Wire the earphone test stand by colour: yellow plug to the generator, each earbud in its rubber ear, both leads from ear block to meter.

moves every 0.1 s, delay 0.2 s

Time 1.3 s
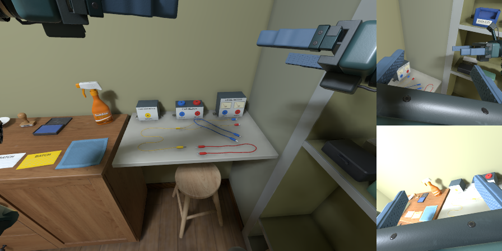C538 R541517319442507581577537552110e620566251 L490500309585509552550515415110e396549300 E516536

hold
B500502498
B499506492
B499512483
B499518475
B498523468
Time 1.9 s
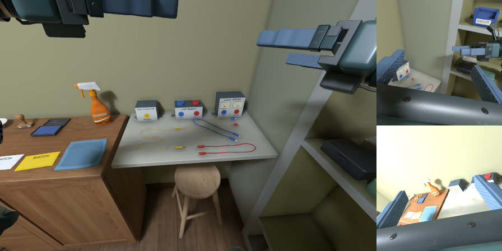C538 R541517319442507581577537552110e621566251 L490500309585509552550515415110e396549299 E516536

B498527462
B498531457
B498533454
B498534453
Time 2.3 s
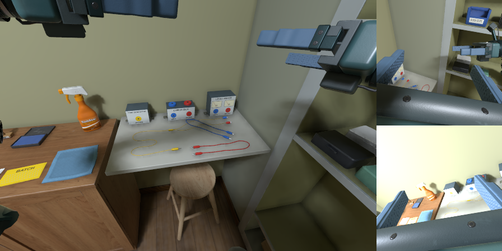C538 R541517319442507581577537552110e621566253 L490500309585509552550515415110e396549298 E516536

B498534453
B498533453
B499532455
B499528460
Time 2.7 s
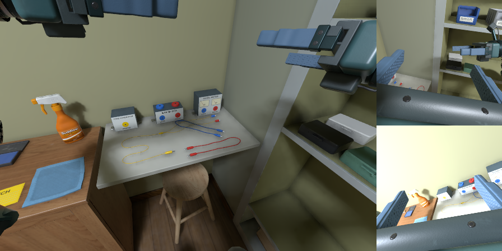C538 R541517319442507581577537552110e622566253 L490500309585509552550515415110e396549298 E516536

B498524466
B498520472
B499515479
B500509488
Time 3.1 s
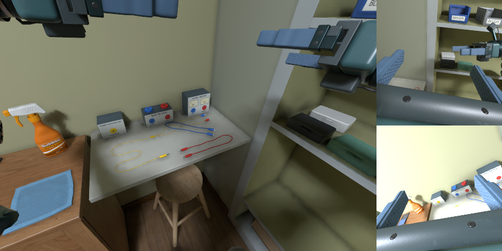C538 R541517319442507581577537552110e621566252 L490500309585509552550515415110e396549299 E516536

hold
hold
hold
hold
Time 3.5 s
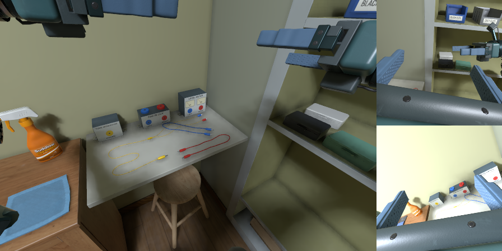C538 R541517319442507581577537552110e621566251 L490500309585509552550515415110e396549300 E516536

hold
R500497500 L500497500
R500491500e500491500 L500491500e500491500
R500483500e500483499 L500483500e499483499
R500477499e500477500 L500477500e500477500
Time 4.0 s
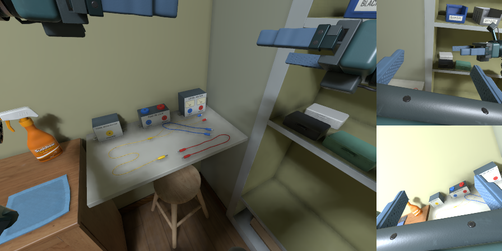C538 R541516319442507581577537552110e620566251 L490499309585509552550515415110e396549300 E516536

R500474500e500476503 L500474500e503475502
R500477501e500478502 L500477500e502478502
R500481500e500480500 L500480500e501481501
R500482499e500482499 L500482500e500482500
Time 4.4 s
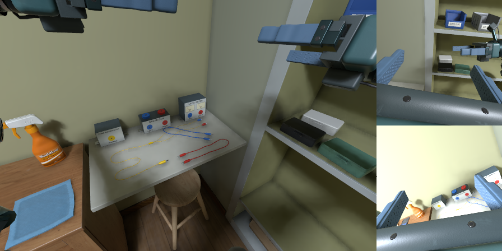C538 R541515319442507581577537552110e620565252 L490498309585509552550515415110e397548301 E516536

R500483500e500483499 L500483500e499482499
R500488500e501486496 L500488500e496486496
hold
hold
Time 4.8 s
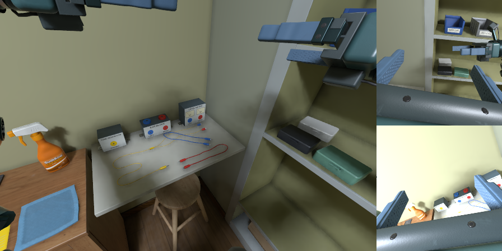C538 R541515319442507581577537552110e620565251 L490498309585509552550515415110e397548301 E516536

hold
hold
hold
R495508502498496503460 L503507497496504501460
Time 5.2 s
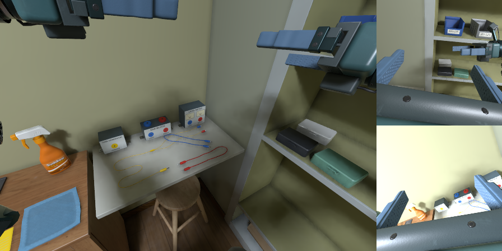C538 R541517319442507581577537552110e620566250 L490500309585509552550515415110e396549300 E516536

R490519505497492506460 L507515494492507502460
R487531508495489511460 L508517494490508502460
R486540509494487516460 L509518493489509502460
R490549511496488523460 L511524488484513502460
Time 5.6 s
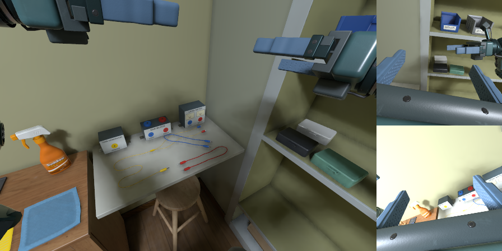C538 R539521320437506577572541556101e620570250 L492503308588513547546510412101e396551300 E516536

R497553512498492527460 L512529483479516502460
R508554513499501527460 L510527479476518500460
R517554513501510523460 L507523475475519499460
R524554511502517517466 L504517474474519497466
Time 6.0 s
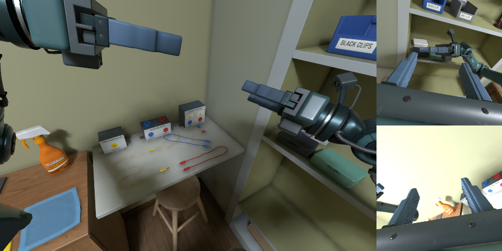C538 R535542325425488565544564563065e613591239 L497514303594524524528489405065e398558300 E516536

R528555509501522512500 L502512475473519495500
R530556505500525506500 L499506477473518494500
R532557500498528501500 L497499479472516492500
R533556495496530496500 L495493485472514491500e515533492
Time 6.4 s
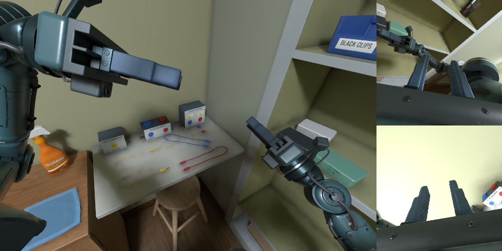C538 R544566330449467579538575555029e597611220 L499522292597521486499450413029e402571299 E516536

R533555491494530492500e432513463 L493488491471512490500e515533489
R533553486491530490500e456503467 L492485498470509488500
R534551481488530490500e485497470 L491483505469506487500
R535547475485528494500 L492482513470502488500
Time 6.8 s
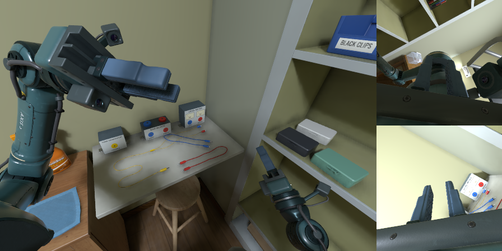C538 R559591328487473595560575529022e568621202 L497520285592495461473421445022e408585295 E516536

R534547471483525499500 L492483520470499488500
R530546468482522506500 L492487528469495489500
R525545465483520515500 L494492535469492491500
R517543464485516522500 L495498540470487493500
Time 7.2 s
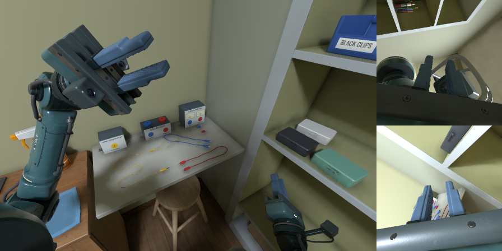C538 R574613317527495596570570484022e562619189 L493512290586460469454412488022e410596286 E516536

R510540466488513527500 L495505543472483496500
R502536469491511529500 L493512545474481499500
R496532473493510529500 L491516545477479501500
R490528475495509530500 L486521547479477503500
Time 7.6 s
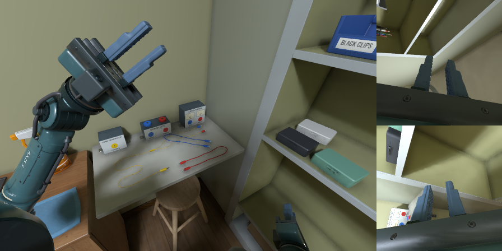C538 R582630303545524586544578455022e558616179 L490511305583444502445418515022e399595276 E516536

R485526475496509531500 L480526551480475504500e461424487
R481524475495509532500 L474531551480473506500e474428489
R478520476496508532500 L469534548481473507500e485442492
R474517477496508533500 L465538542482473509500e493468494
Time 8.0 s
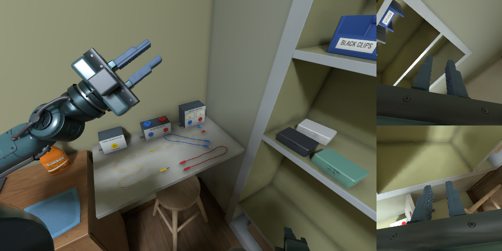C538 R578646289537555574492582443022e555613173 L484521328574457551440424523022e378566270 E516536

R471512479496508532500 L462540534482475511500e498493494
R468508479496508532500 L461545526481477512500e497507492
R467504479495508532500 L462549518480480513500
R467499480495508532500 L467554509478484513500
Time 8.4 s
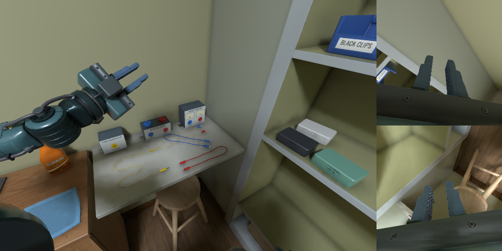C538 R569652280517571568452566442022e555609167 L471535344554480582441422521022e374552266 E516536

R467496481495507531500e499490489 L473557500477489512500
R472494485495505525500 L481559491476495511500
R480494490496503517500 L488560483475500509500
R485494493497502513500 L496559476475504506500
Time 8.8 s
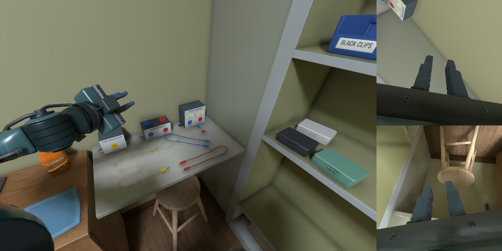C538 R552653269485577561418525448022e555605161 L454561350528522593451420534022e374556263 E516536

R487494493498502512500 L502555470476506503500
R491496495499502509500 L506551464476509500500
R496499498 L510548458476511497500e499507483
L513542455477511493500
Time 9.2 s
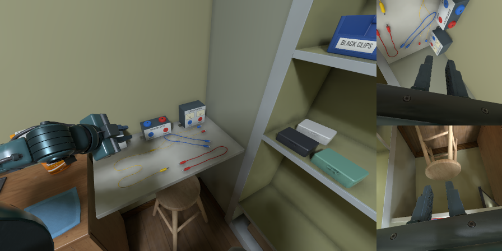C538 R545650266470575559413503451022e556603158 L452587340528558577461434564022e373561257 E516536

L514538452476510490500
L509533456476507488500
L502529463478504486500e505518472
L499522473482501487500e506521472
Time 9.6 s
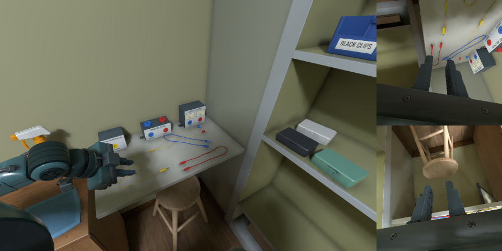C538 R544650265468574559412500452022e556602158 L457607320544577546469465588022e373565249 E516536

L498515481487499490500
L498508489492499495500
L499503497
hold
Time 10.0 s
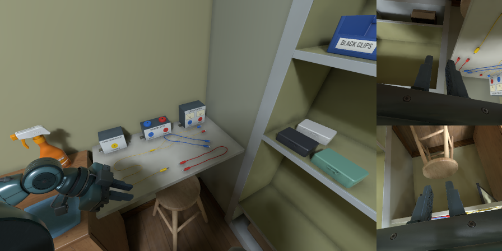C538 R544650265468574559412500452022e556602158 L457617306560577523467497594022e375572237 E516536

hold
hold
B504498502
B513494505
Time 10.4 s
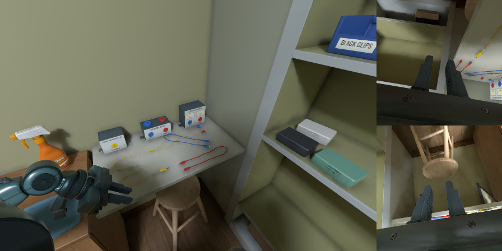C538 R544650265468574559412500452022e556602158 L456618306560577521467500594022e375572237 E516536

B525489510
B537484514
B545480518
B551478520
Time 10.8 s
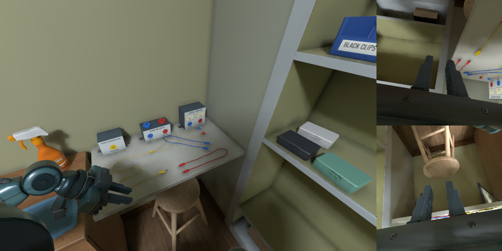C538 R544650265468574559412500452022e556602158 L456617306560577521467500594022e375572237 E516536

B555477522
B556477522
B553477521
L500500499500500499500 B549479519
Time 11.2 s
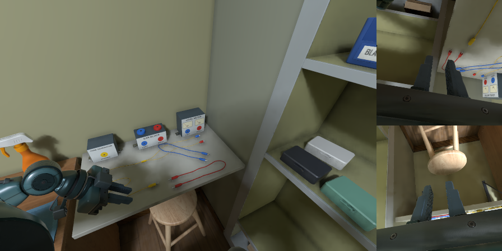C538 R544650265468574559412500452022e556602158 L456617306560577521467500594022e375572237 E516536

B542482517
B533486513
B522490509
B510496504
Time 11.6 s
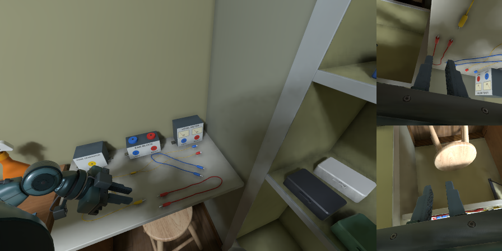C538 R543650265468574559412500452022e555602158 L456618305561577521467500594022e375572236 E516536

L499499499
hold
hold
hold
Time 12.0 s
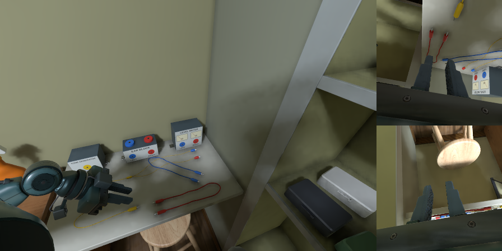C538 R544650265468574559412500452022e556602158 L456617306561576521467500594022e375572236 E516536

hold
hold
E504503
E521517
E545535
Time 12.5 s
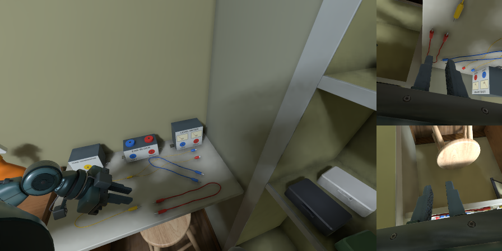C538 R544650265468574559412500452022e556602158 L456617306561576521467500594022e375572236 E516536

E561548
E557544
hold
hold
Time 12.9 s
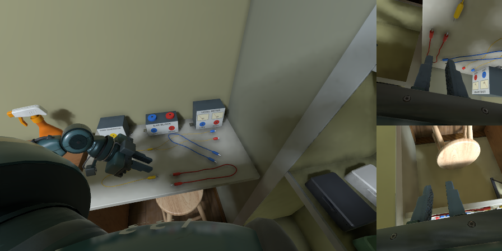C544 R550647259477574563406500466022e545599151 L470614312563576512482500598022e379569256 E524543

hold
hold
hold
hold
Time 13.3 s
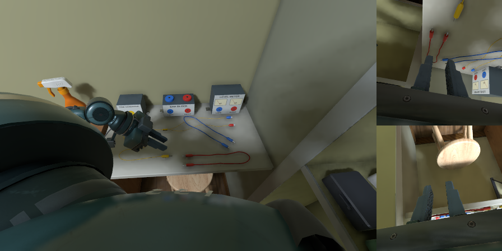C550 R554644254485574565402500478022e536596147 L481611317564576504494500600022e384566272 E532549

hold
L495509503
L490517507
L487522509
L487523509
L489520507500499500500
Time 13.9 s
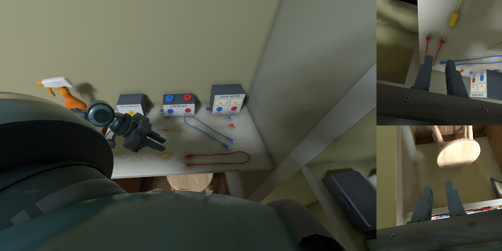C550 R554644254485574565402500478022e536596147 L478616318565576503494500600022e384567271 E532549

L491514506
L495507503
L499502501
hold
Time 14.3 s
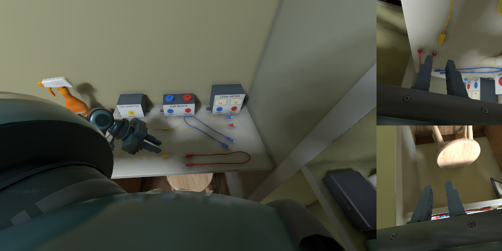C550 R554644254485574565402500478022e536596147 L474624321565576504494501600022e385569269 E532549

hold
L503508500
L506517499501501501500
L506520499
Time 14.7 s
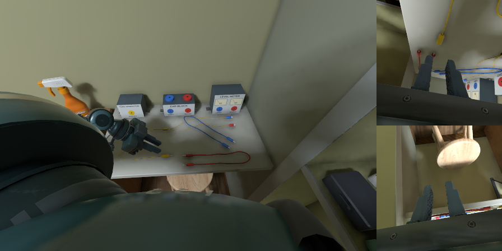C550 R554644254485574565402500478022e536596147 L474625321564576504494500600022e385569269 E532549

L506520499
L506519499
L506517500e504506507
L504511500
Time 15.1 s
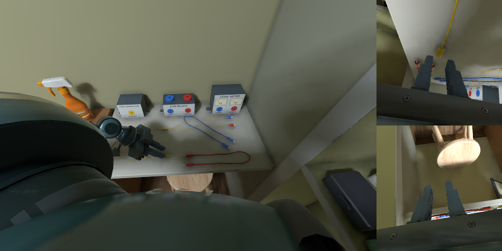C550 R554644254485574565402500478022e536596147 L477634321564577504495500600022e386571272 E532549

L501506500
L500503500
hold
hold
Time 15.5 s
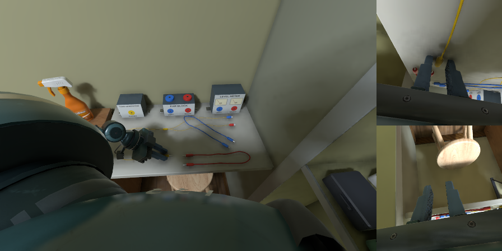C550 R554644254485574565402500478022e536596147 L478637321564577504495499600022e388573274 E532549

L500502500500500500478
hold
hold
hold
hold
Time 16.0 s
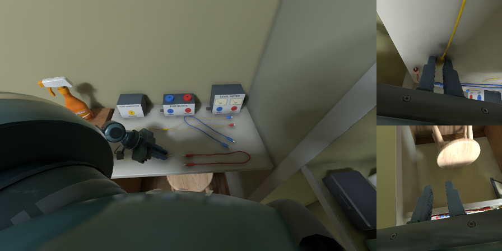C550 R554644254485574566402500478022e536596148 L478638321564577504495500600011e388573274 E532549

hold
L497490504500496501500
L493477507500490501500
L490471510500483500500
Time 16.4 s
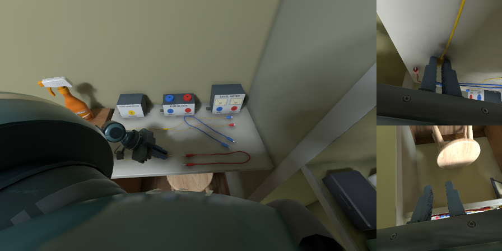C550 R554644254485574565402500478022e536596147 L478637321564577504494500600009e387573274 E532549

L486472513500477500500
L483475516500474501500
L482480519500474501500
L480486521500475500500
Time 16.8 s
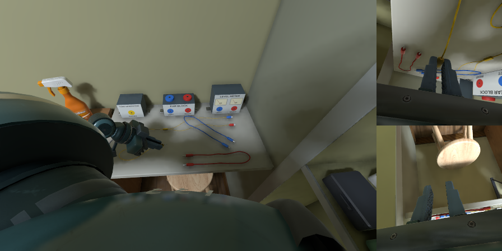C550 R554644254485574565402500478022e536596147 L473625326559577523465499594009e385571266 E532549

L477489523501474500500e511519481
L473493526501474501500e513521487
L471497529500474501500
L471500529500475500500
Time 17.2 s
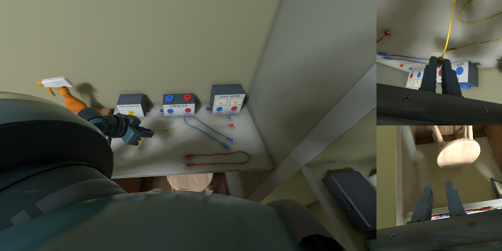C550 R554644254485574565402500478022e536596147 L463619336544577545431497573009e388577256 E532549

L470501529500475501500
L470501529500474501500
L471501528500474501500
L473502526501475501500
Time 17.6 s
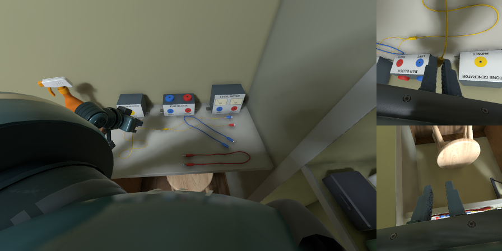C550 R554644254485574565402500478022e536596147 L449618349523578559409496541009e393585256 E532549

L475502524501476501500
L480501518500481501500
L486501513500486501500
L493501507500492500500
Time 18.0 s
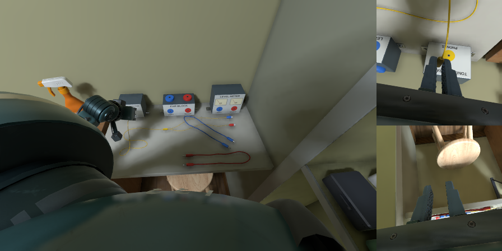C550 R554644254485574565402500478022e536596147 L438619360498577564400494504009e400593262 E532549

hold
hold
hold
L499508502501500500500
L497516505
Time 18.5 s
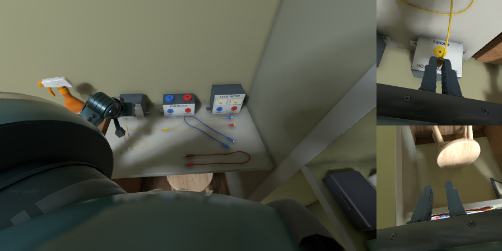C550 R554644254485574565402500478022e536596147 L435619362491577564400494494009e403596265 E532549

L497520507501500500500
L497519507
L498516507501500500500
L498511507
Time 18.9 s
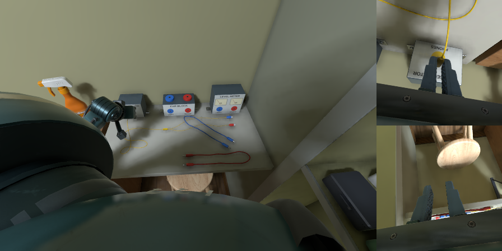C550 R554644254485574565402500478022e536596147 L434625364491576565400494494009e404597264 E532549

L499505506501500500500
L500501505
L499500505
L499500507
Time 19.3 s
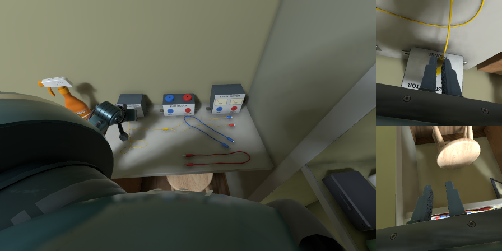C550 R554644254485574565402500478022e536596147 L433630367491575566400494494009e406598265 E532549

L499498510501499500500
L498498511502499501500
L498497513503500501500
L498496514
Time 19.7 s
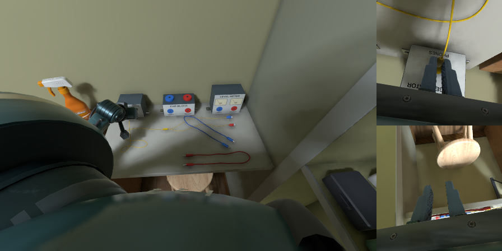C550 R554644254485574565402500478022e536596147 L433630370491575565400494494009e406598267 E532549

L498495512504500500500
hold
hold
L499498506502500500500
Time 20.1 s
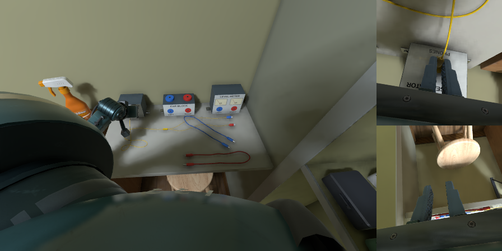C550 R554644254485574566402500478022e536596148 L433630372491575565400494494010e406598270 E532549

L500501500500500500512
L500502499
hold
hold
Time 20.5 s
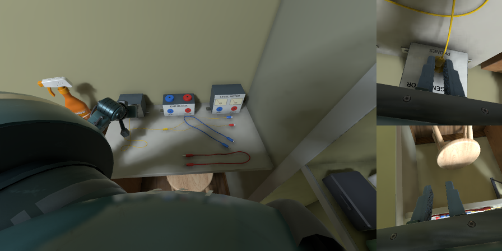C550 R554644253485574565402500478022e536596147 L433630371492576565400494494020e406598269 E532549

L501497499500500500500
L507487492500502500500e494495498
L515477485500506500500
L529475487500513499500
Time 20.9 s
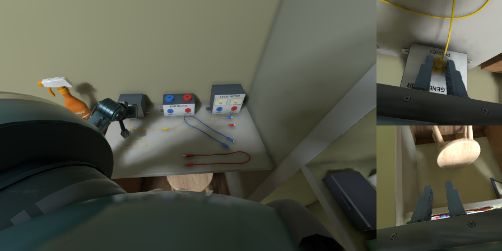C550 R554644253485574565402500478022e536596147 L434629370492576565400494494021e406598268 E532549

L543479494500520499500
L551487497500521499500
L553493498500520499500
L554497498500520499500
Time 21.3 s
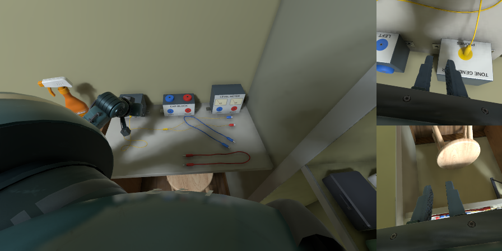C550 R554644254485574565402500478022e536596147 L448620366507576565402495517021e403594270 E532549

L554499497500520499500
L554499497501520498500
L554499497501520498500
L555499497500521499500
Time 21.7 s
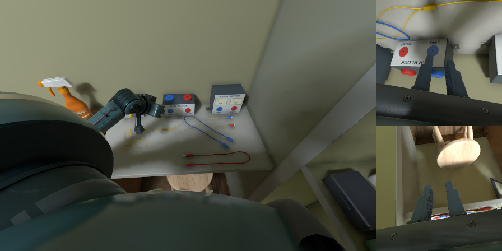C550 R554644254485574565402500478022e536596147 L473619365527576560411496545021e405594280 E532549

L554499498500521499500
L554499498500521498500
L554499497500521498500
L554499497501521499500
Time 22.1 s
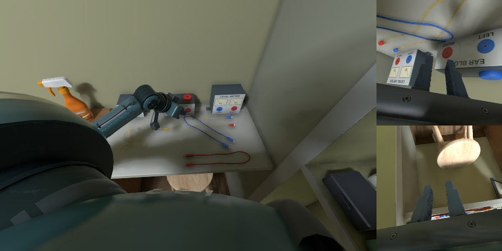C550 R554644254485574565402500478022e536596147 L497619364546575548430498571021e413594292 E532549

L553499497501520499500
L553502497500521498500
L552506496500521498500
L550513497501521499500
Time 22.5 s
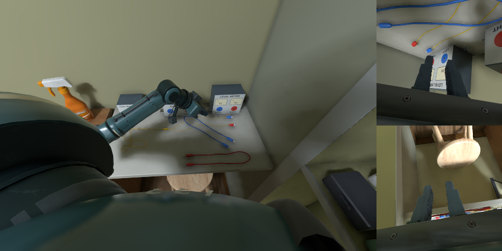C550 R554644254485574565402500478022e536596147 L521619363560574531455499589021e427595303 E532549

L545519498501520499500
L535520498500517499500
L524517499500512499500
L512510499501506499500
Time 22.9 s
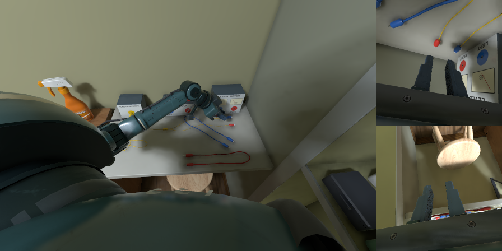C550 R554644254485574565402500478022e536596147 L542626361568573510486500599021e444595310 E532549

hold
hold
hold
hold
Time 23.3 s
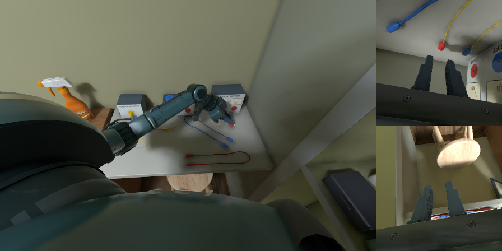C550 R554644254485574565402500478022e536596147 L547630361569572504494499600021e451594312 E532549

hold
L499500501
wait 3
L505509501
L509518501
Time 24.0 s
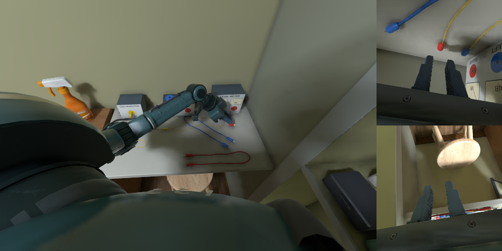C550 R554644254485574565402500478022e536596147 L546630361569572505494499600021e451594311 E532549

L510520501499501500500
L508518501
L505513501
L502507500
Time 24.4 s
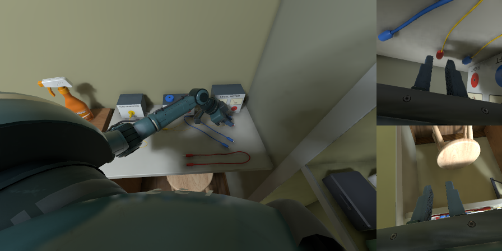C550 R554644254485574565402500478022e536596147 L549635361569572504495500600021e455595311 E532549

hold
hold
L500503500500500501478
hold
hold
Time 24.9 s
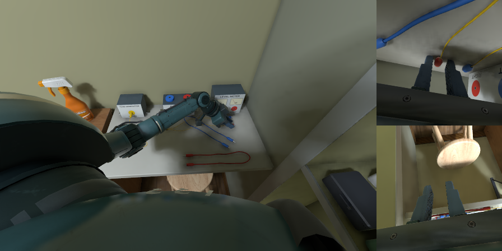C550 R554644254485574565402500478022e536596147 L550639361570572503495500600022e457596311 E532549

L500503501500499500500
hold
L500503500
hold
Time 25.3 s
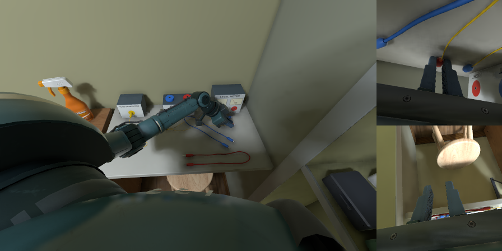C550 R554644254485574566402500478022e536596147 L551639361569572503495500600011e457596311 E532549

hold
L498491500503503503500
L496478500507507505500
L494470500511511507500
L492469500514515510500
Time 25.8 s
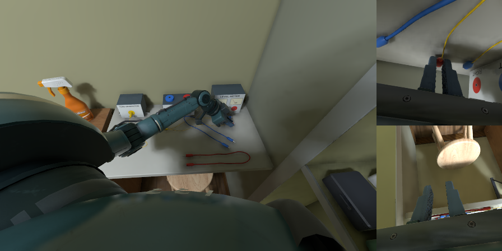C550 R554644253485574565402500478022e536596147 L550636361568574504498497600011e456595311 E532549

L491469501516517512500
L491470500516517512500
L491470500516516511500
L491471501516516511500
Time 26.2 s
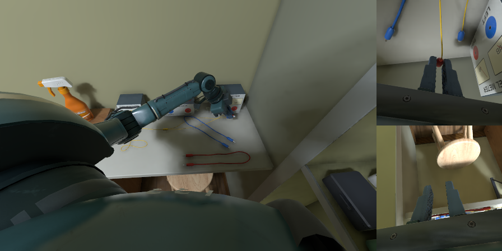C550 R554644254485574565402500478022e536596147 L546622362557582507523477594011e454588317 E532549

L489473502517517511500
L487475503516517512500
L485479503516516512500
L482482504516516511500
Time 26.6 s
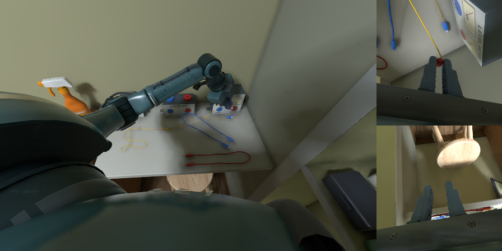C550 R554644254485574565402500478022e536596147 L542609363545588515551461577011e452580323 E532549

L479486506516517511500
L477490508516516511500
L474495508516516511500
L471498509516516511500
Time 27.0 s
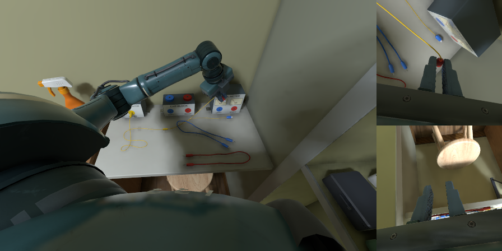C550 R554644254485574565402500478022e536596147 L534602365535590527575456550011e448573327 E532549

L469500511516516511500
L468503511516516511500
L468505511516516511500
L468507511516516511500
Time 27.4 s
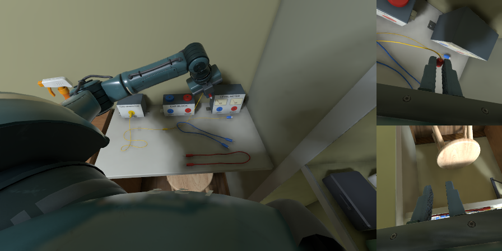C550 R554644254485574565402500478022e536596147 L520601370528587541591462518011e437569327 E532549

L469509511516517511500
L471511511516517511500
L472513511516516511500
L474514510515514510500
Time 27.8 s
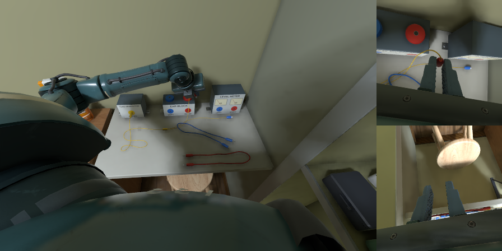C550 R554644254485574565402500478022e536596147 L508603374526581553596476490011e423565323 E532549

L479513508513512508500
L485510506509509506500
L493506503504505503500
hold
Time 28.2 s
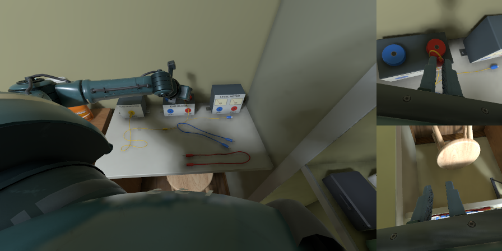C550 R554644254485574565402500478022e536596147 L496609378528571565593498462011e412562318 E532549

hold
hold
hold
hold
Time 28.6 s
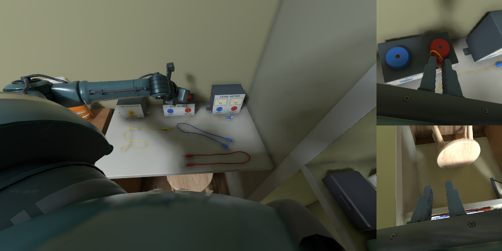C550 R554644254485574565402500478022e536596147 L495610379529570566592500460011e410561317 E532549

hold
hold
L501500500501500500500
L502500504500500500500
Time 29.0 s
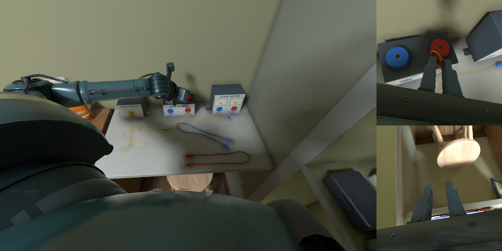C550 R554644254485574565402500478022e536596147 L495610379529570566592500460011e410561317 E532549

L505501511499500501500
L508501516499500502500
L508502517499500502500
L507503516499500501500
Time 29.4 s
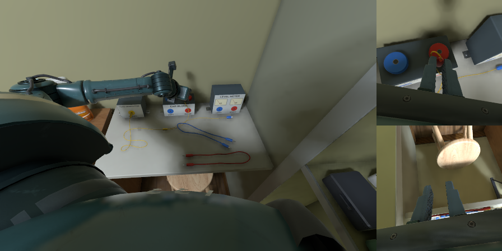C550 R554644254485574565402500478022e536596147 L497611382528570565592500460011e412562318 E532549

L506504513499500501500
L504504508
L501504503
L499506501499500500500
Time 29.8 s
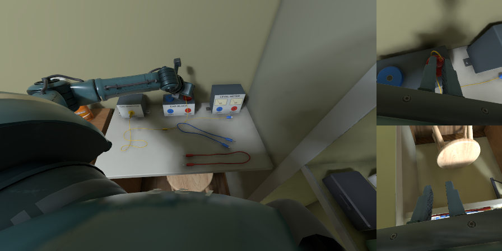C550 R554644253485574565402500478022e536596147 L500612388527572564592502460011e418564321 E532549

L499508499
L500510498499500501500
L499512498498500501500
L499514498497500501500
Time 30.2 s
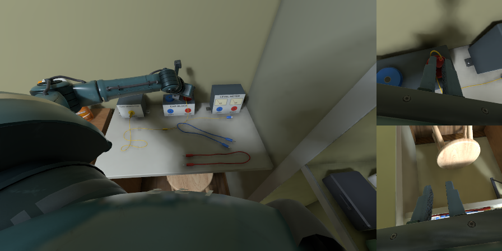C550 R554644254485574565402500478022e536596147 L499615389527572564592502460011e419565321 E532549

L499517497
L498518497496500502500
hold
hold
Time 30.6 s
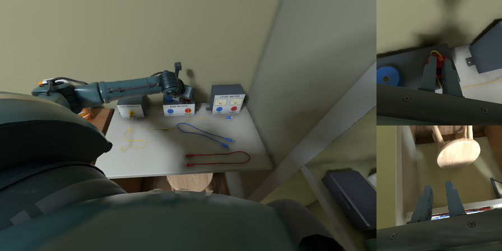C550 R554644254485574566402500478022e536596148 L499616389527572564592502460011e419566321 E532549

L499506499498500501500
L500499501500500500511
L500498501
L500497501
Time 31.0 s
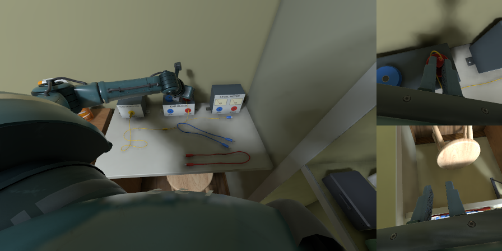C550 R554644254485574565402500478022e536596147 L499616389527572564592502460011e419566321 E532549

hold
L500498499500499500500
L500490491499498499500
L502480483498495498500
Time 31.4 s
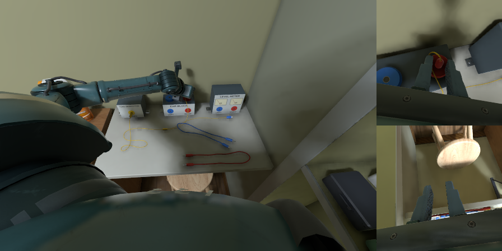C550 R554644254485574565402500478022e536596147 L499615389526572564592502460022e419565321 E532549

L509477482494488497500
L518480485490481494500
L525484487489478493500
L527488487489477493540
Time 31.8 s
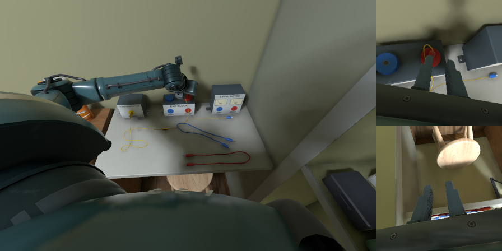C550 R554644254485574565402500478022e536596147 L501608383522574563595497470022e419564322 E532549

L531491485489477493540
L535493483489478493540
L537496482490478492540
L538498482490477492540
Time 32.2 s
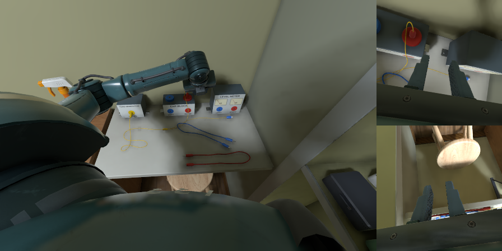C550 R554644254485574565402500478022e536596147 L515602376509583555598482510038e436568327 E532549

L536499483489477493540
L534500485489478493538
L530504487490478492500
L528509488490477492500
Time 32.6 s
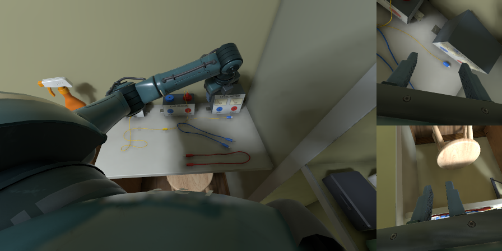C550 R554644254485574565402500478022e536596147 L531601368502591542585476547074e458571328 E532549

L524513490489478492500
L522517491489478492500
L519522493489477492500
L516526495490478492500
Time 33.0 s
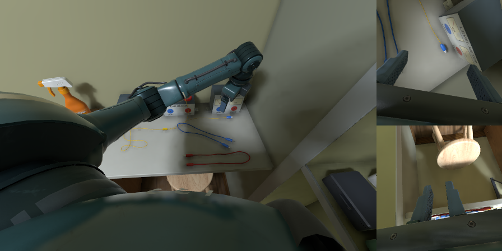C550 R554644254485574565402500478022e536596147 L543606363501596527561478576098e474573325 E532549

L513530496490478492500
L512532497490477492500
L512532497490478492500
L511530498490480493500
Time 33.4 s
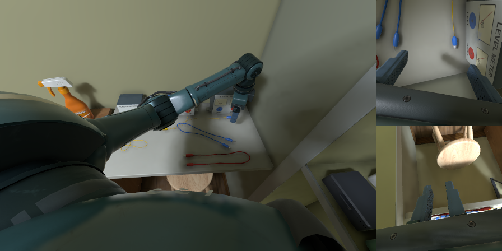C550 R554644254485574565402500478022e536596147 L550619361505599513527487595098e482576320 E532549

L508524498492484494500
L506517499494488495500
L503509500497494498500
hold
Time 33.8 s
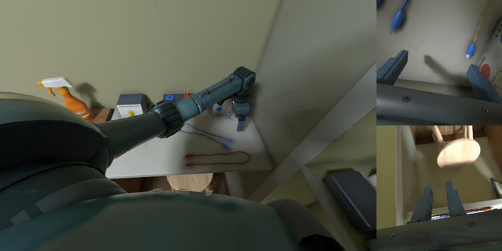C550 R554644254485574565402500478022e536596147 L554631359512599501498499600098e486580316 E532549

L500499500501500500500
hold
hold
L494506506
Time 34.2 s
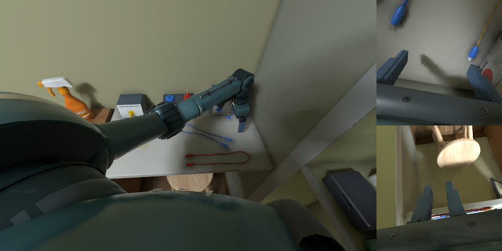C550 R554644254485574565402500478022e536596147 L554632359513599501495500600098e487580315 E532549

L488512511
L489516510
L493516507
L497512503
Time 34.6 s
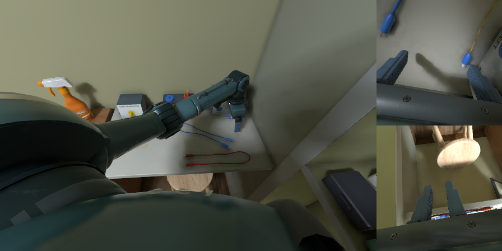C550 R554644253485574565402500478022e536596147 L551636362513599501495500600098e485580316 E532549

L499506501
hold
hold
L500500500500500500460
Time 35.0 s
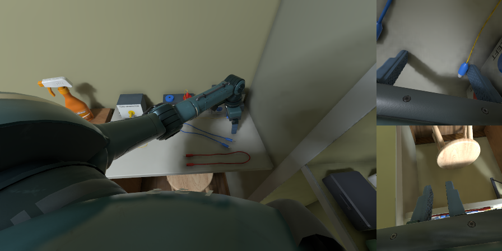C550 R554644254485574565402500478022e536596147 L550640363513599501495500600098e485581316 E532549

L500500500500500500460
L500500500500500500460
L500500500500500500460
L500500500500500500460
L500500500500500500460
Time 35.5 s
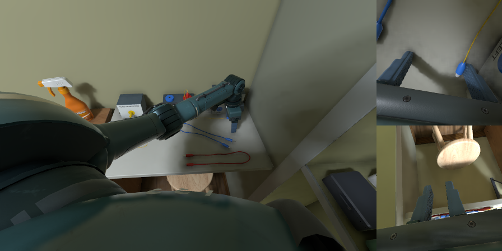C550 R554644254485574565402500478022e536596147 L550640363513599500495500600084e485581316 E532549

L500500500500500500460
L500500500500500500460
L500500500500500500460
L500500500500500500465
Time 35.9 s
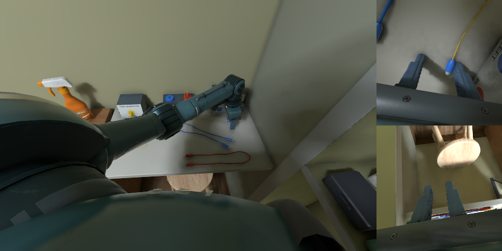C550 R554644254485574565402500478022e536596147 L550640363513599500495500600044e485581316 E532549

hold
hold
hold
hold
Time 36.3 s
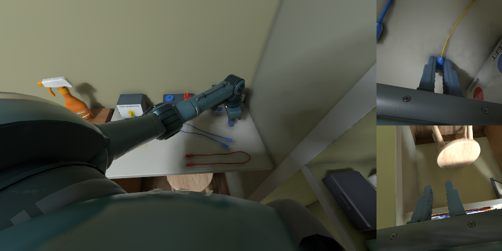C550 R554644254485574565402500478022e536596147 L550640363513599500495500600012e485581316 E532549

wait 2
L499493490500498500500
L498486481500495500500
L495486485500486500500
L494489493499477500500
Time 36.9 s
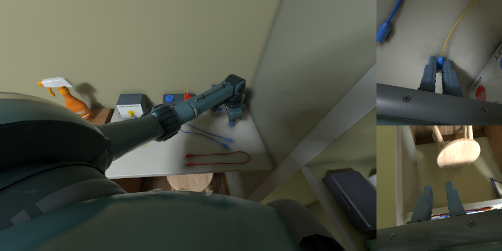C550 R554644253485574565402500478022e536596147 L550638360513599501493500600011e484582315 E532549

L491492498499474500500
L490494499499474500500
L489497499499474499500
L489501498499474500500
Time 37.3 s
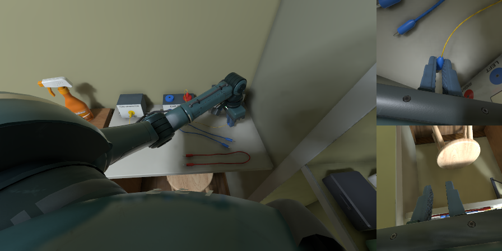C550 R554644254485574565402500478022e536596147 L546633358512599506460500592011e479587313 E532549

L490504499500475500500
L493505499500478500500
L494508499499484500500
L495510499500491500500
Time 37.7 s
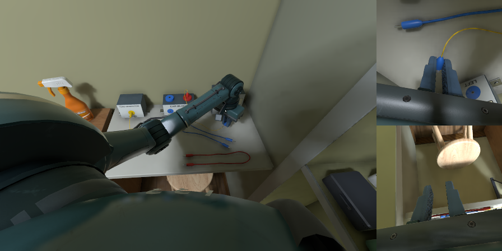C550 R554644254485574565402500478022e536596147 L542633357510599510428500569011e476591311 E532549

L497513500500496500500
L499513500500499500511
L500509500
hold
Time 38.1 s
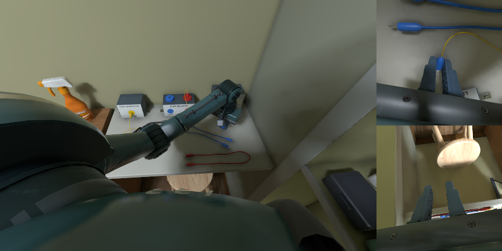C550 R554644254485574565402500478022e536596147 L540638357508599511420500560011e476594308 E532549

hold
L500499500501501499500
L500495500506504493500
L500491499512507488500
L499488497515508485500
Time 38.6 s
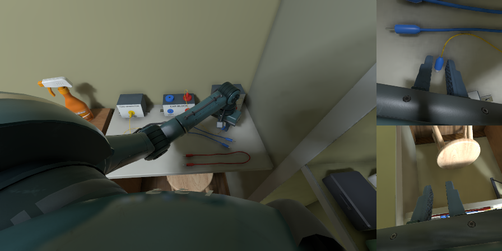C550 R554644254485574565402500478022e536596147 L540640357509599512420500560022e475595308 E532549

L499488495516508485500
L499489493516508485500
L499490492515509485500
L498491492514508486500e465507485
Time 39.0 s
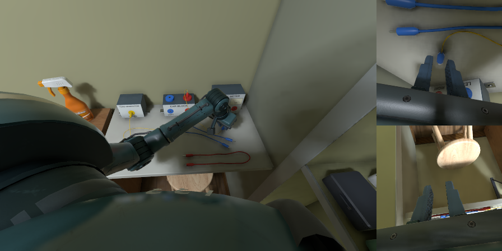C550 R554644254485574565402500478022e536596147 L540635356531591529428502569022e461602302 E532549

L498493493512507488500
L499496496507504493500
hold
hold
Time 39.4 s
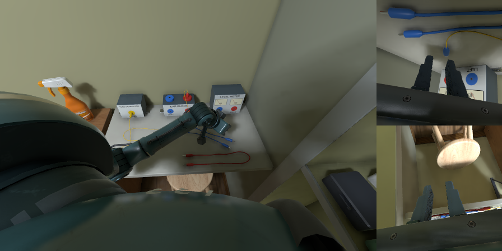C550 R554644254485574565402500478022e536596147 L539631352553574542437500578022e446606295 E532549

hold
hold
L501504503500494500500
L501508507500487500500
L501509508499485500500
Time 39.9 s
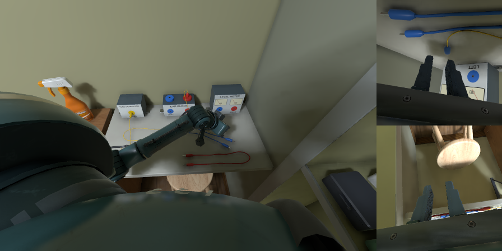C550 R554644254485574565402500478022e536596147 L539631352555572543438500579022e445606294 E532549

L501509508499486500500
L502512508500489500500
L502514506500493500500
L501511504
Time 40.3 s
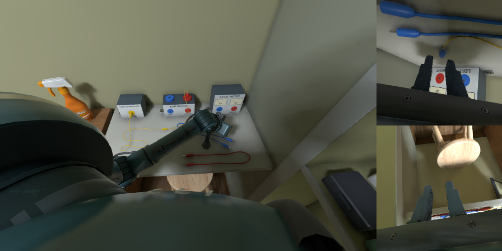C550 R554644254485574565402500478022e536596147 L539634355545572553424500564022e452609290 E532549

L501506501500499500500
L500502500
L500502500500500500478
hold
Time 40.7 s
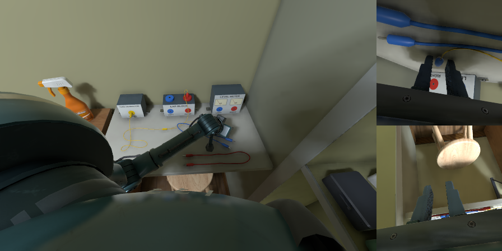C550 R554644254485574565402500478022e536596147 L540639357541572556419500559022e455610288 E532549

hold
hold
hold
hold
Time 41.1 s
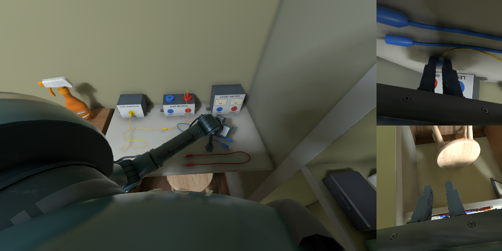C550 R554644254485574565402500478022e536596147 L540639357541572556419500559012e455610288 E532549

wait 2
L500490499501504503500
L498477499503508507500
L495470501506513512500
L494470501508517516500
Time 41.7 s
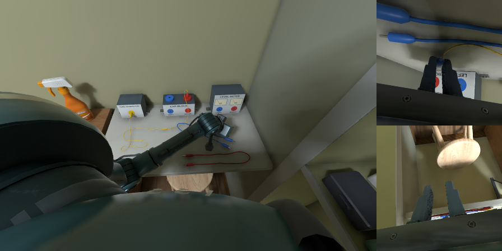C550 R554644253485574565402500478022e536596147 L539636357541572556422496562011e454610289 E532549

L493470501508519517500
L493471502508518517500
L493471502509519518500
L492472501509519518500
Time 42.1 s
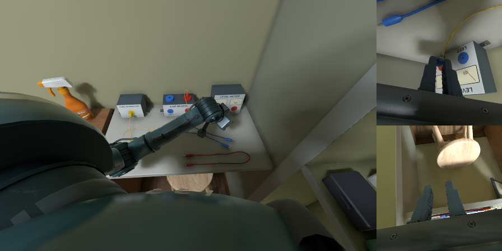C550 R554644254485574565402500478022e536596147 L537622358537575554444472578011e451604300 E532549

L491473501508518517500
L490475502508518517500
L487478503508518517500
L485481504509518517500
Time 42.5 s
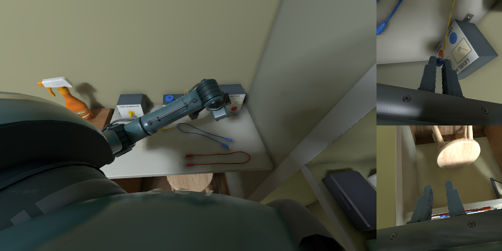C550 R554644254485574565402500478022e536596147 L533609359532578554478451584011e449595311 E532549

L482485505509519517500
L479489506508519517500
L477493508508518517500
L475496508508518517500
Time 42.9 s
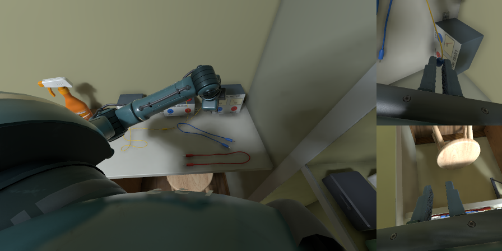C550 R554644254485574565402500478022e536596147 L526601361527579555517440578011e444586318 E532549

L472499509509518517500
L470501510509518517500
L469501510508518517500
L469502510508519517500
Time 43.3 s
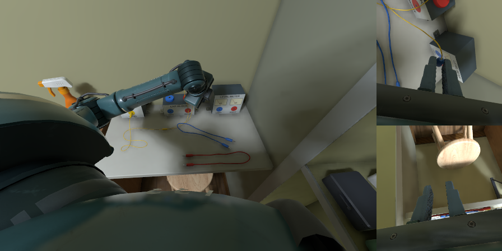C550 R554644254485574565402500478022e536596147 L514600364522578558553440560011e433578321 E532549

L469502511508518517500
L469503511509518517500
L469505510509518517500
L469506511508518517500
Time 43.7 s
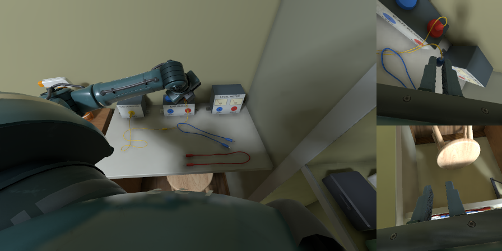C550 R554644254485574565402500478022e536596147 L500601369519576562581452534011e419570319 E532549

L471509510508518517500
L472511510509519517500
L473512510509519517500
L475513510508517516500
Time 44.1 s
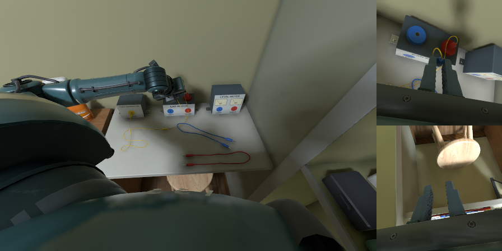C550 R554644254485574565402500478022e536596147 L487604374518573566597474503011e408561315 E532549

L480512508506513513500
L485510505504510509500
L492505503502506505500
hold
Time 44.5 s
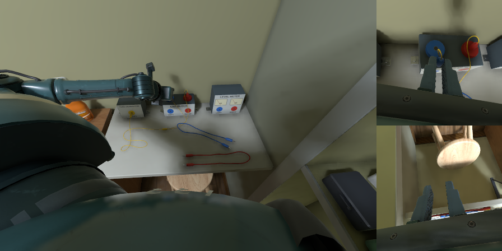C550 R554644253485574565402500478022e536596147 L477609377518570569597497477011e401555310 E532549

hold
hold
L504502510
L507505521
L507507523
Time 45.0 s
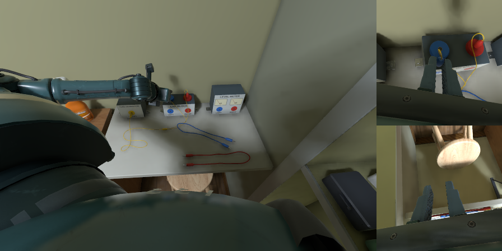C550 R554644254485574565402500478022e536596147 L476610378519570569596500474011e399553310 E532549

L505506518
L503505509500500500500
L501505503
L499506500499500500500
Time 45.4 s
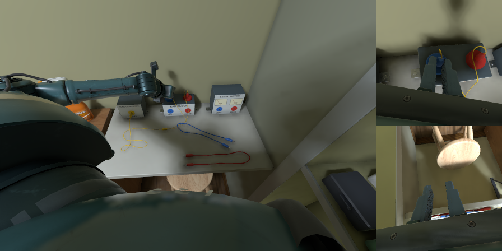C550 R554644253485574565402500478022e536596147 L478613387519570569597500474011e404559313 E532549

L499508499
L499511498498500501500
L499513497497500501500
L499516497496499501500
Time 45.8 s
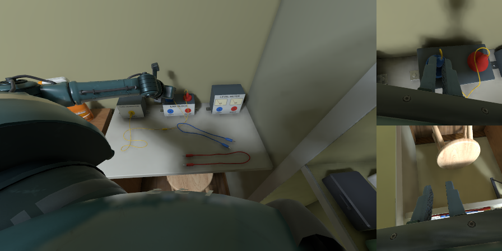C550 R554644254485574565402500478022e536596147 L478615388519570569597500474011e405560313 E532549

L498518496
L498517496496500502500
hold
hold
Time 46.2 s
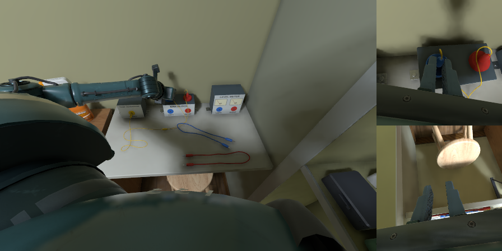C550 R554644254485574566402500478022e536596148 L478616388518570569597500475011e405561314 E532549

L499507498498500500500
L500500500500500500511
L500499500
hold
hold
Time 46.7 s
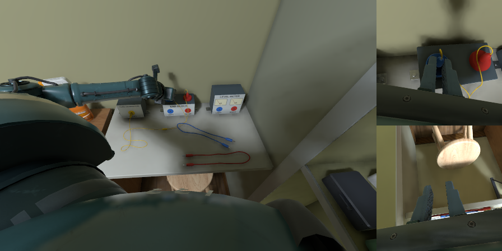C550 R554644254485574565402500478022e536596147 L478616388518570569597500474011e405560313 E532549

L501498498
L502489490498499499500
L504479481496497497500
L512475478490492495500
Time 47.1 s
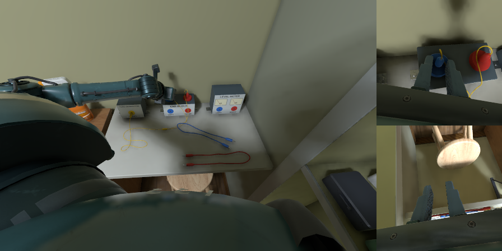C550 R554644253485574565402500478022e536596147 L479616387518570569597500474022e405560313 E532549

L522476479483488493500
L531481477480486491500
L536487475480486491500
L540492473480486491500
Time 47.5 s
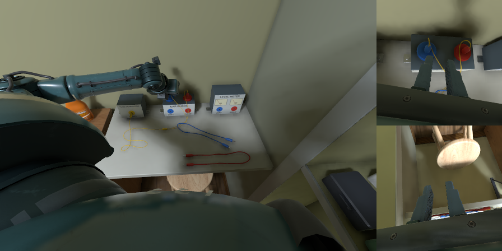C550 R554644254485574565402500478022e536596147 L484606378516579560599490487022e407559315 E532549

L541495473481486492500
L541497473481486492500
L540498473481485491500
L539498474481485491500
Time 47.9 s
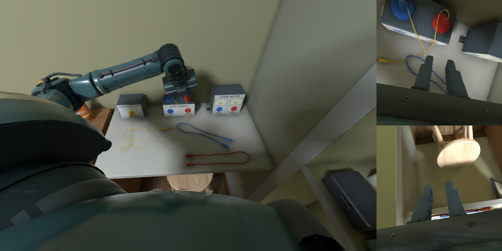C550 R554644254485574565402500478022e536596147 L501602367517591538596476514022e422565323 E532549

L539499475480485491500
L537503476480485490500
L534508478481486490500
L529515482481486491500
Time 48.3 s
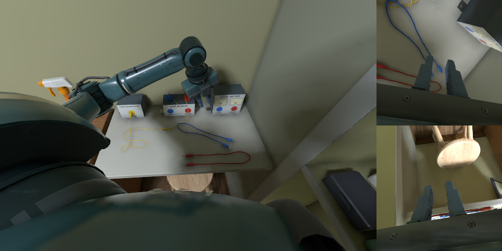C550 R554644254485574565402500478022e536596147 L517601356523596517587472540022e438570326 E532549

L525522486480485491500
L521529489480485490500
L517536491481485490500
L514539493481485491500
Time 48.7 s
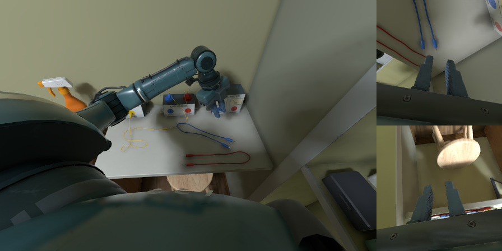C550 R554644254485574565402500478022e536596147 L532608347537593492569479570022e446578324 E532549

L513538494482486491500
L510532496486489492500
L507523497490492495500
L503512498494496498500
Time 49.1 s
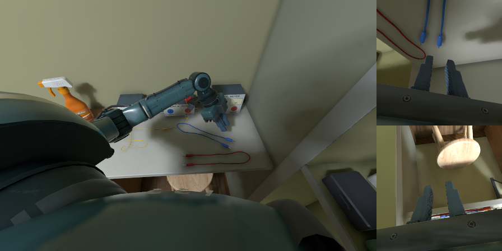C550 R554644253485574565402500478022e536596147 L539624343552582477548494587022e447588317 E532549

L501503500
hold
hold
L504508498
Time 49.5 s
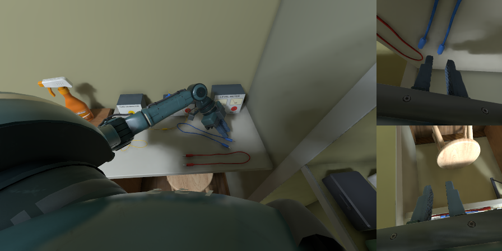C550 R554644254485574565402500478022e536596147 L541631342558577473542501591022e448592314 E532549

L508515497
L509517497
L507516498
L504512498
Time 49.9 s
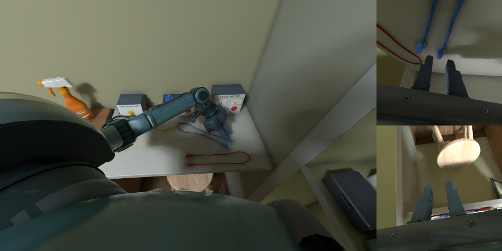C550 R554644254485574565402500478022e536596147 L543635341558577473542501591022e450593313 E532549

L502506499
L500502500
hold
L500502500500500500478
hold
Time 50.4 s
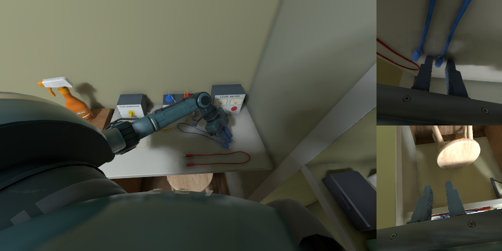C550 R554644254485574565402500478022e536596147 L544639340558577473542500591022e452594312 E532549

hold
hold
L500502501501500500500
hold
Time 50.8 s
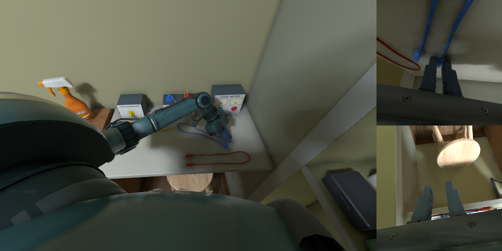C550 R554644254485574565402500478022e536596147 L544639340558577472542501591010e452594312 E532549

hold
L496490502500495500500
L492478504499489499500
L487472505498482499500
L483473507498476499500
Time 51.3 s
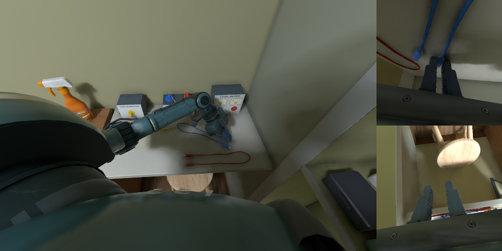C550 R554644253485574565402500478022e536596147 L543637340559577475539500592009e450594312 E532549

L481478508498474498500
L480482509497474498500
L477486510497474499500
L473489511497473499500
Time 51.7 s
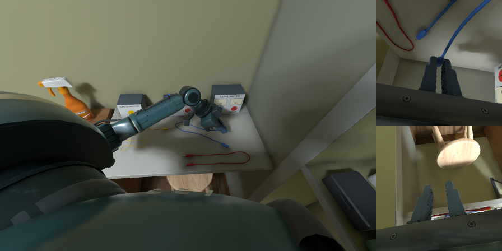C550 R554644254485574565402500478022e536596147 L537626344566575495506501600009e437594309 E532549

L469494512497473498500
L466497514497473498500
L466499514498474499500
L466500514498473499500
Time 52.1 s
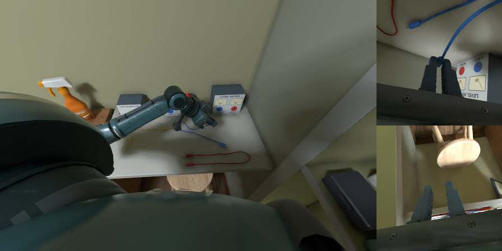C550 R554644254485574565402500478022e536596147 L525621349564574520465505594009e425594303 E532549

L467501513497473499500
L466501513497473499500
L466501514498474499500
L464501514498473499500
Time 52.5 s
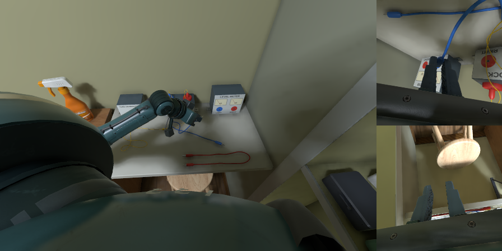C550 R554644254485574565402500478022e536596147 L509620355553574542431508572009e418596295 E532549

L465501513498473499500
L465501513498473499500
L467501512497474499500
L470501511498475499500
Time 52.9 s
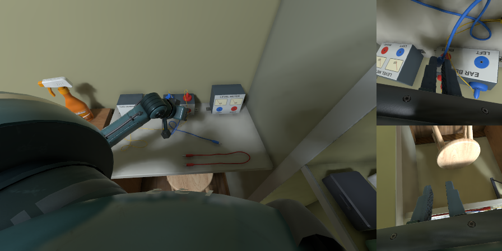C550 R554644254485574565402500478022e536596147 L493620361533574558408511538009e417599288 E532549

L476501509499479499500
L484500506499485499500
L491500503499492500500
hold
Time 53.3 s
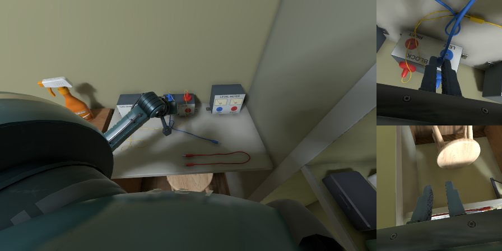C550 R554644254485574565402500478022e536596147 L480620365511576565401514501009e421603284 E532549

hold
L501500500
hold
hold
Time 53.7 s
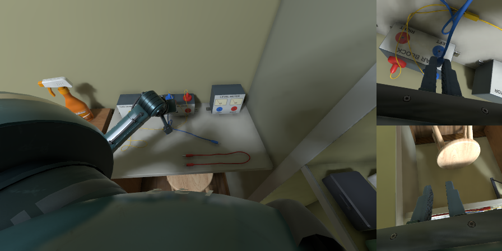C550 R554644254485574565402500478022e536596147 L478620366506576565401514494009e422603284 E532549

hold
hold
hold
hold
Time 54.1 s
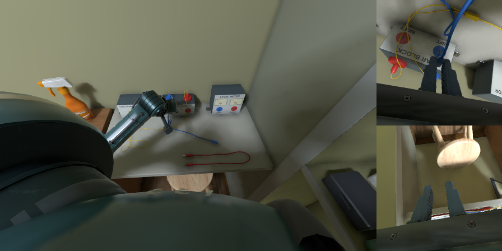C550 R554644254485574565402500478022e536596147 L478620366506576565401514494009e422603285 E532549

hold
hold
hold
hold
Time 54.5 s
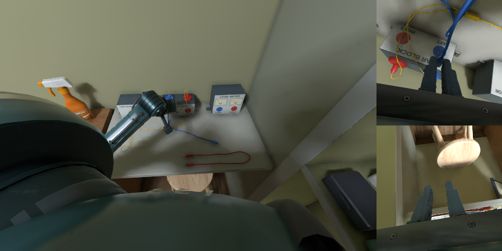C550 R554644254485574565402500478022e536596147 L478620366507576565401514494009e422603285 E532549

hold
hold
hold
hold
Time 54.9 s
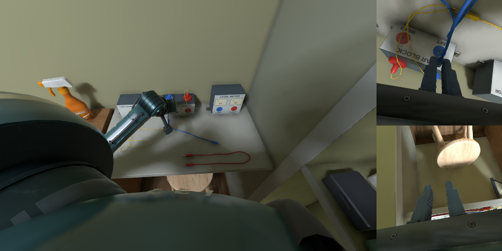C550 R554644254485574565402500478022e536596147 L478620366507576565401514494009e422603285 E532549

hold
hold
hold
hold
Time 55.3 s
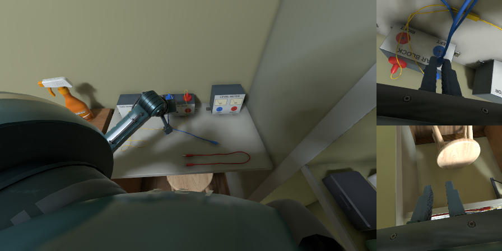C550 R554644254485574565402500478022e536596147 L478620366507576565401514494009e422603285 E532549

hold
hold
hold
hold
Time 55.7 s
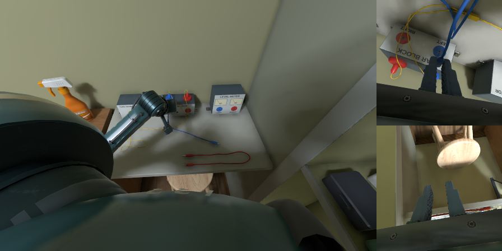C550 R554644254485574565402500478022e536596147 L478620366507576565401514494009e422603285 E532549

hold
hold
hold
hold
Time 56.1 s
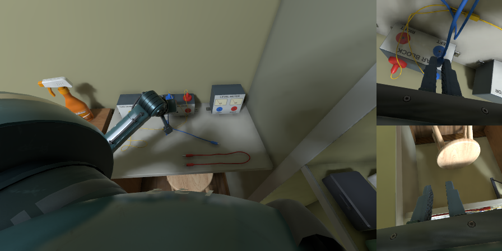C550 R554644254485574565402500478022e536596147 L478620366507576565401514494009e422603285 E532549

hold
hold
hold
hold
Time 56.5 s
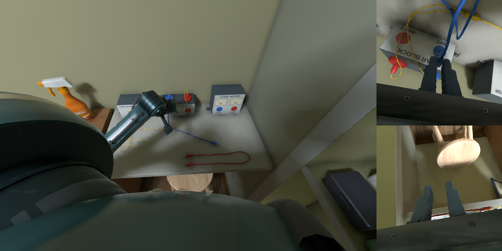C550 R554644254485574565402500478022e536596147 L478620366507576565401514494009e422603285 E532549

hold
hold
hold
hold
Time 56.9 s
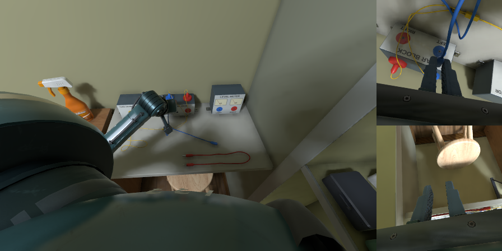C550 R554644254485574565402500478022e536596147 L478620366507576565401514494009e422603285 E532549

hold
hold
hold
hold
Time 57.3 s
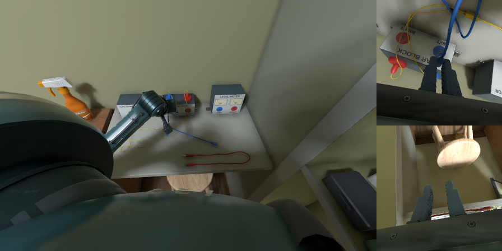C550 R554644254485574565402500478022e536596147 L478620366507576565401514494009e422603285 E532549

hold
hold
hold
hold
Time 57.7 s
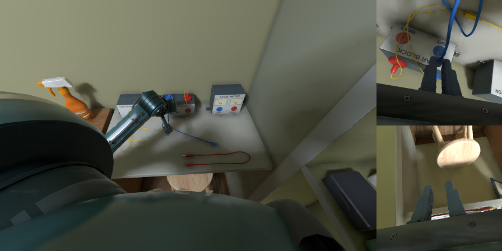C550 R554644254485574565402500478022e536596147 L478620366507576565401514494009e422603285 E532549

L501508503
L501516505501500500500
L502519505502499500500
L502518505
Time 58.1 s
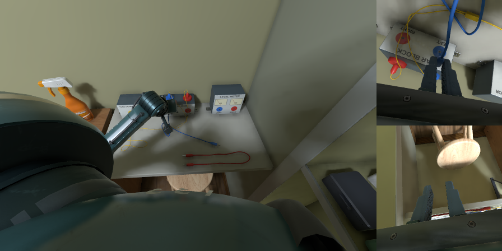C550 R554644254485574565402500478022e536596147 L478622367506576565401513494009e422604284 E532549

L502515505
L501510506501500500500
L501505505
L500502505
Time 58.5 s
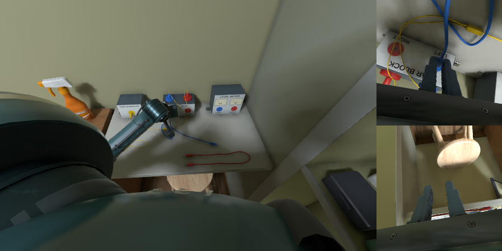C550 R554644254485574565402500478022e536596147 L479629369506575566401513493009e424605282 E532549

L500500506
L499499507
L499498509501500500500
L498498512502499500500
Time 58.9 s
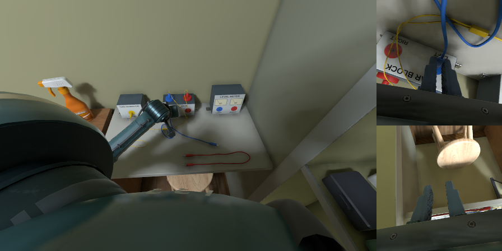C550 R554644254485574565402500478022e536596147 L479631371506574566401513493009e425605283 E532549

L498497515503499500500
L497496517504499500500
L497496516
hold
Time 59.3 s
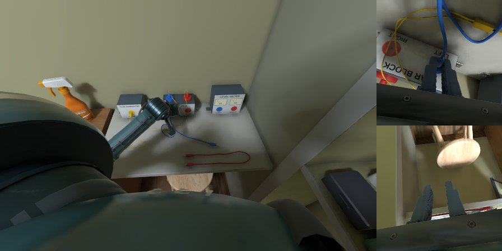C550 R554644254485574566402500478022e536596148 L479631374505575566401513493009e425605285 E532549

hold
hold
hold
hold
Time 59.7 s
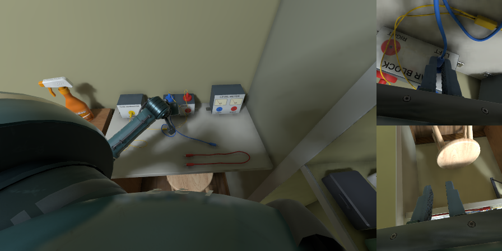C550 R554644254485574566402500478022e536596148 L479631375505575566401513493009e426605286 E532549

hold
hold
hold
hold
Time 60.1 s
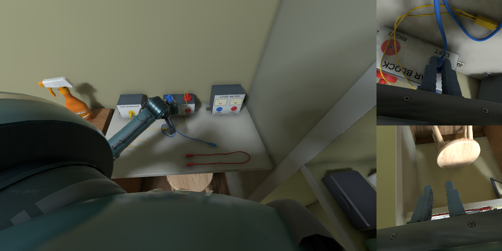C550 R554644254485574566402500478022e536596148 L479631375505575566401513493009e426605286 E532549

hold
hold
hold
hold
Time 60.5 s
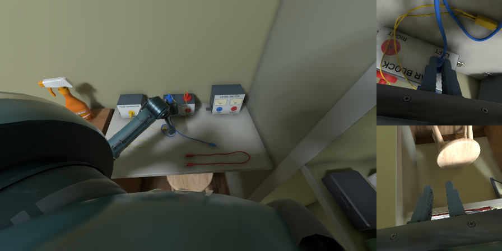C550 R554644254485574566402500478022e536596148 L479631375505575566401513493009e426605286 E532549

hold
hold
hold
hold
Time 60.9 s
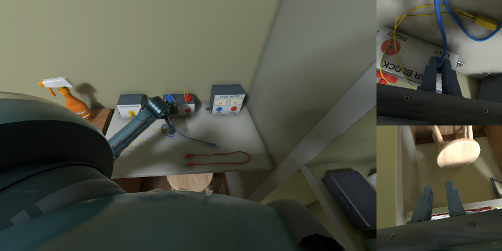C550 R554644254485574566402500478022e536596148 L479631375506575566401513493009e426605286 E532549

hold
hold
L498498507502499500500
L500500501501500500512
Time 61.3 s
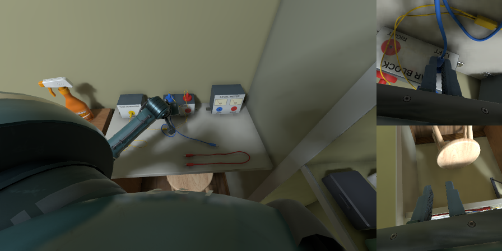C550 R554644254485574566402500478022e536596148 L479631375506575566401513493009e426605286 E532549

L500501500501500500500
hold
hold
L500498498500500500500
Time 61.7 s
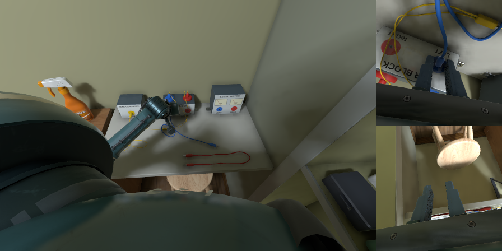C550 R554644253485574565402500478022e536596147 L479631374506575566401513493020e426605285 E532549

L502490490500502500500e493497500
L504481483500505500500
L509480482501513501500
L514484484502522502500
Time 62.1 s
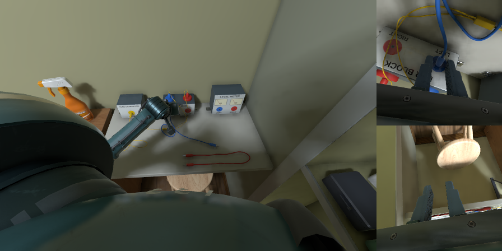C550 R554644253485574565402500478022e536596147 L479629372506575566401513494021e424604285 E532549

L516488486502525502500
L517491487501526501500
L519493486501526501500
L520495484502526501500
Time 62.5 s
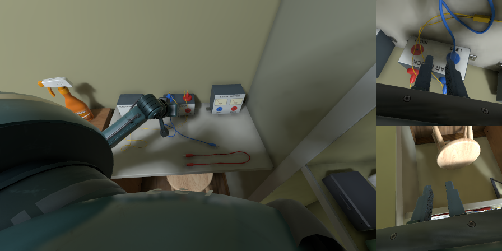C550 R554644254485574565402500478022e536596147 L485622365523574563403511523021e416599285 E532549

L523496482502526502500
L525497480502525502500
L526499480502525501500
L526500480502526501500
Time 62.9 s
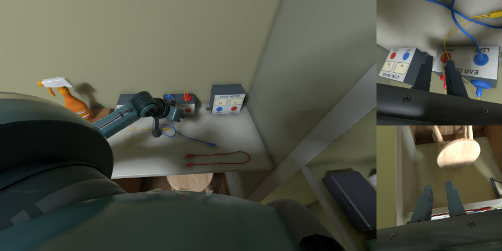C550 R554644254485574565402500478022e536596147 L494619358545574550420508560021e408592290 E532549

L524502481502526502500
L522504482502526502500
L520505483502526501500
L519507484502526501500
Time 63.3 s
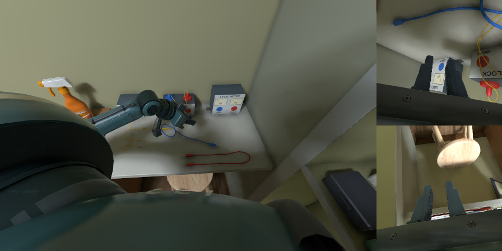C550 R554644254485574565402500478022e536596147 L505619349560574531449505586021e408587296 E532549

L519510485502526502500
L518512485502526502500
L517514485502526501500
L515515486502524501500
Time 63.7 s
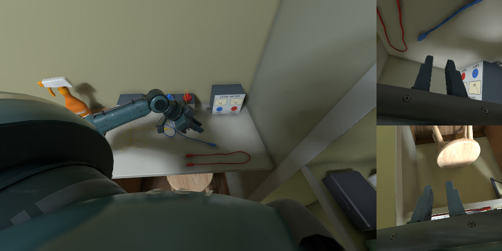C550 R554644254485574565402500478022e536596147 L514623342566575507487502599021e413586302 E532549

L513513489502520502500
L509510493501515501500
L504505496501508500500
hold
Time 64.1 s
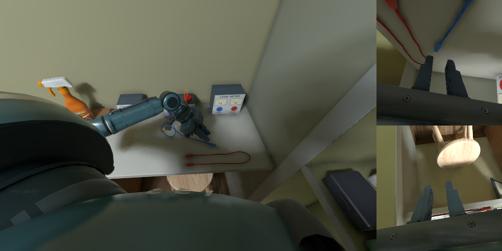C550 R554644253485574565402500478022e536596147 L521629336563576485523500597021e422589307 E532549

L500500500
hold
hold
hold
L504507499
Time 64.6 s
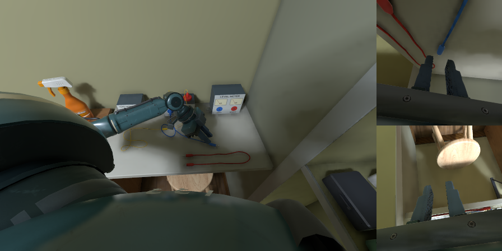C550 R554644254485574565402500478022e536596147 L522631335561577481530500595021e424589308 E532549

L508514498500501500500
L509516498
L507515499500501500500
L503511499
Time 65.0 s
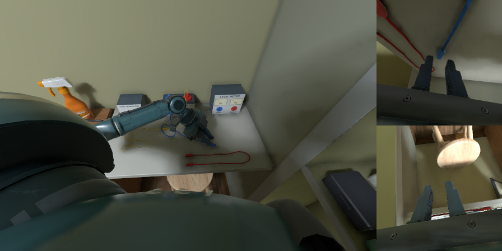C550 R554644254485574565402500478022e536596147 L524635334561577480531500595021e426591307 E532549

L501506500
hold
hold
L500502500500500501478
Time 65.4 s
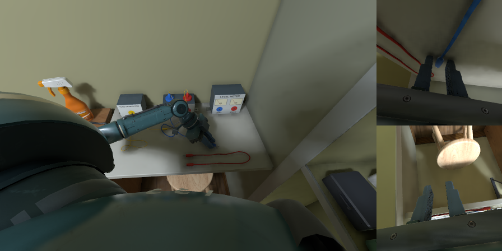C550 R554644254485574565402500478022e536596147 L526638334561576480531500595022e428593307 E532549

hold
hold
hold
hold
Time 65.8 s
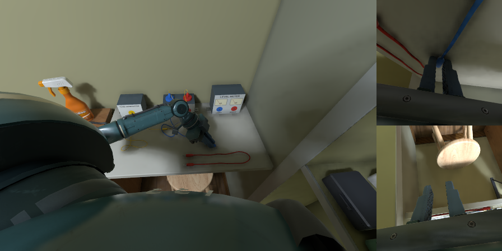C550 R554644254485574566402500478022e536596148 L525638334561577479532500595012e429593307 E532549

hold
L501492503499495499500
L502483506498489498500
L502480508497483498500
L502481510496478497500
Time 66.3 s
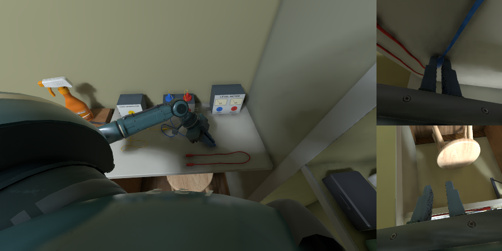C550 R554644254485574565402500478022e536596147 L525638334561577480531501595009e428592307 E532549

L503483512495476496500
L504484512495475496500
L504484513495475497500
L504485513495475497500
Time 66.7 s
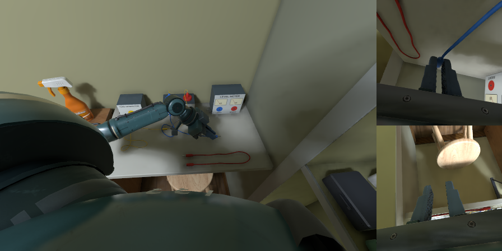C550 R554644254485574565402500478022e536596147 L527629339568573498498505600009e424592305 E532549

L504488515495475496500
L504491515495475496500e513516488
L504493515495475497500e518518487
L504495516495475497500
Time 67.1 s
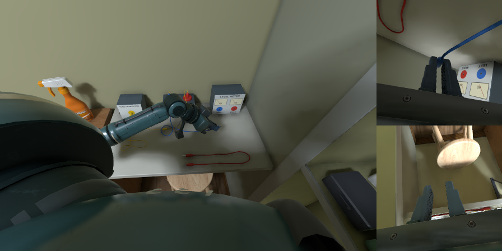C550 R554644254485574565402500478022e536596147 L529622345569570520460513591009e425596301 E532549

L504497516496475497500
L504499516496475497500
L504500517495475496500
L504501518495475496500
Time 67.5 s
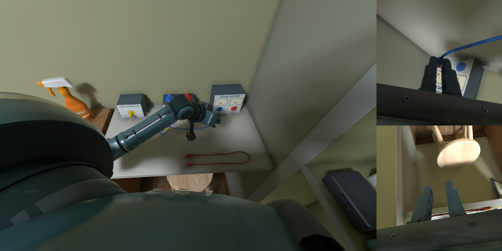C550 R554644254485574565402500478022e536596147 L530620352560569541430521568009e435603296 E532549

L505501518496475497500
L505501518496475497500
L505501519495476497500
L505501519496477497500
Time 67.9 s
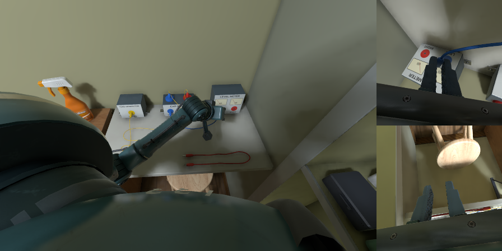C550 R554644254485574565402500478022e536596147 L532621359547569555412528539009e449608291 E532549

L504501515497481498500
L503501511498486498500
L501500506499493499500
L500500502
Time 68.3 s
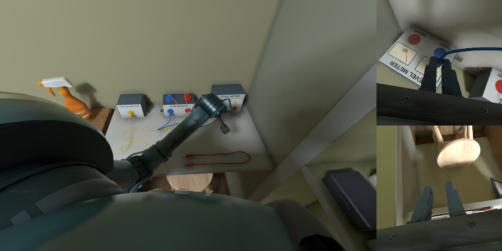C550 R554644254485574565402500478022e536596147 L534621367526572565406534501009e464608290 E532549

hold
hold
L503508502500500500500
L505516505500499500500
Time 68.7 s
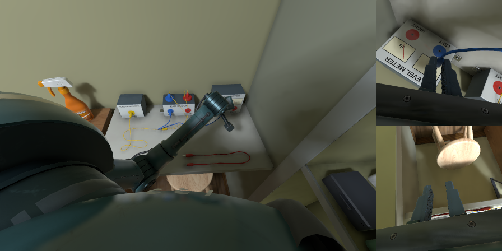C550 R554644254485574565402500478022e536596147 L534621369523572566406535495009e467608291 E532549

L507518506
L507517506501499499500
L505514506
L503511505500499500500
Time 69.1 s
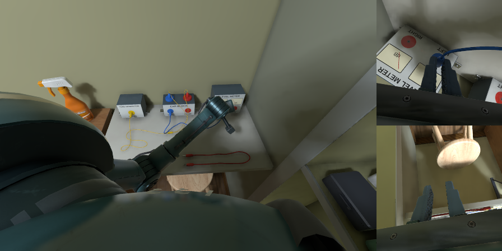C550 R554644254485574565402500478022e536596147 L537628371522572566406535494009e469608290 E532549

L502505505
L500501505
L499500506501500500500
L498499507
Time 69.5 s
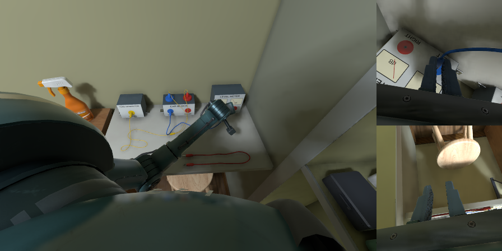C550 R554644254485574565402500478022e536596147 L538632373522571567407535493009e470607291 E532549

L498499510501499500500
L497498514
L496497515502499500500e498495510
L495497518504499500500
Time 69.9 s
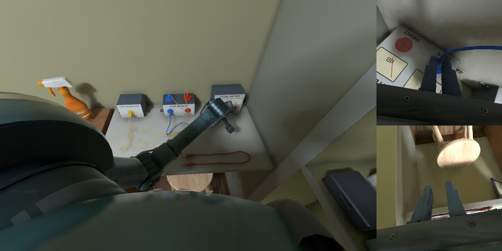C550 R554644254485574566402500478022e536596148 L538632376521571567407535492009e470607292 E532549

L495497517504498500500
hold
hold
L498498507502499500500
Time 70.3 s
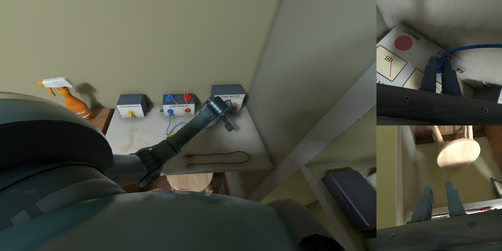C550 R554644254485574566402500478022e536596148 L537632378522572566407535493009e470606295 E532549

L500500501501499500513
L501500499500499500500
hold
hold
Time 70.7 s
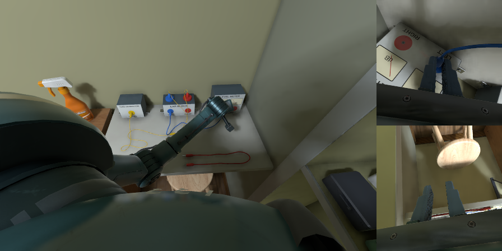C550 R554644253485574565402500478022e536596147 L538632377522572566407535493015e470606293 E532549

L499498498
L497490491501501500500
L494481483501503501500
L492476479502510505500
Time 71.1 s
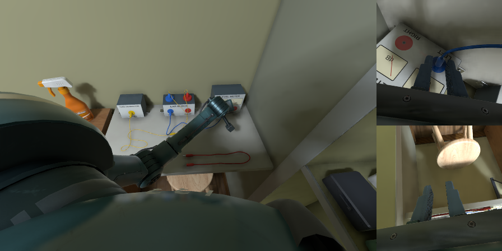C550 R554644253485574565402500478022e536596147 L537631376521572566407535493022e470606293 E532549

L492474479504518508500
L491477477504521509500
L490480475504522510500
L489488473504522510500
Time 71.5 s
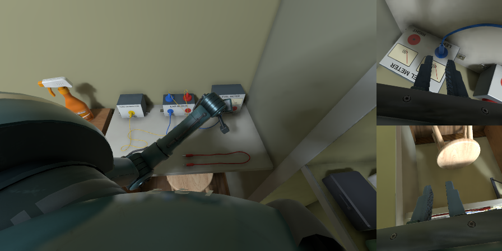C550 R554644254485574565402500478022e536596147 L534620367528571565405527512022e463608292 E532549

L488495472504522510500
L487498470504522510500
L487500469504521509500
L488501471503518508500
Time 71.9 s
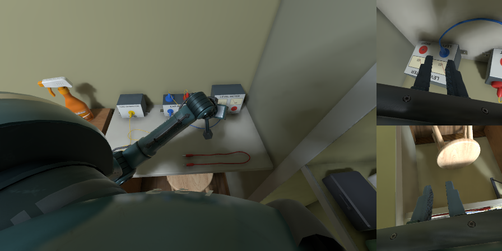C550 R554644254485574565402500478022e536596147 L529615355538572558411512545022e450607294 E532549

L489501475503515506500
L493501485502509504500
hold
hold
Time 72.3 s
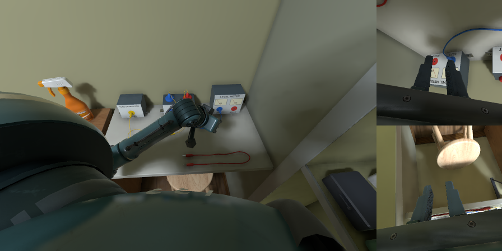C550 R554644254485574565402500478022e536596147 L524615343545574550425500566022e437605293 E532549

L501501500499500500500
L500500500
hold
B499501501
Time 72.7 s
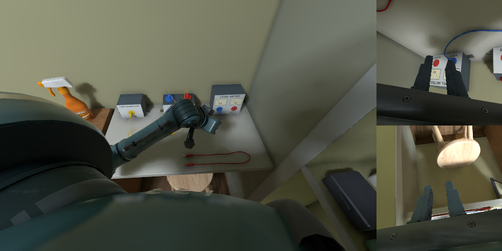C550 R554644254485574565402500478022e536596147 L524615343545575550426500567022e436605293 E532549

B499503505
B498508514
B496514524
B494519534
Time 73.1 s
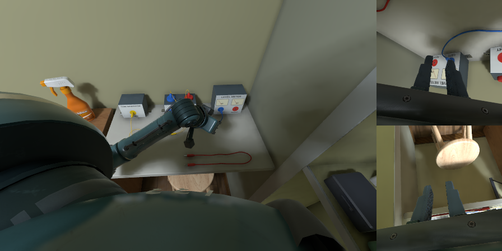C550 R554644254485574566402500478022e536596147 L524615343545575550426500567022e436605294 E532549

B492524542
B491528550
B490531556
B489532559
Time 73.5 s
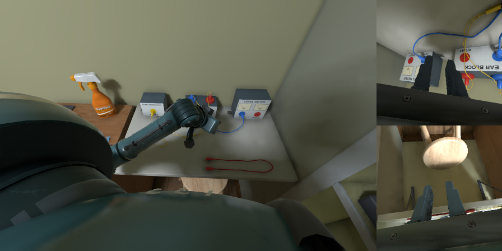C550 R554644254485574565402500478022e536596146 L524615343544575550426500567022e439605294 E532549

B488534561
B488534561
B488533560
B489532557
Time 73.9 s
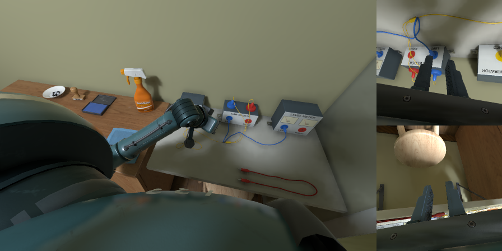C550 R554644254485574565402500478022e536596146 L524615343545575550426500567022e439605294 E532549

B490530553
B492525547
B493521539
B495517531
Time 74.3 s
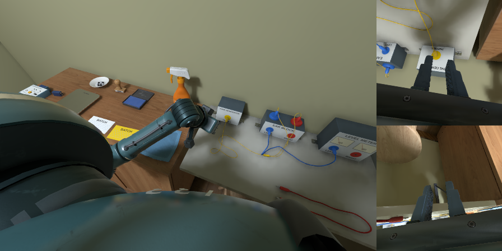C550 R554644253485574565402500478022e537596146 L524615343545575549426500567022e439605294 E532549

B496512521
B498506511
hold
hold
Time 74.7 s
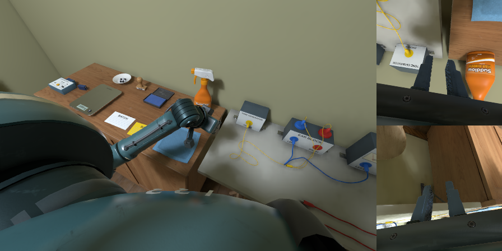C550 R554644253485574565402500478022e536596147 L524615343545575549426500567022e437605293 E532549

hold
hold
hold
E493500
E470500
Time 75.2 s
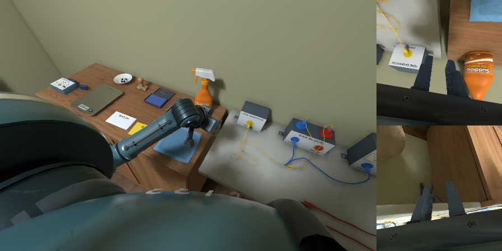C550 R554644254485574565402500478022e536596147 L524615343545575550426500567022e436605293 E532549

E437499
E404498
E380498
E371497
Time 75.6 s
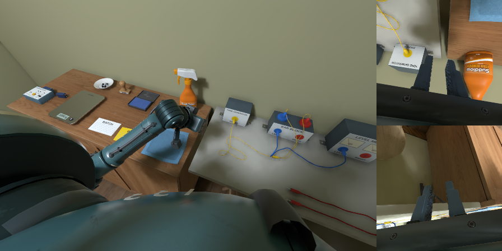C550 R548644262475574562407500462022e548596154 L504615345536575556416500554022e425605282 E522549

E377497
E398498
E431499
hold
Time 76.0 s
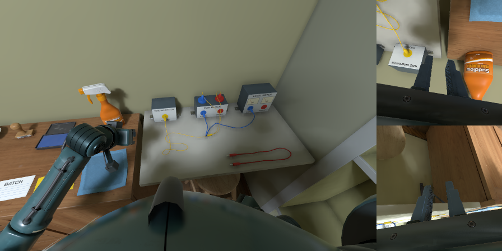C549 R521645280446574540441500420022e577596188 L440615329501575567400500502022e406605234 E491548

hold
hold
hold
hold
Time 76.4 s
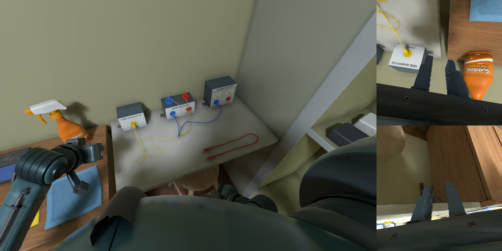C549 R511645283440574530456500410022e582597202 L422615316490575566401500484022e405605217 E481548

hold
R500498501500499500500
R501486506500495500500
R503472512500490499500
R505463517500486499500
R505461521500484500500e519516554
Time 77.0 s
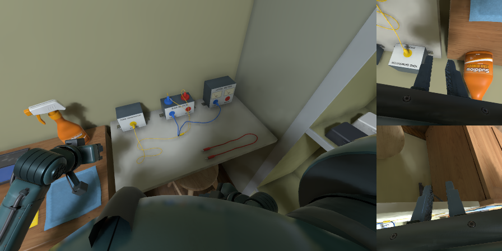C549 R511642284439574528459500409022e584597205 L422615316489575566401500484022e405605216 E481548

R506465527500483499500e515515564
R508471534500482499500e514510573
R510481540499482499500e510504571
R511490544500482499500e505499566
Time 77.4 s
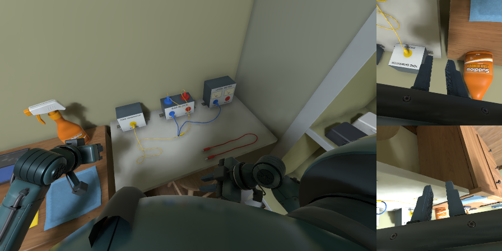C549 R513627292435575515478501402022e592604228 L422615316489575566401500484022e405605216 E481548

R511498545500483500500e500495558
R512504545500484500500e496493550
R512510544500485499500
R510515541500485499500
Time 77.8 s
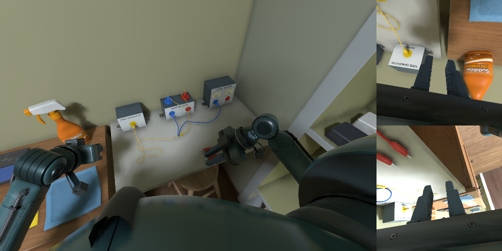C549 R518620313435576495508500400022e595604258 L422615316489575566401500484022e405605216 E481548

R508515532500488499500
R506513523501491499500
R504508512501495500500
hold
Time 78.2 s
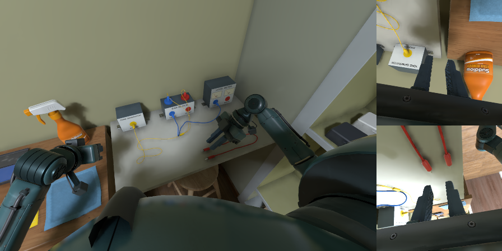C549 R523626330439577480530499405022e591600276 L422615316489575566401500484022e405605216 E481548

hold
hold
R496509499
R493517499500499499500
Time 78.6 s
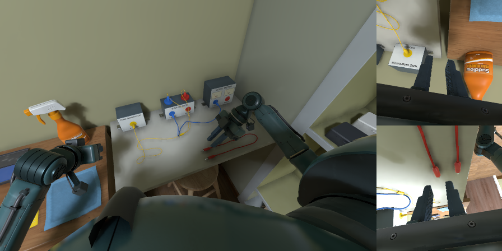C549 R524628333440577478535500406022e590600279 L422615316489575566401500484022e405605216 E481548

R492520498
R494518499500500500500
R497512498
R499506500
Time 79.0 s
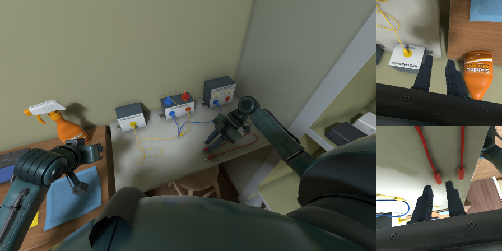C549 R522632333440577477535500406022e588601279 L422615316489575566401500484022e405605216 E481548

hold
R500501500
R500501500500500500478
hold
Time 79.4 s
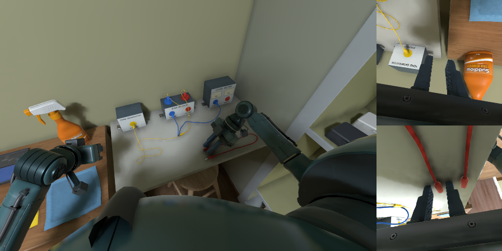C549 R521637332440577477535500406022e587602278 L422615316489575566401500484022e405605216 E481548

hold
hold
hold
hold
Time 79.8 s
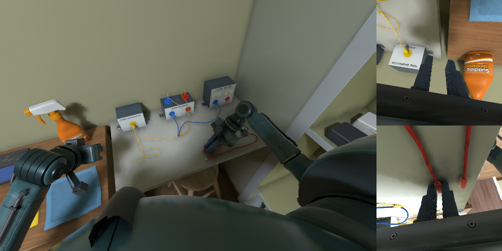C549 R521637332440577477535500406010e587602278 L422615316489575566401500484022e405605216 E481548

R502488505501505500500
R505476511502510499500
R509472517502517499500
R511474522503523499500
R513479526503525499500e504501493
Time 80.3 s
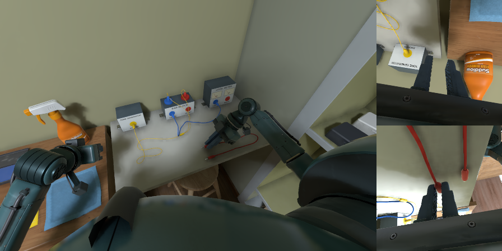C549 R522632335439578483528501404010e589601278 L422615316489575566401500484022e405605216 E481548

R515485530503525499500
R519490536503525498500
R522494540503525498500
R522497540504526499500
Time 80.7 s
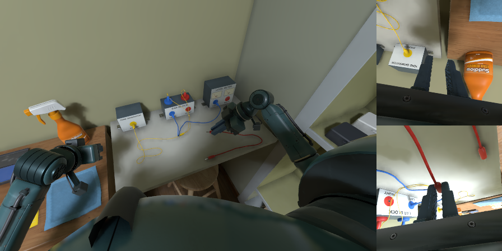C549 R528622346439579509492505400010e591601275 L422615316490575566401500484022e405605216 E481548

R520500538504525499500
R521500539504525498500
R522500540503525498500
R522501539503525498500
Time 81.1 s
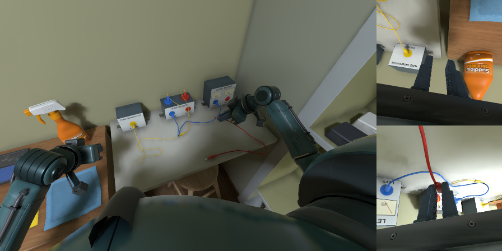C549 R537621363449579535455510412010e590601277 L422615316489575566401500484022e405605216 E481548

R522501539504525498500e482503512
R520500537504525498500
R519500534503524498500
R515500527503520498500
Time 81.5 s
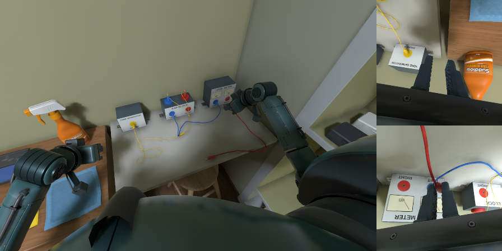C549 R546621379467578553428515432010e584601282 L422615316489575566401500484022e405605216 E481548

R510500519502514499500
R505500509501508500500
hold
R500500500
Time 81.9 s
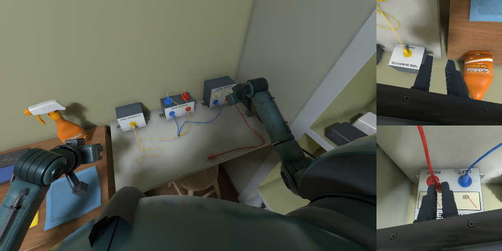C549 R554621392488576564410519460010e577601287 L422615316489575566401500484022e405605216 E481548

hold
R500502501
R503510506
R506519511
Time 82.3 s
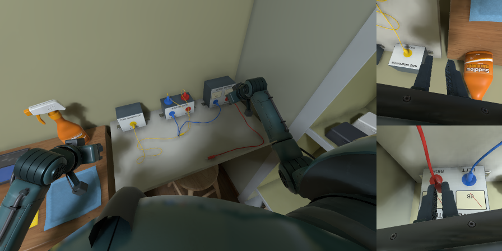C549 R555620394491575565409519464010e576601288 L422615316489575566401500484022e405605216 E481548

R505521513500501499500
R503517512
R501509509
R500502505
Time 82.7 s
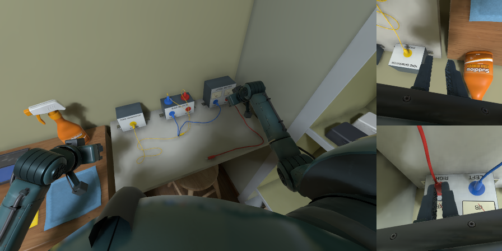C549 R557627398491575565409520465010e575600289 L422615316489575566401500484022e405605216 E481548

R498499505
R497499506
R496499508500500501500
R495498509501500501500
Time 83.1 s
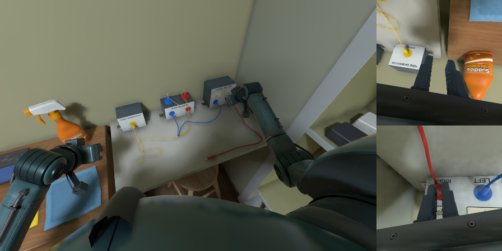C549 R557629401492575565409520465010e573599292 L422615316489575566401500484022e405605216 E481548

R494498511502499501500
R493497512503499501500
R493497511
hold
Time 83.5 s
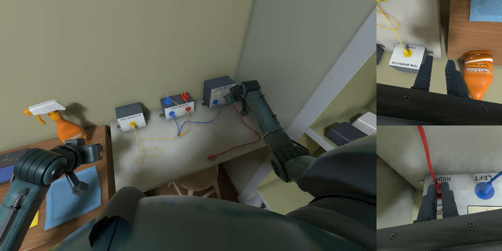C549 R556630404492576565409520465010e572597295 L422615316489574566401500484022e405605217 E481548

hold
R498498504502500501500
R500500500501500500512
R501500499500500500500
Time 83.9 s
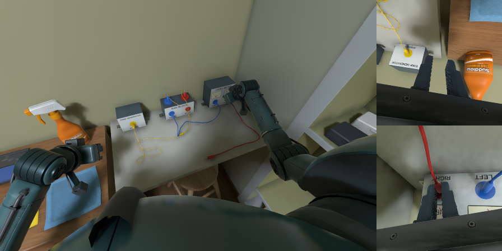C549 R555630405492576565408520465010e571597296 L422615316489574566401500484022e405605217 E481548

R501501499
hold
R500498498
R499489488500497500500
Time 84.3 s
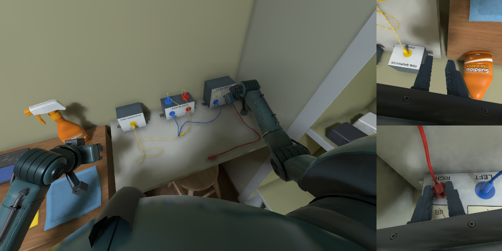C549 R556630404492576564408520465022e572597295 L422615316489575566401500484022e405605216 E481548

R498481476499494501500
R494481469498486501500
R489486466497477501500
R485490460497473502500
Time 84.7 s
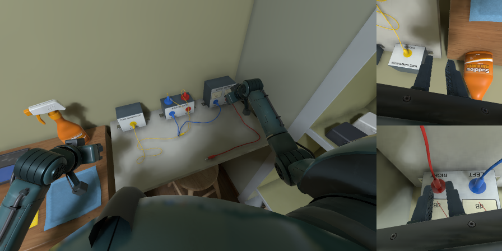C549 R555626400490576564410520462022e575599291 L422615316490575566401500484022e405605216 E481548

R482494455497473502500
R481497451496474502500
R481500451496474502500e516502481
R482501452496474502500e513501484
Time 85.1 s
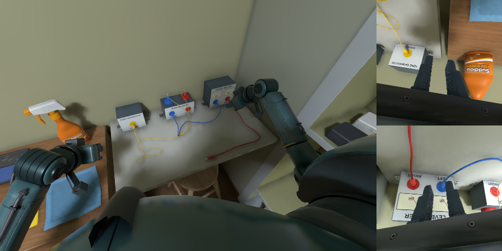C549 R549620381466578552430516430022e586599283 L422615316490575566401500484022e405605216 E481548

R482500451496473502500e513499486
R482500452496472502500e511498489
R483501453496472502500e509498492
R483504453496472502500e507498493
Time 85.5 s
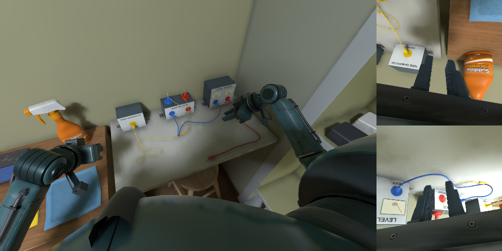C549 R542620362449579533457510410022e593600275 L422615316490575566401500484022e405605216 E481548

R484508454496473502500e504500495
R485512457497473502500e501501496
R486516461497474501500
R489517469497478501500
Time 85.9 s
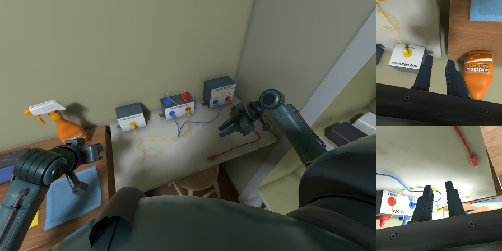C549 R533622339438579501503504400022e596599272 L422615316489575566401500484022e405605216 E481548

R493514478497484501500
R496508489498492501500
hold
R500500500
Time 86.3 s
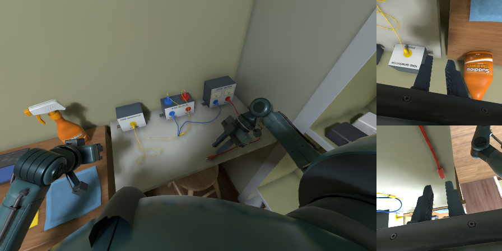C549 R528628326440577479533501406022e595600272 L422615316489575566401500484022e405605216 E481548

hold
R500501500
R496507498
R492513497500501500500
R492516497500502500500
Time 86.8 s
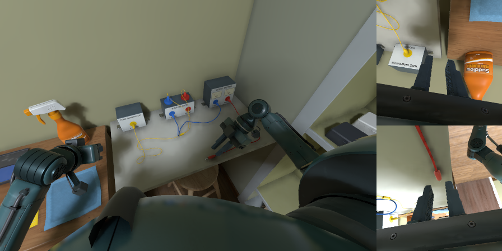C549 R528630324440577476537500407022e595600272 L422615316489575566401500484022e405605216 E481548

R494515498
R497511499
R499506499
hold
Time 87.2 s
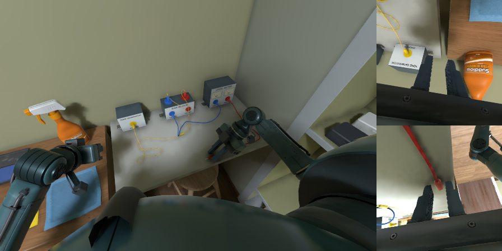C549 R524636323440577477535500406022e593602270 L422615316489575566401500484022e405605216 E481548

R500501500
R500501500500500500479
hold
hold
hold
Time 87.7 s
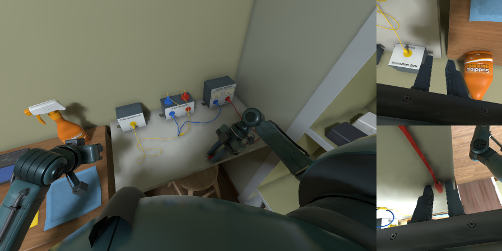C549 R524637323440577477536499407017e592602270 L422615316489575566401500484022e405605216 E481548

hold
hold
R498489505501505500500
R496478509501510500500
R495474514500517500500
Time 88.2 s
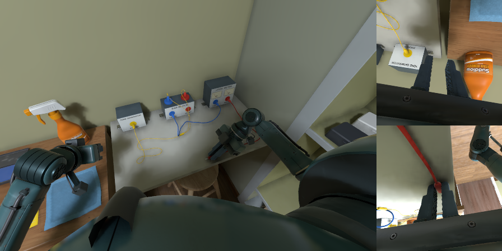C549 R524637323440577477536500407010e592602270 L422615316489575566401500484022e405605216 E481548

R493475519500523500500
R492480521500525500500e491506497
R491484523500525500500e488508498
R490487527500526500500e485508502
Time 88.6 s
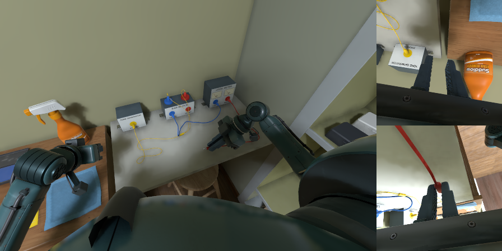C549 R522627329437577493511500401010e593602269 L422615316489575566401500484022e405605216 E481548

R489491530500526500500
R487494533500525500500
R487497536500525500500
R487498537500526500500
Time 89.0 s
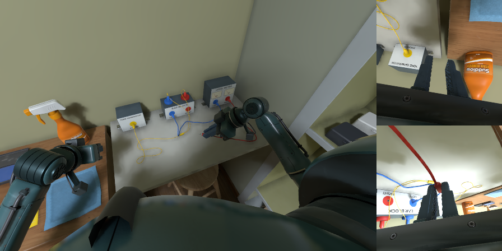C549 R518621341439577518472500404009e586606270 L422615316489575566401500484022e405605216 E481548

R487499536500526500500
R487500534501525500500
R488500533501525500500
R489500532500525500500e462501511
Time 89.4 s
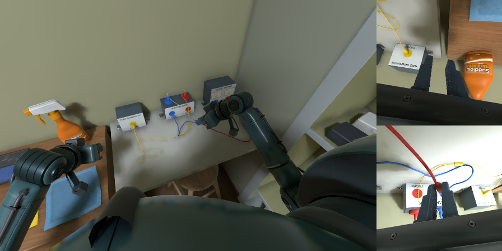C549 R512620357450577540437500422009e574608276 L422615316489575566401500484022e405605216 E481548

R490501529500524500500
R492501522500519500500
R495500515500514499500
R498500508500508499500
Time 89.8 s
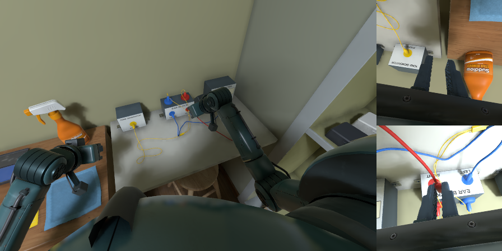C549 R507620371468577556413500451009e558609281 L422615316489575566401500484022e405605216 E481548

hold
R500500500
hold
R500501501
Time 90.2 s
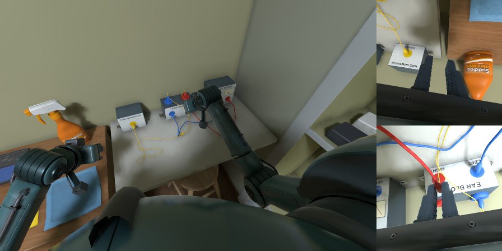C549 R506620375477577560407501463009e553608283 L422615316489575566401500484022e405605216 E481548

R504508504501501501500
R509514508
R509518509501501500500
R507519508
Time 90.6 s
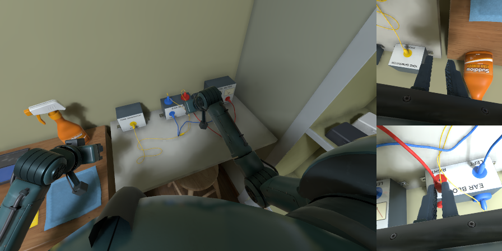C549 R507622377477576560407500464009e553608283 L422615316490575566401500484022e405605216 E481548

R502516507
R497511505
R491506501
R487502497
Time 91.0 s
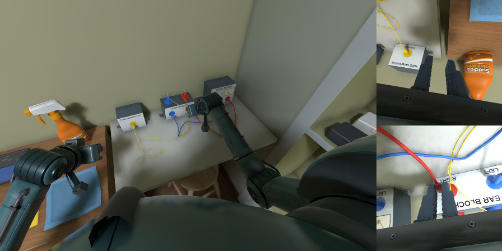C549 R509629380477576561407501464009e554608282 L422615316489575566401500484022e405605216 E481548

R485500494
R486500494
R493499497
R501499500
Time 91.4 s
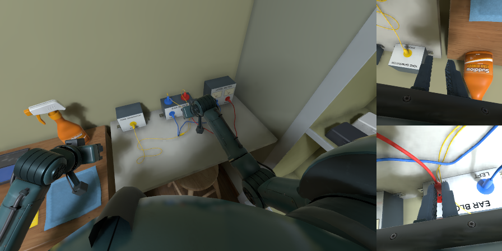C549 R503631379477576561407501464009e551608282 L422615316489575566401500484022e405605216 E481548

R507498502
R509498503
R506499502
R503499501
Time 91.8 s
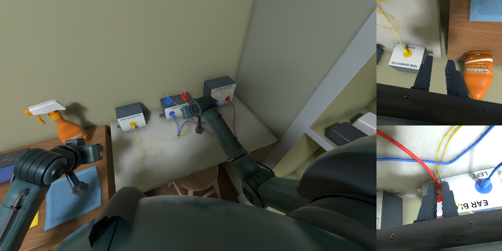C549 R503630379477576561407501464009e551608282 L422615316489575566401500484022e405605216 E481548

hold
R500500500
hold
R499500502
R499500504
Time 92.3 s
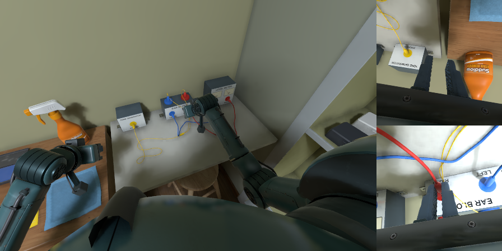C549 R505630379477576561407501464009e552608282 L422615316489575566401500484022e405605216 E481548

R498500505
R497500506
R497499507501500501500
R496498509
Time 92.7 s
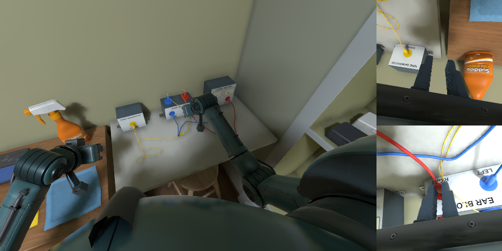C549 R505630381477576561407501464009e551607283 L422615316489575566401500484022e405605216 E481548

R495498510502500501500
R495497511503500501500
hold
hold
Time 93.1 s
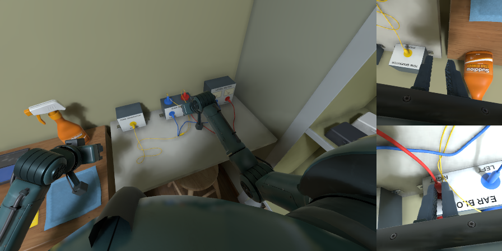C549 R503630384477576561406500465009e550606285 L422615316489574566401500484022e405605216 E481548

R498498504501500501500
R500500501500500500513
hold
hold
hold
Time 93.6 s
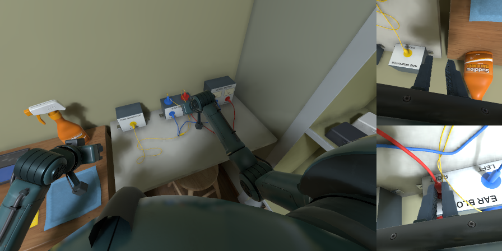C549 R503630384477576561406500465009e550606286 L422615316489575566401500484022e405605216 E481548

R501498498
R503488491
R506476485500501500500
R507465484500503500500
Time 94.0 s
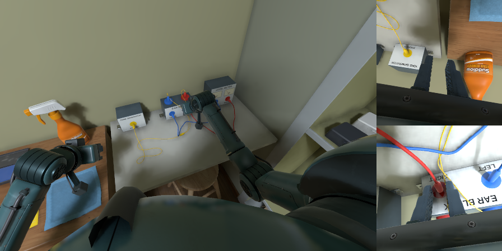C549 R504630384477576561406500465022e550606286 L422615316489575566401500484022e405605216 E481548

R507458485500504500523
R507455485501505500500
R508458482501505501500
R511470472500506501500
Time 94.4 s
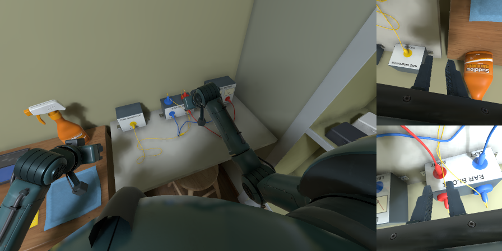C549 R506615377479576562405501468028e551607284 L422615316489575566401500484022e405605216 E481548

R514484465500506500500
R514493466500505500500
R512498472500504500500
R507501484
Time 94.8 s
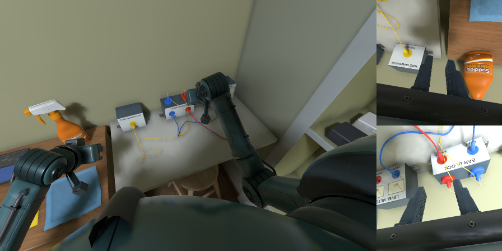C549 R511602365484575565403500476045e552608281 L422615316490575566401500484022e405605216 E481548

R502501495
hold
hold
hold
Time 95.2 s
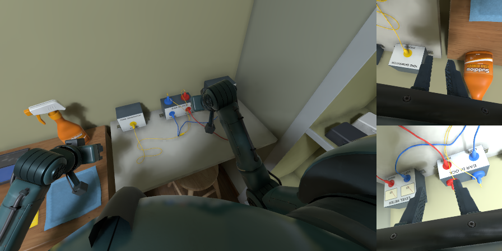C549 R514601357486574565402500480045e554611276 L422615316489575566401500484022e405605216 E481548

hold
hold
hold
hold
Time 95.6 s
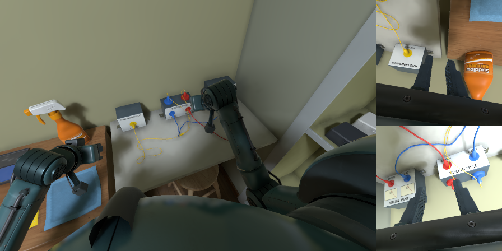C549 R514601357486575565402500480045e554611276 L422615316489575566401500484022e405605216 E481548

hold
hold
hold
hold
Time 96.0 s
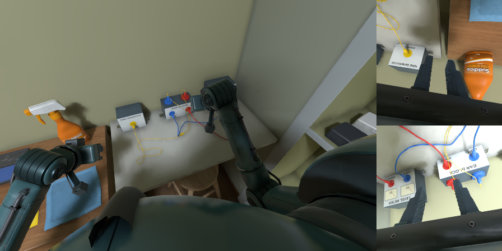C549 R514601357486575565402500480045e554611276 L422615316489575566401500484022e405605216 E481548

done
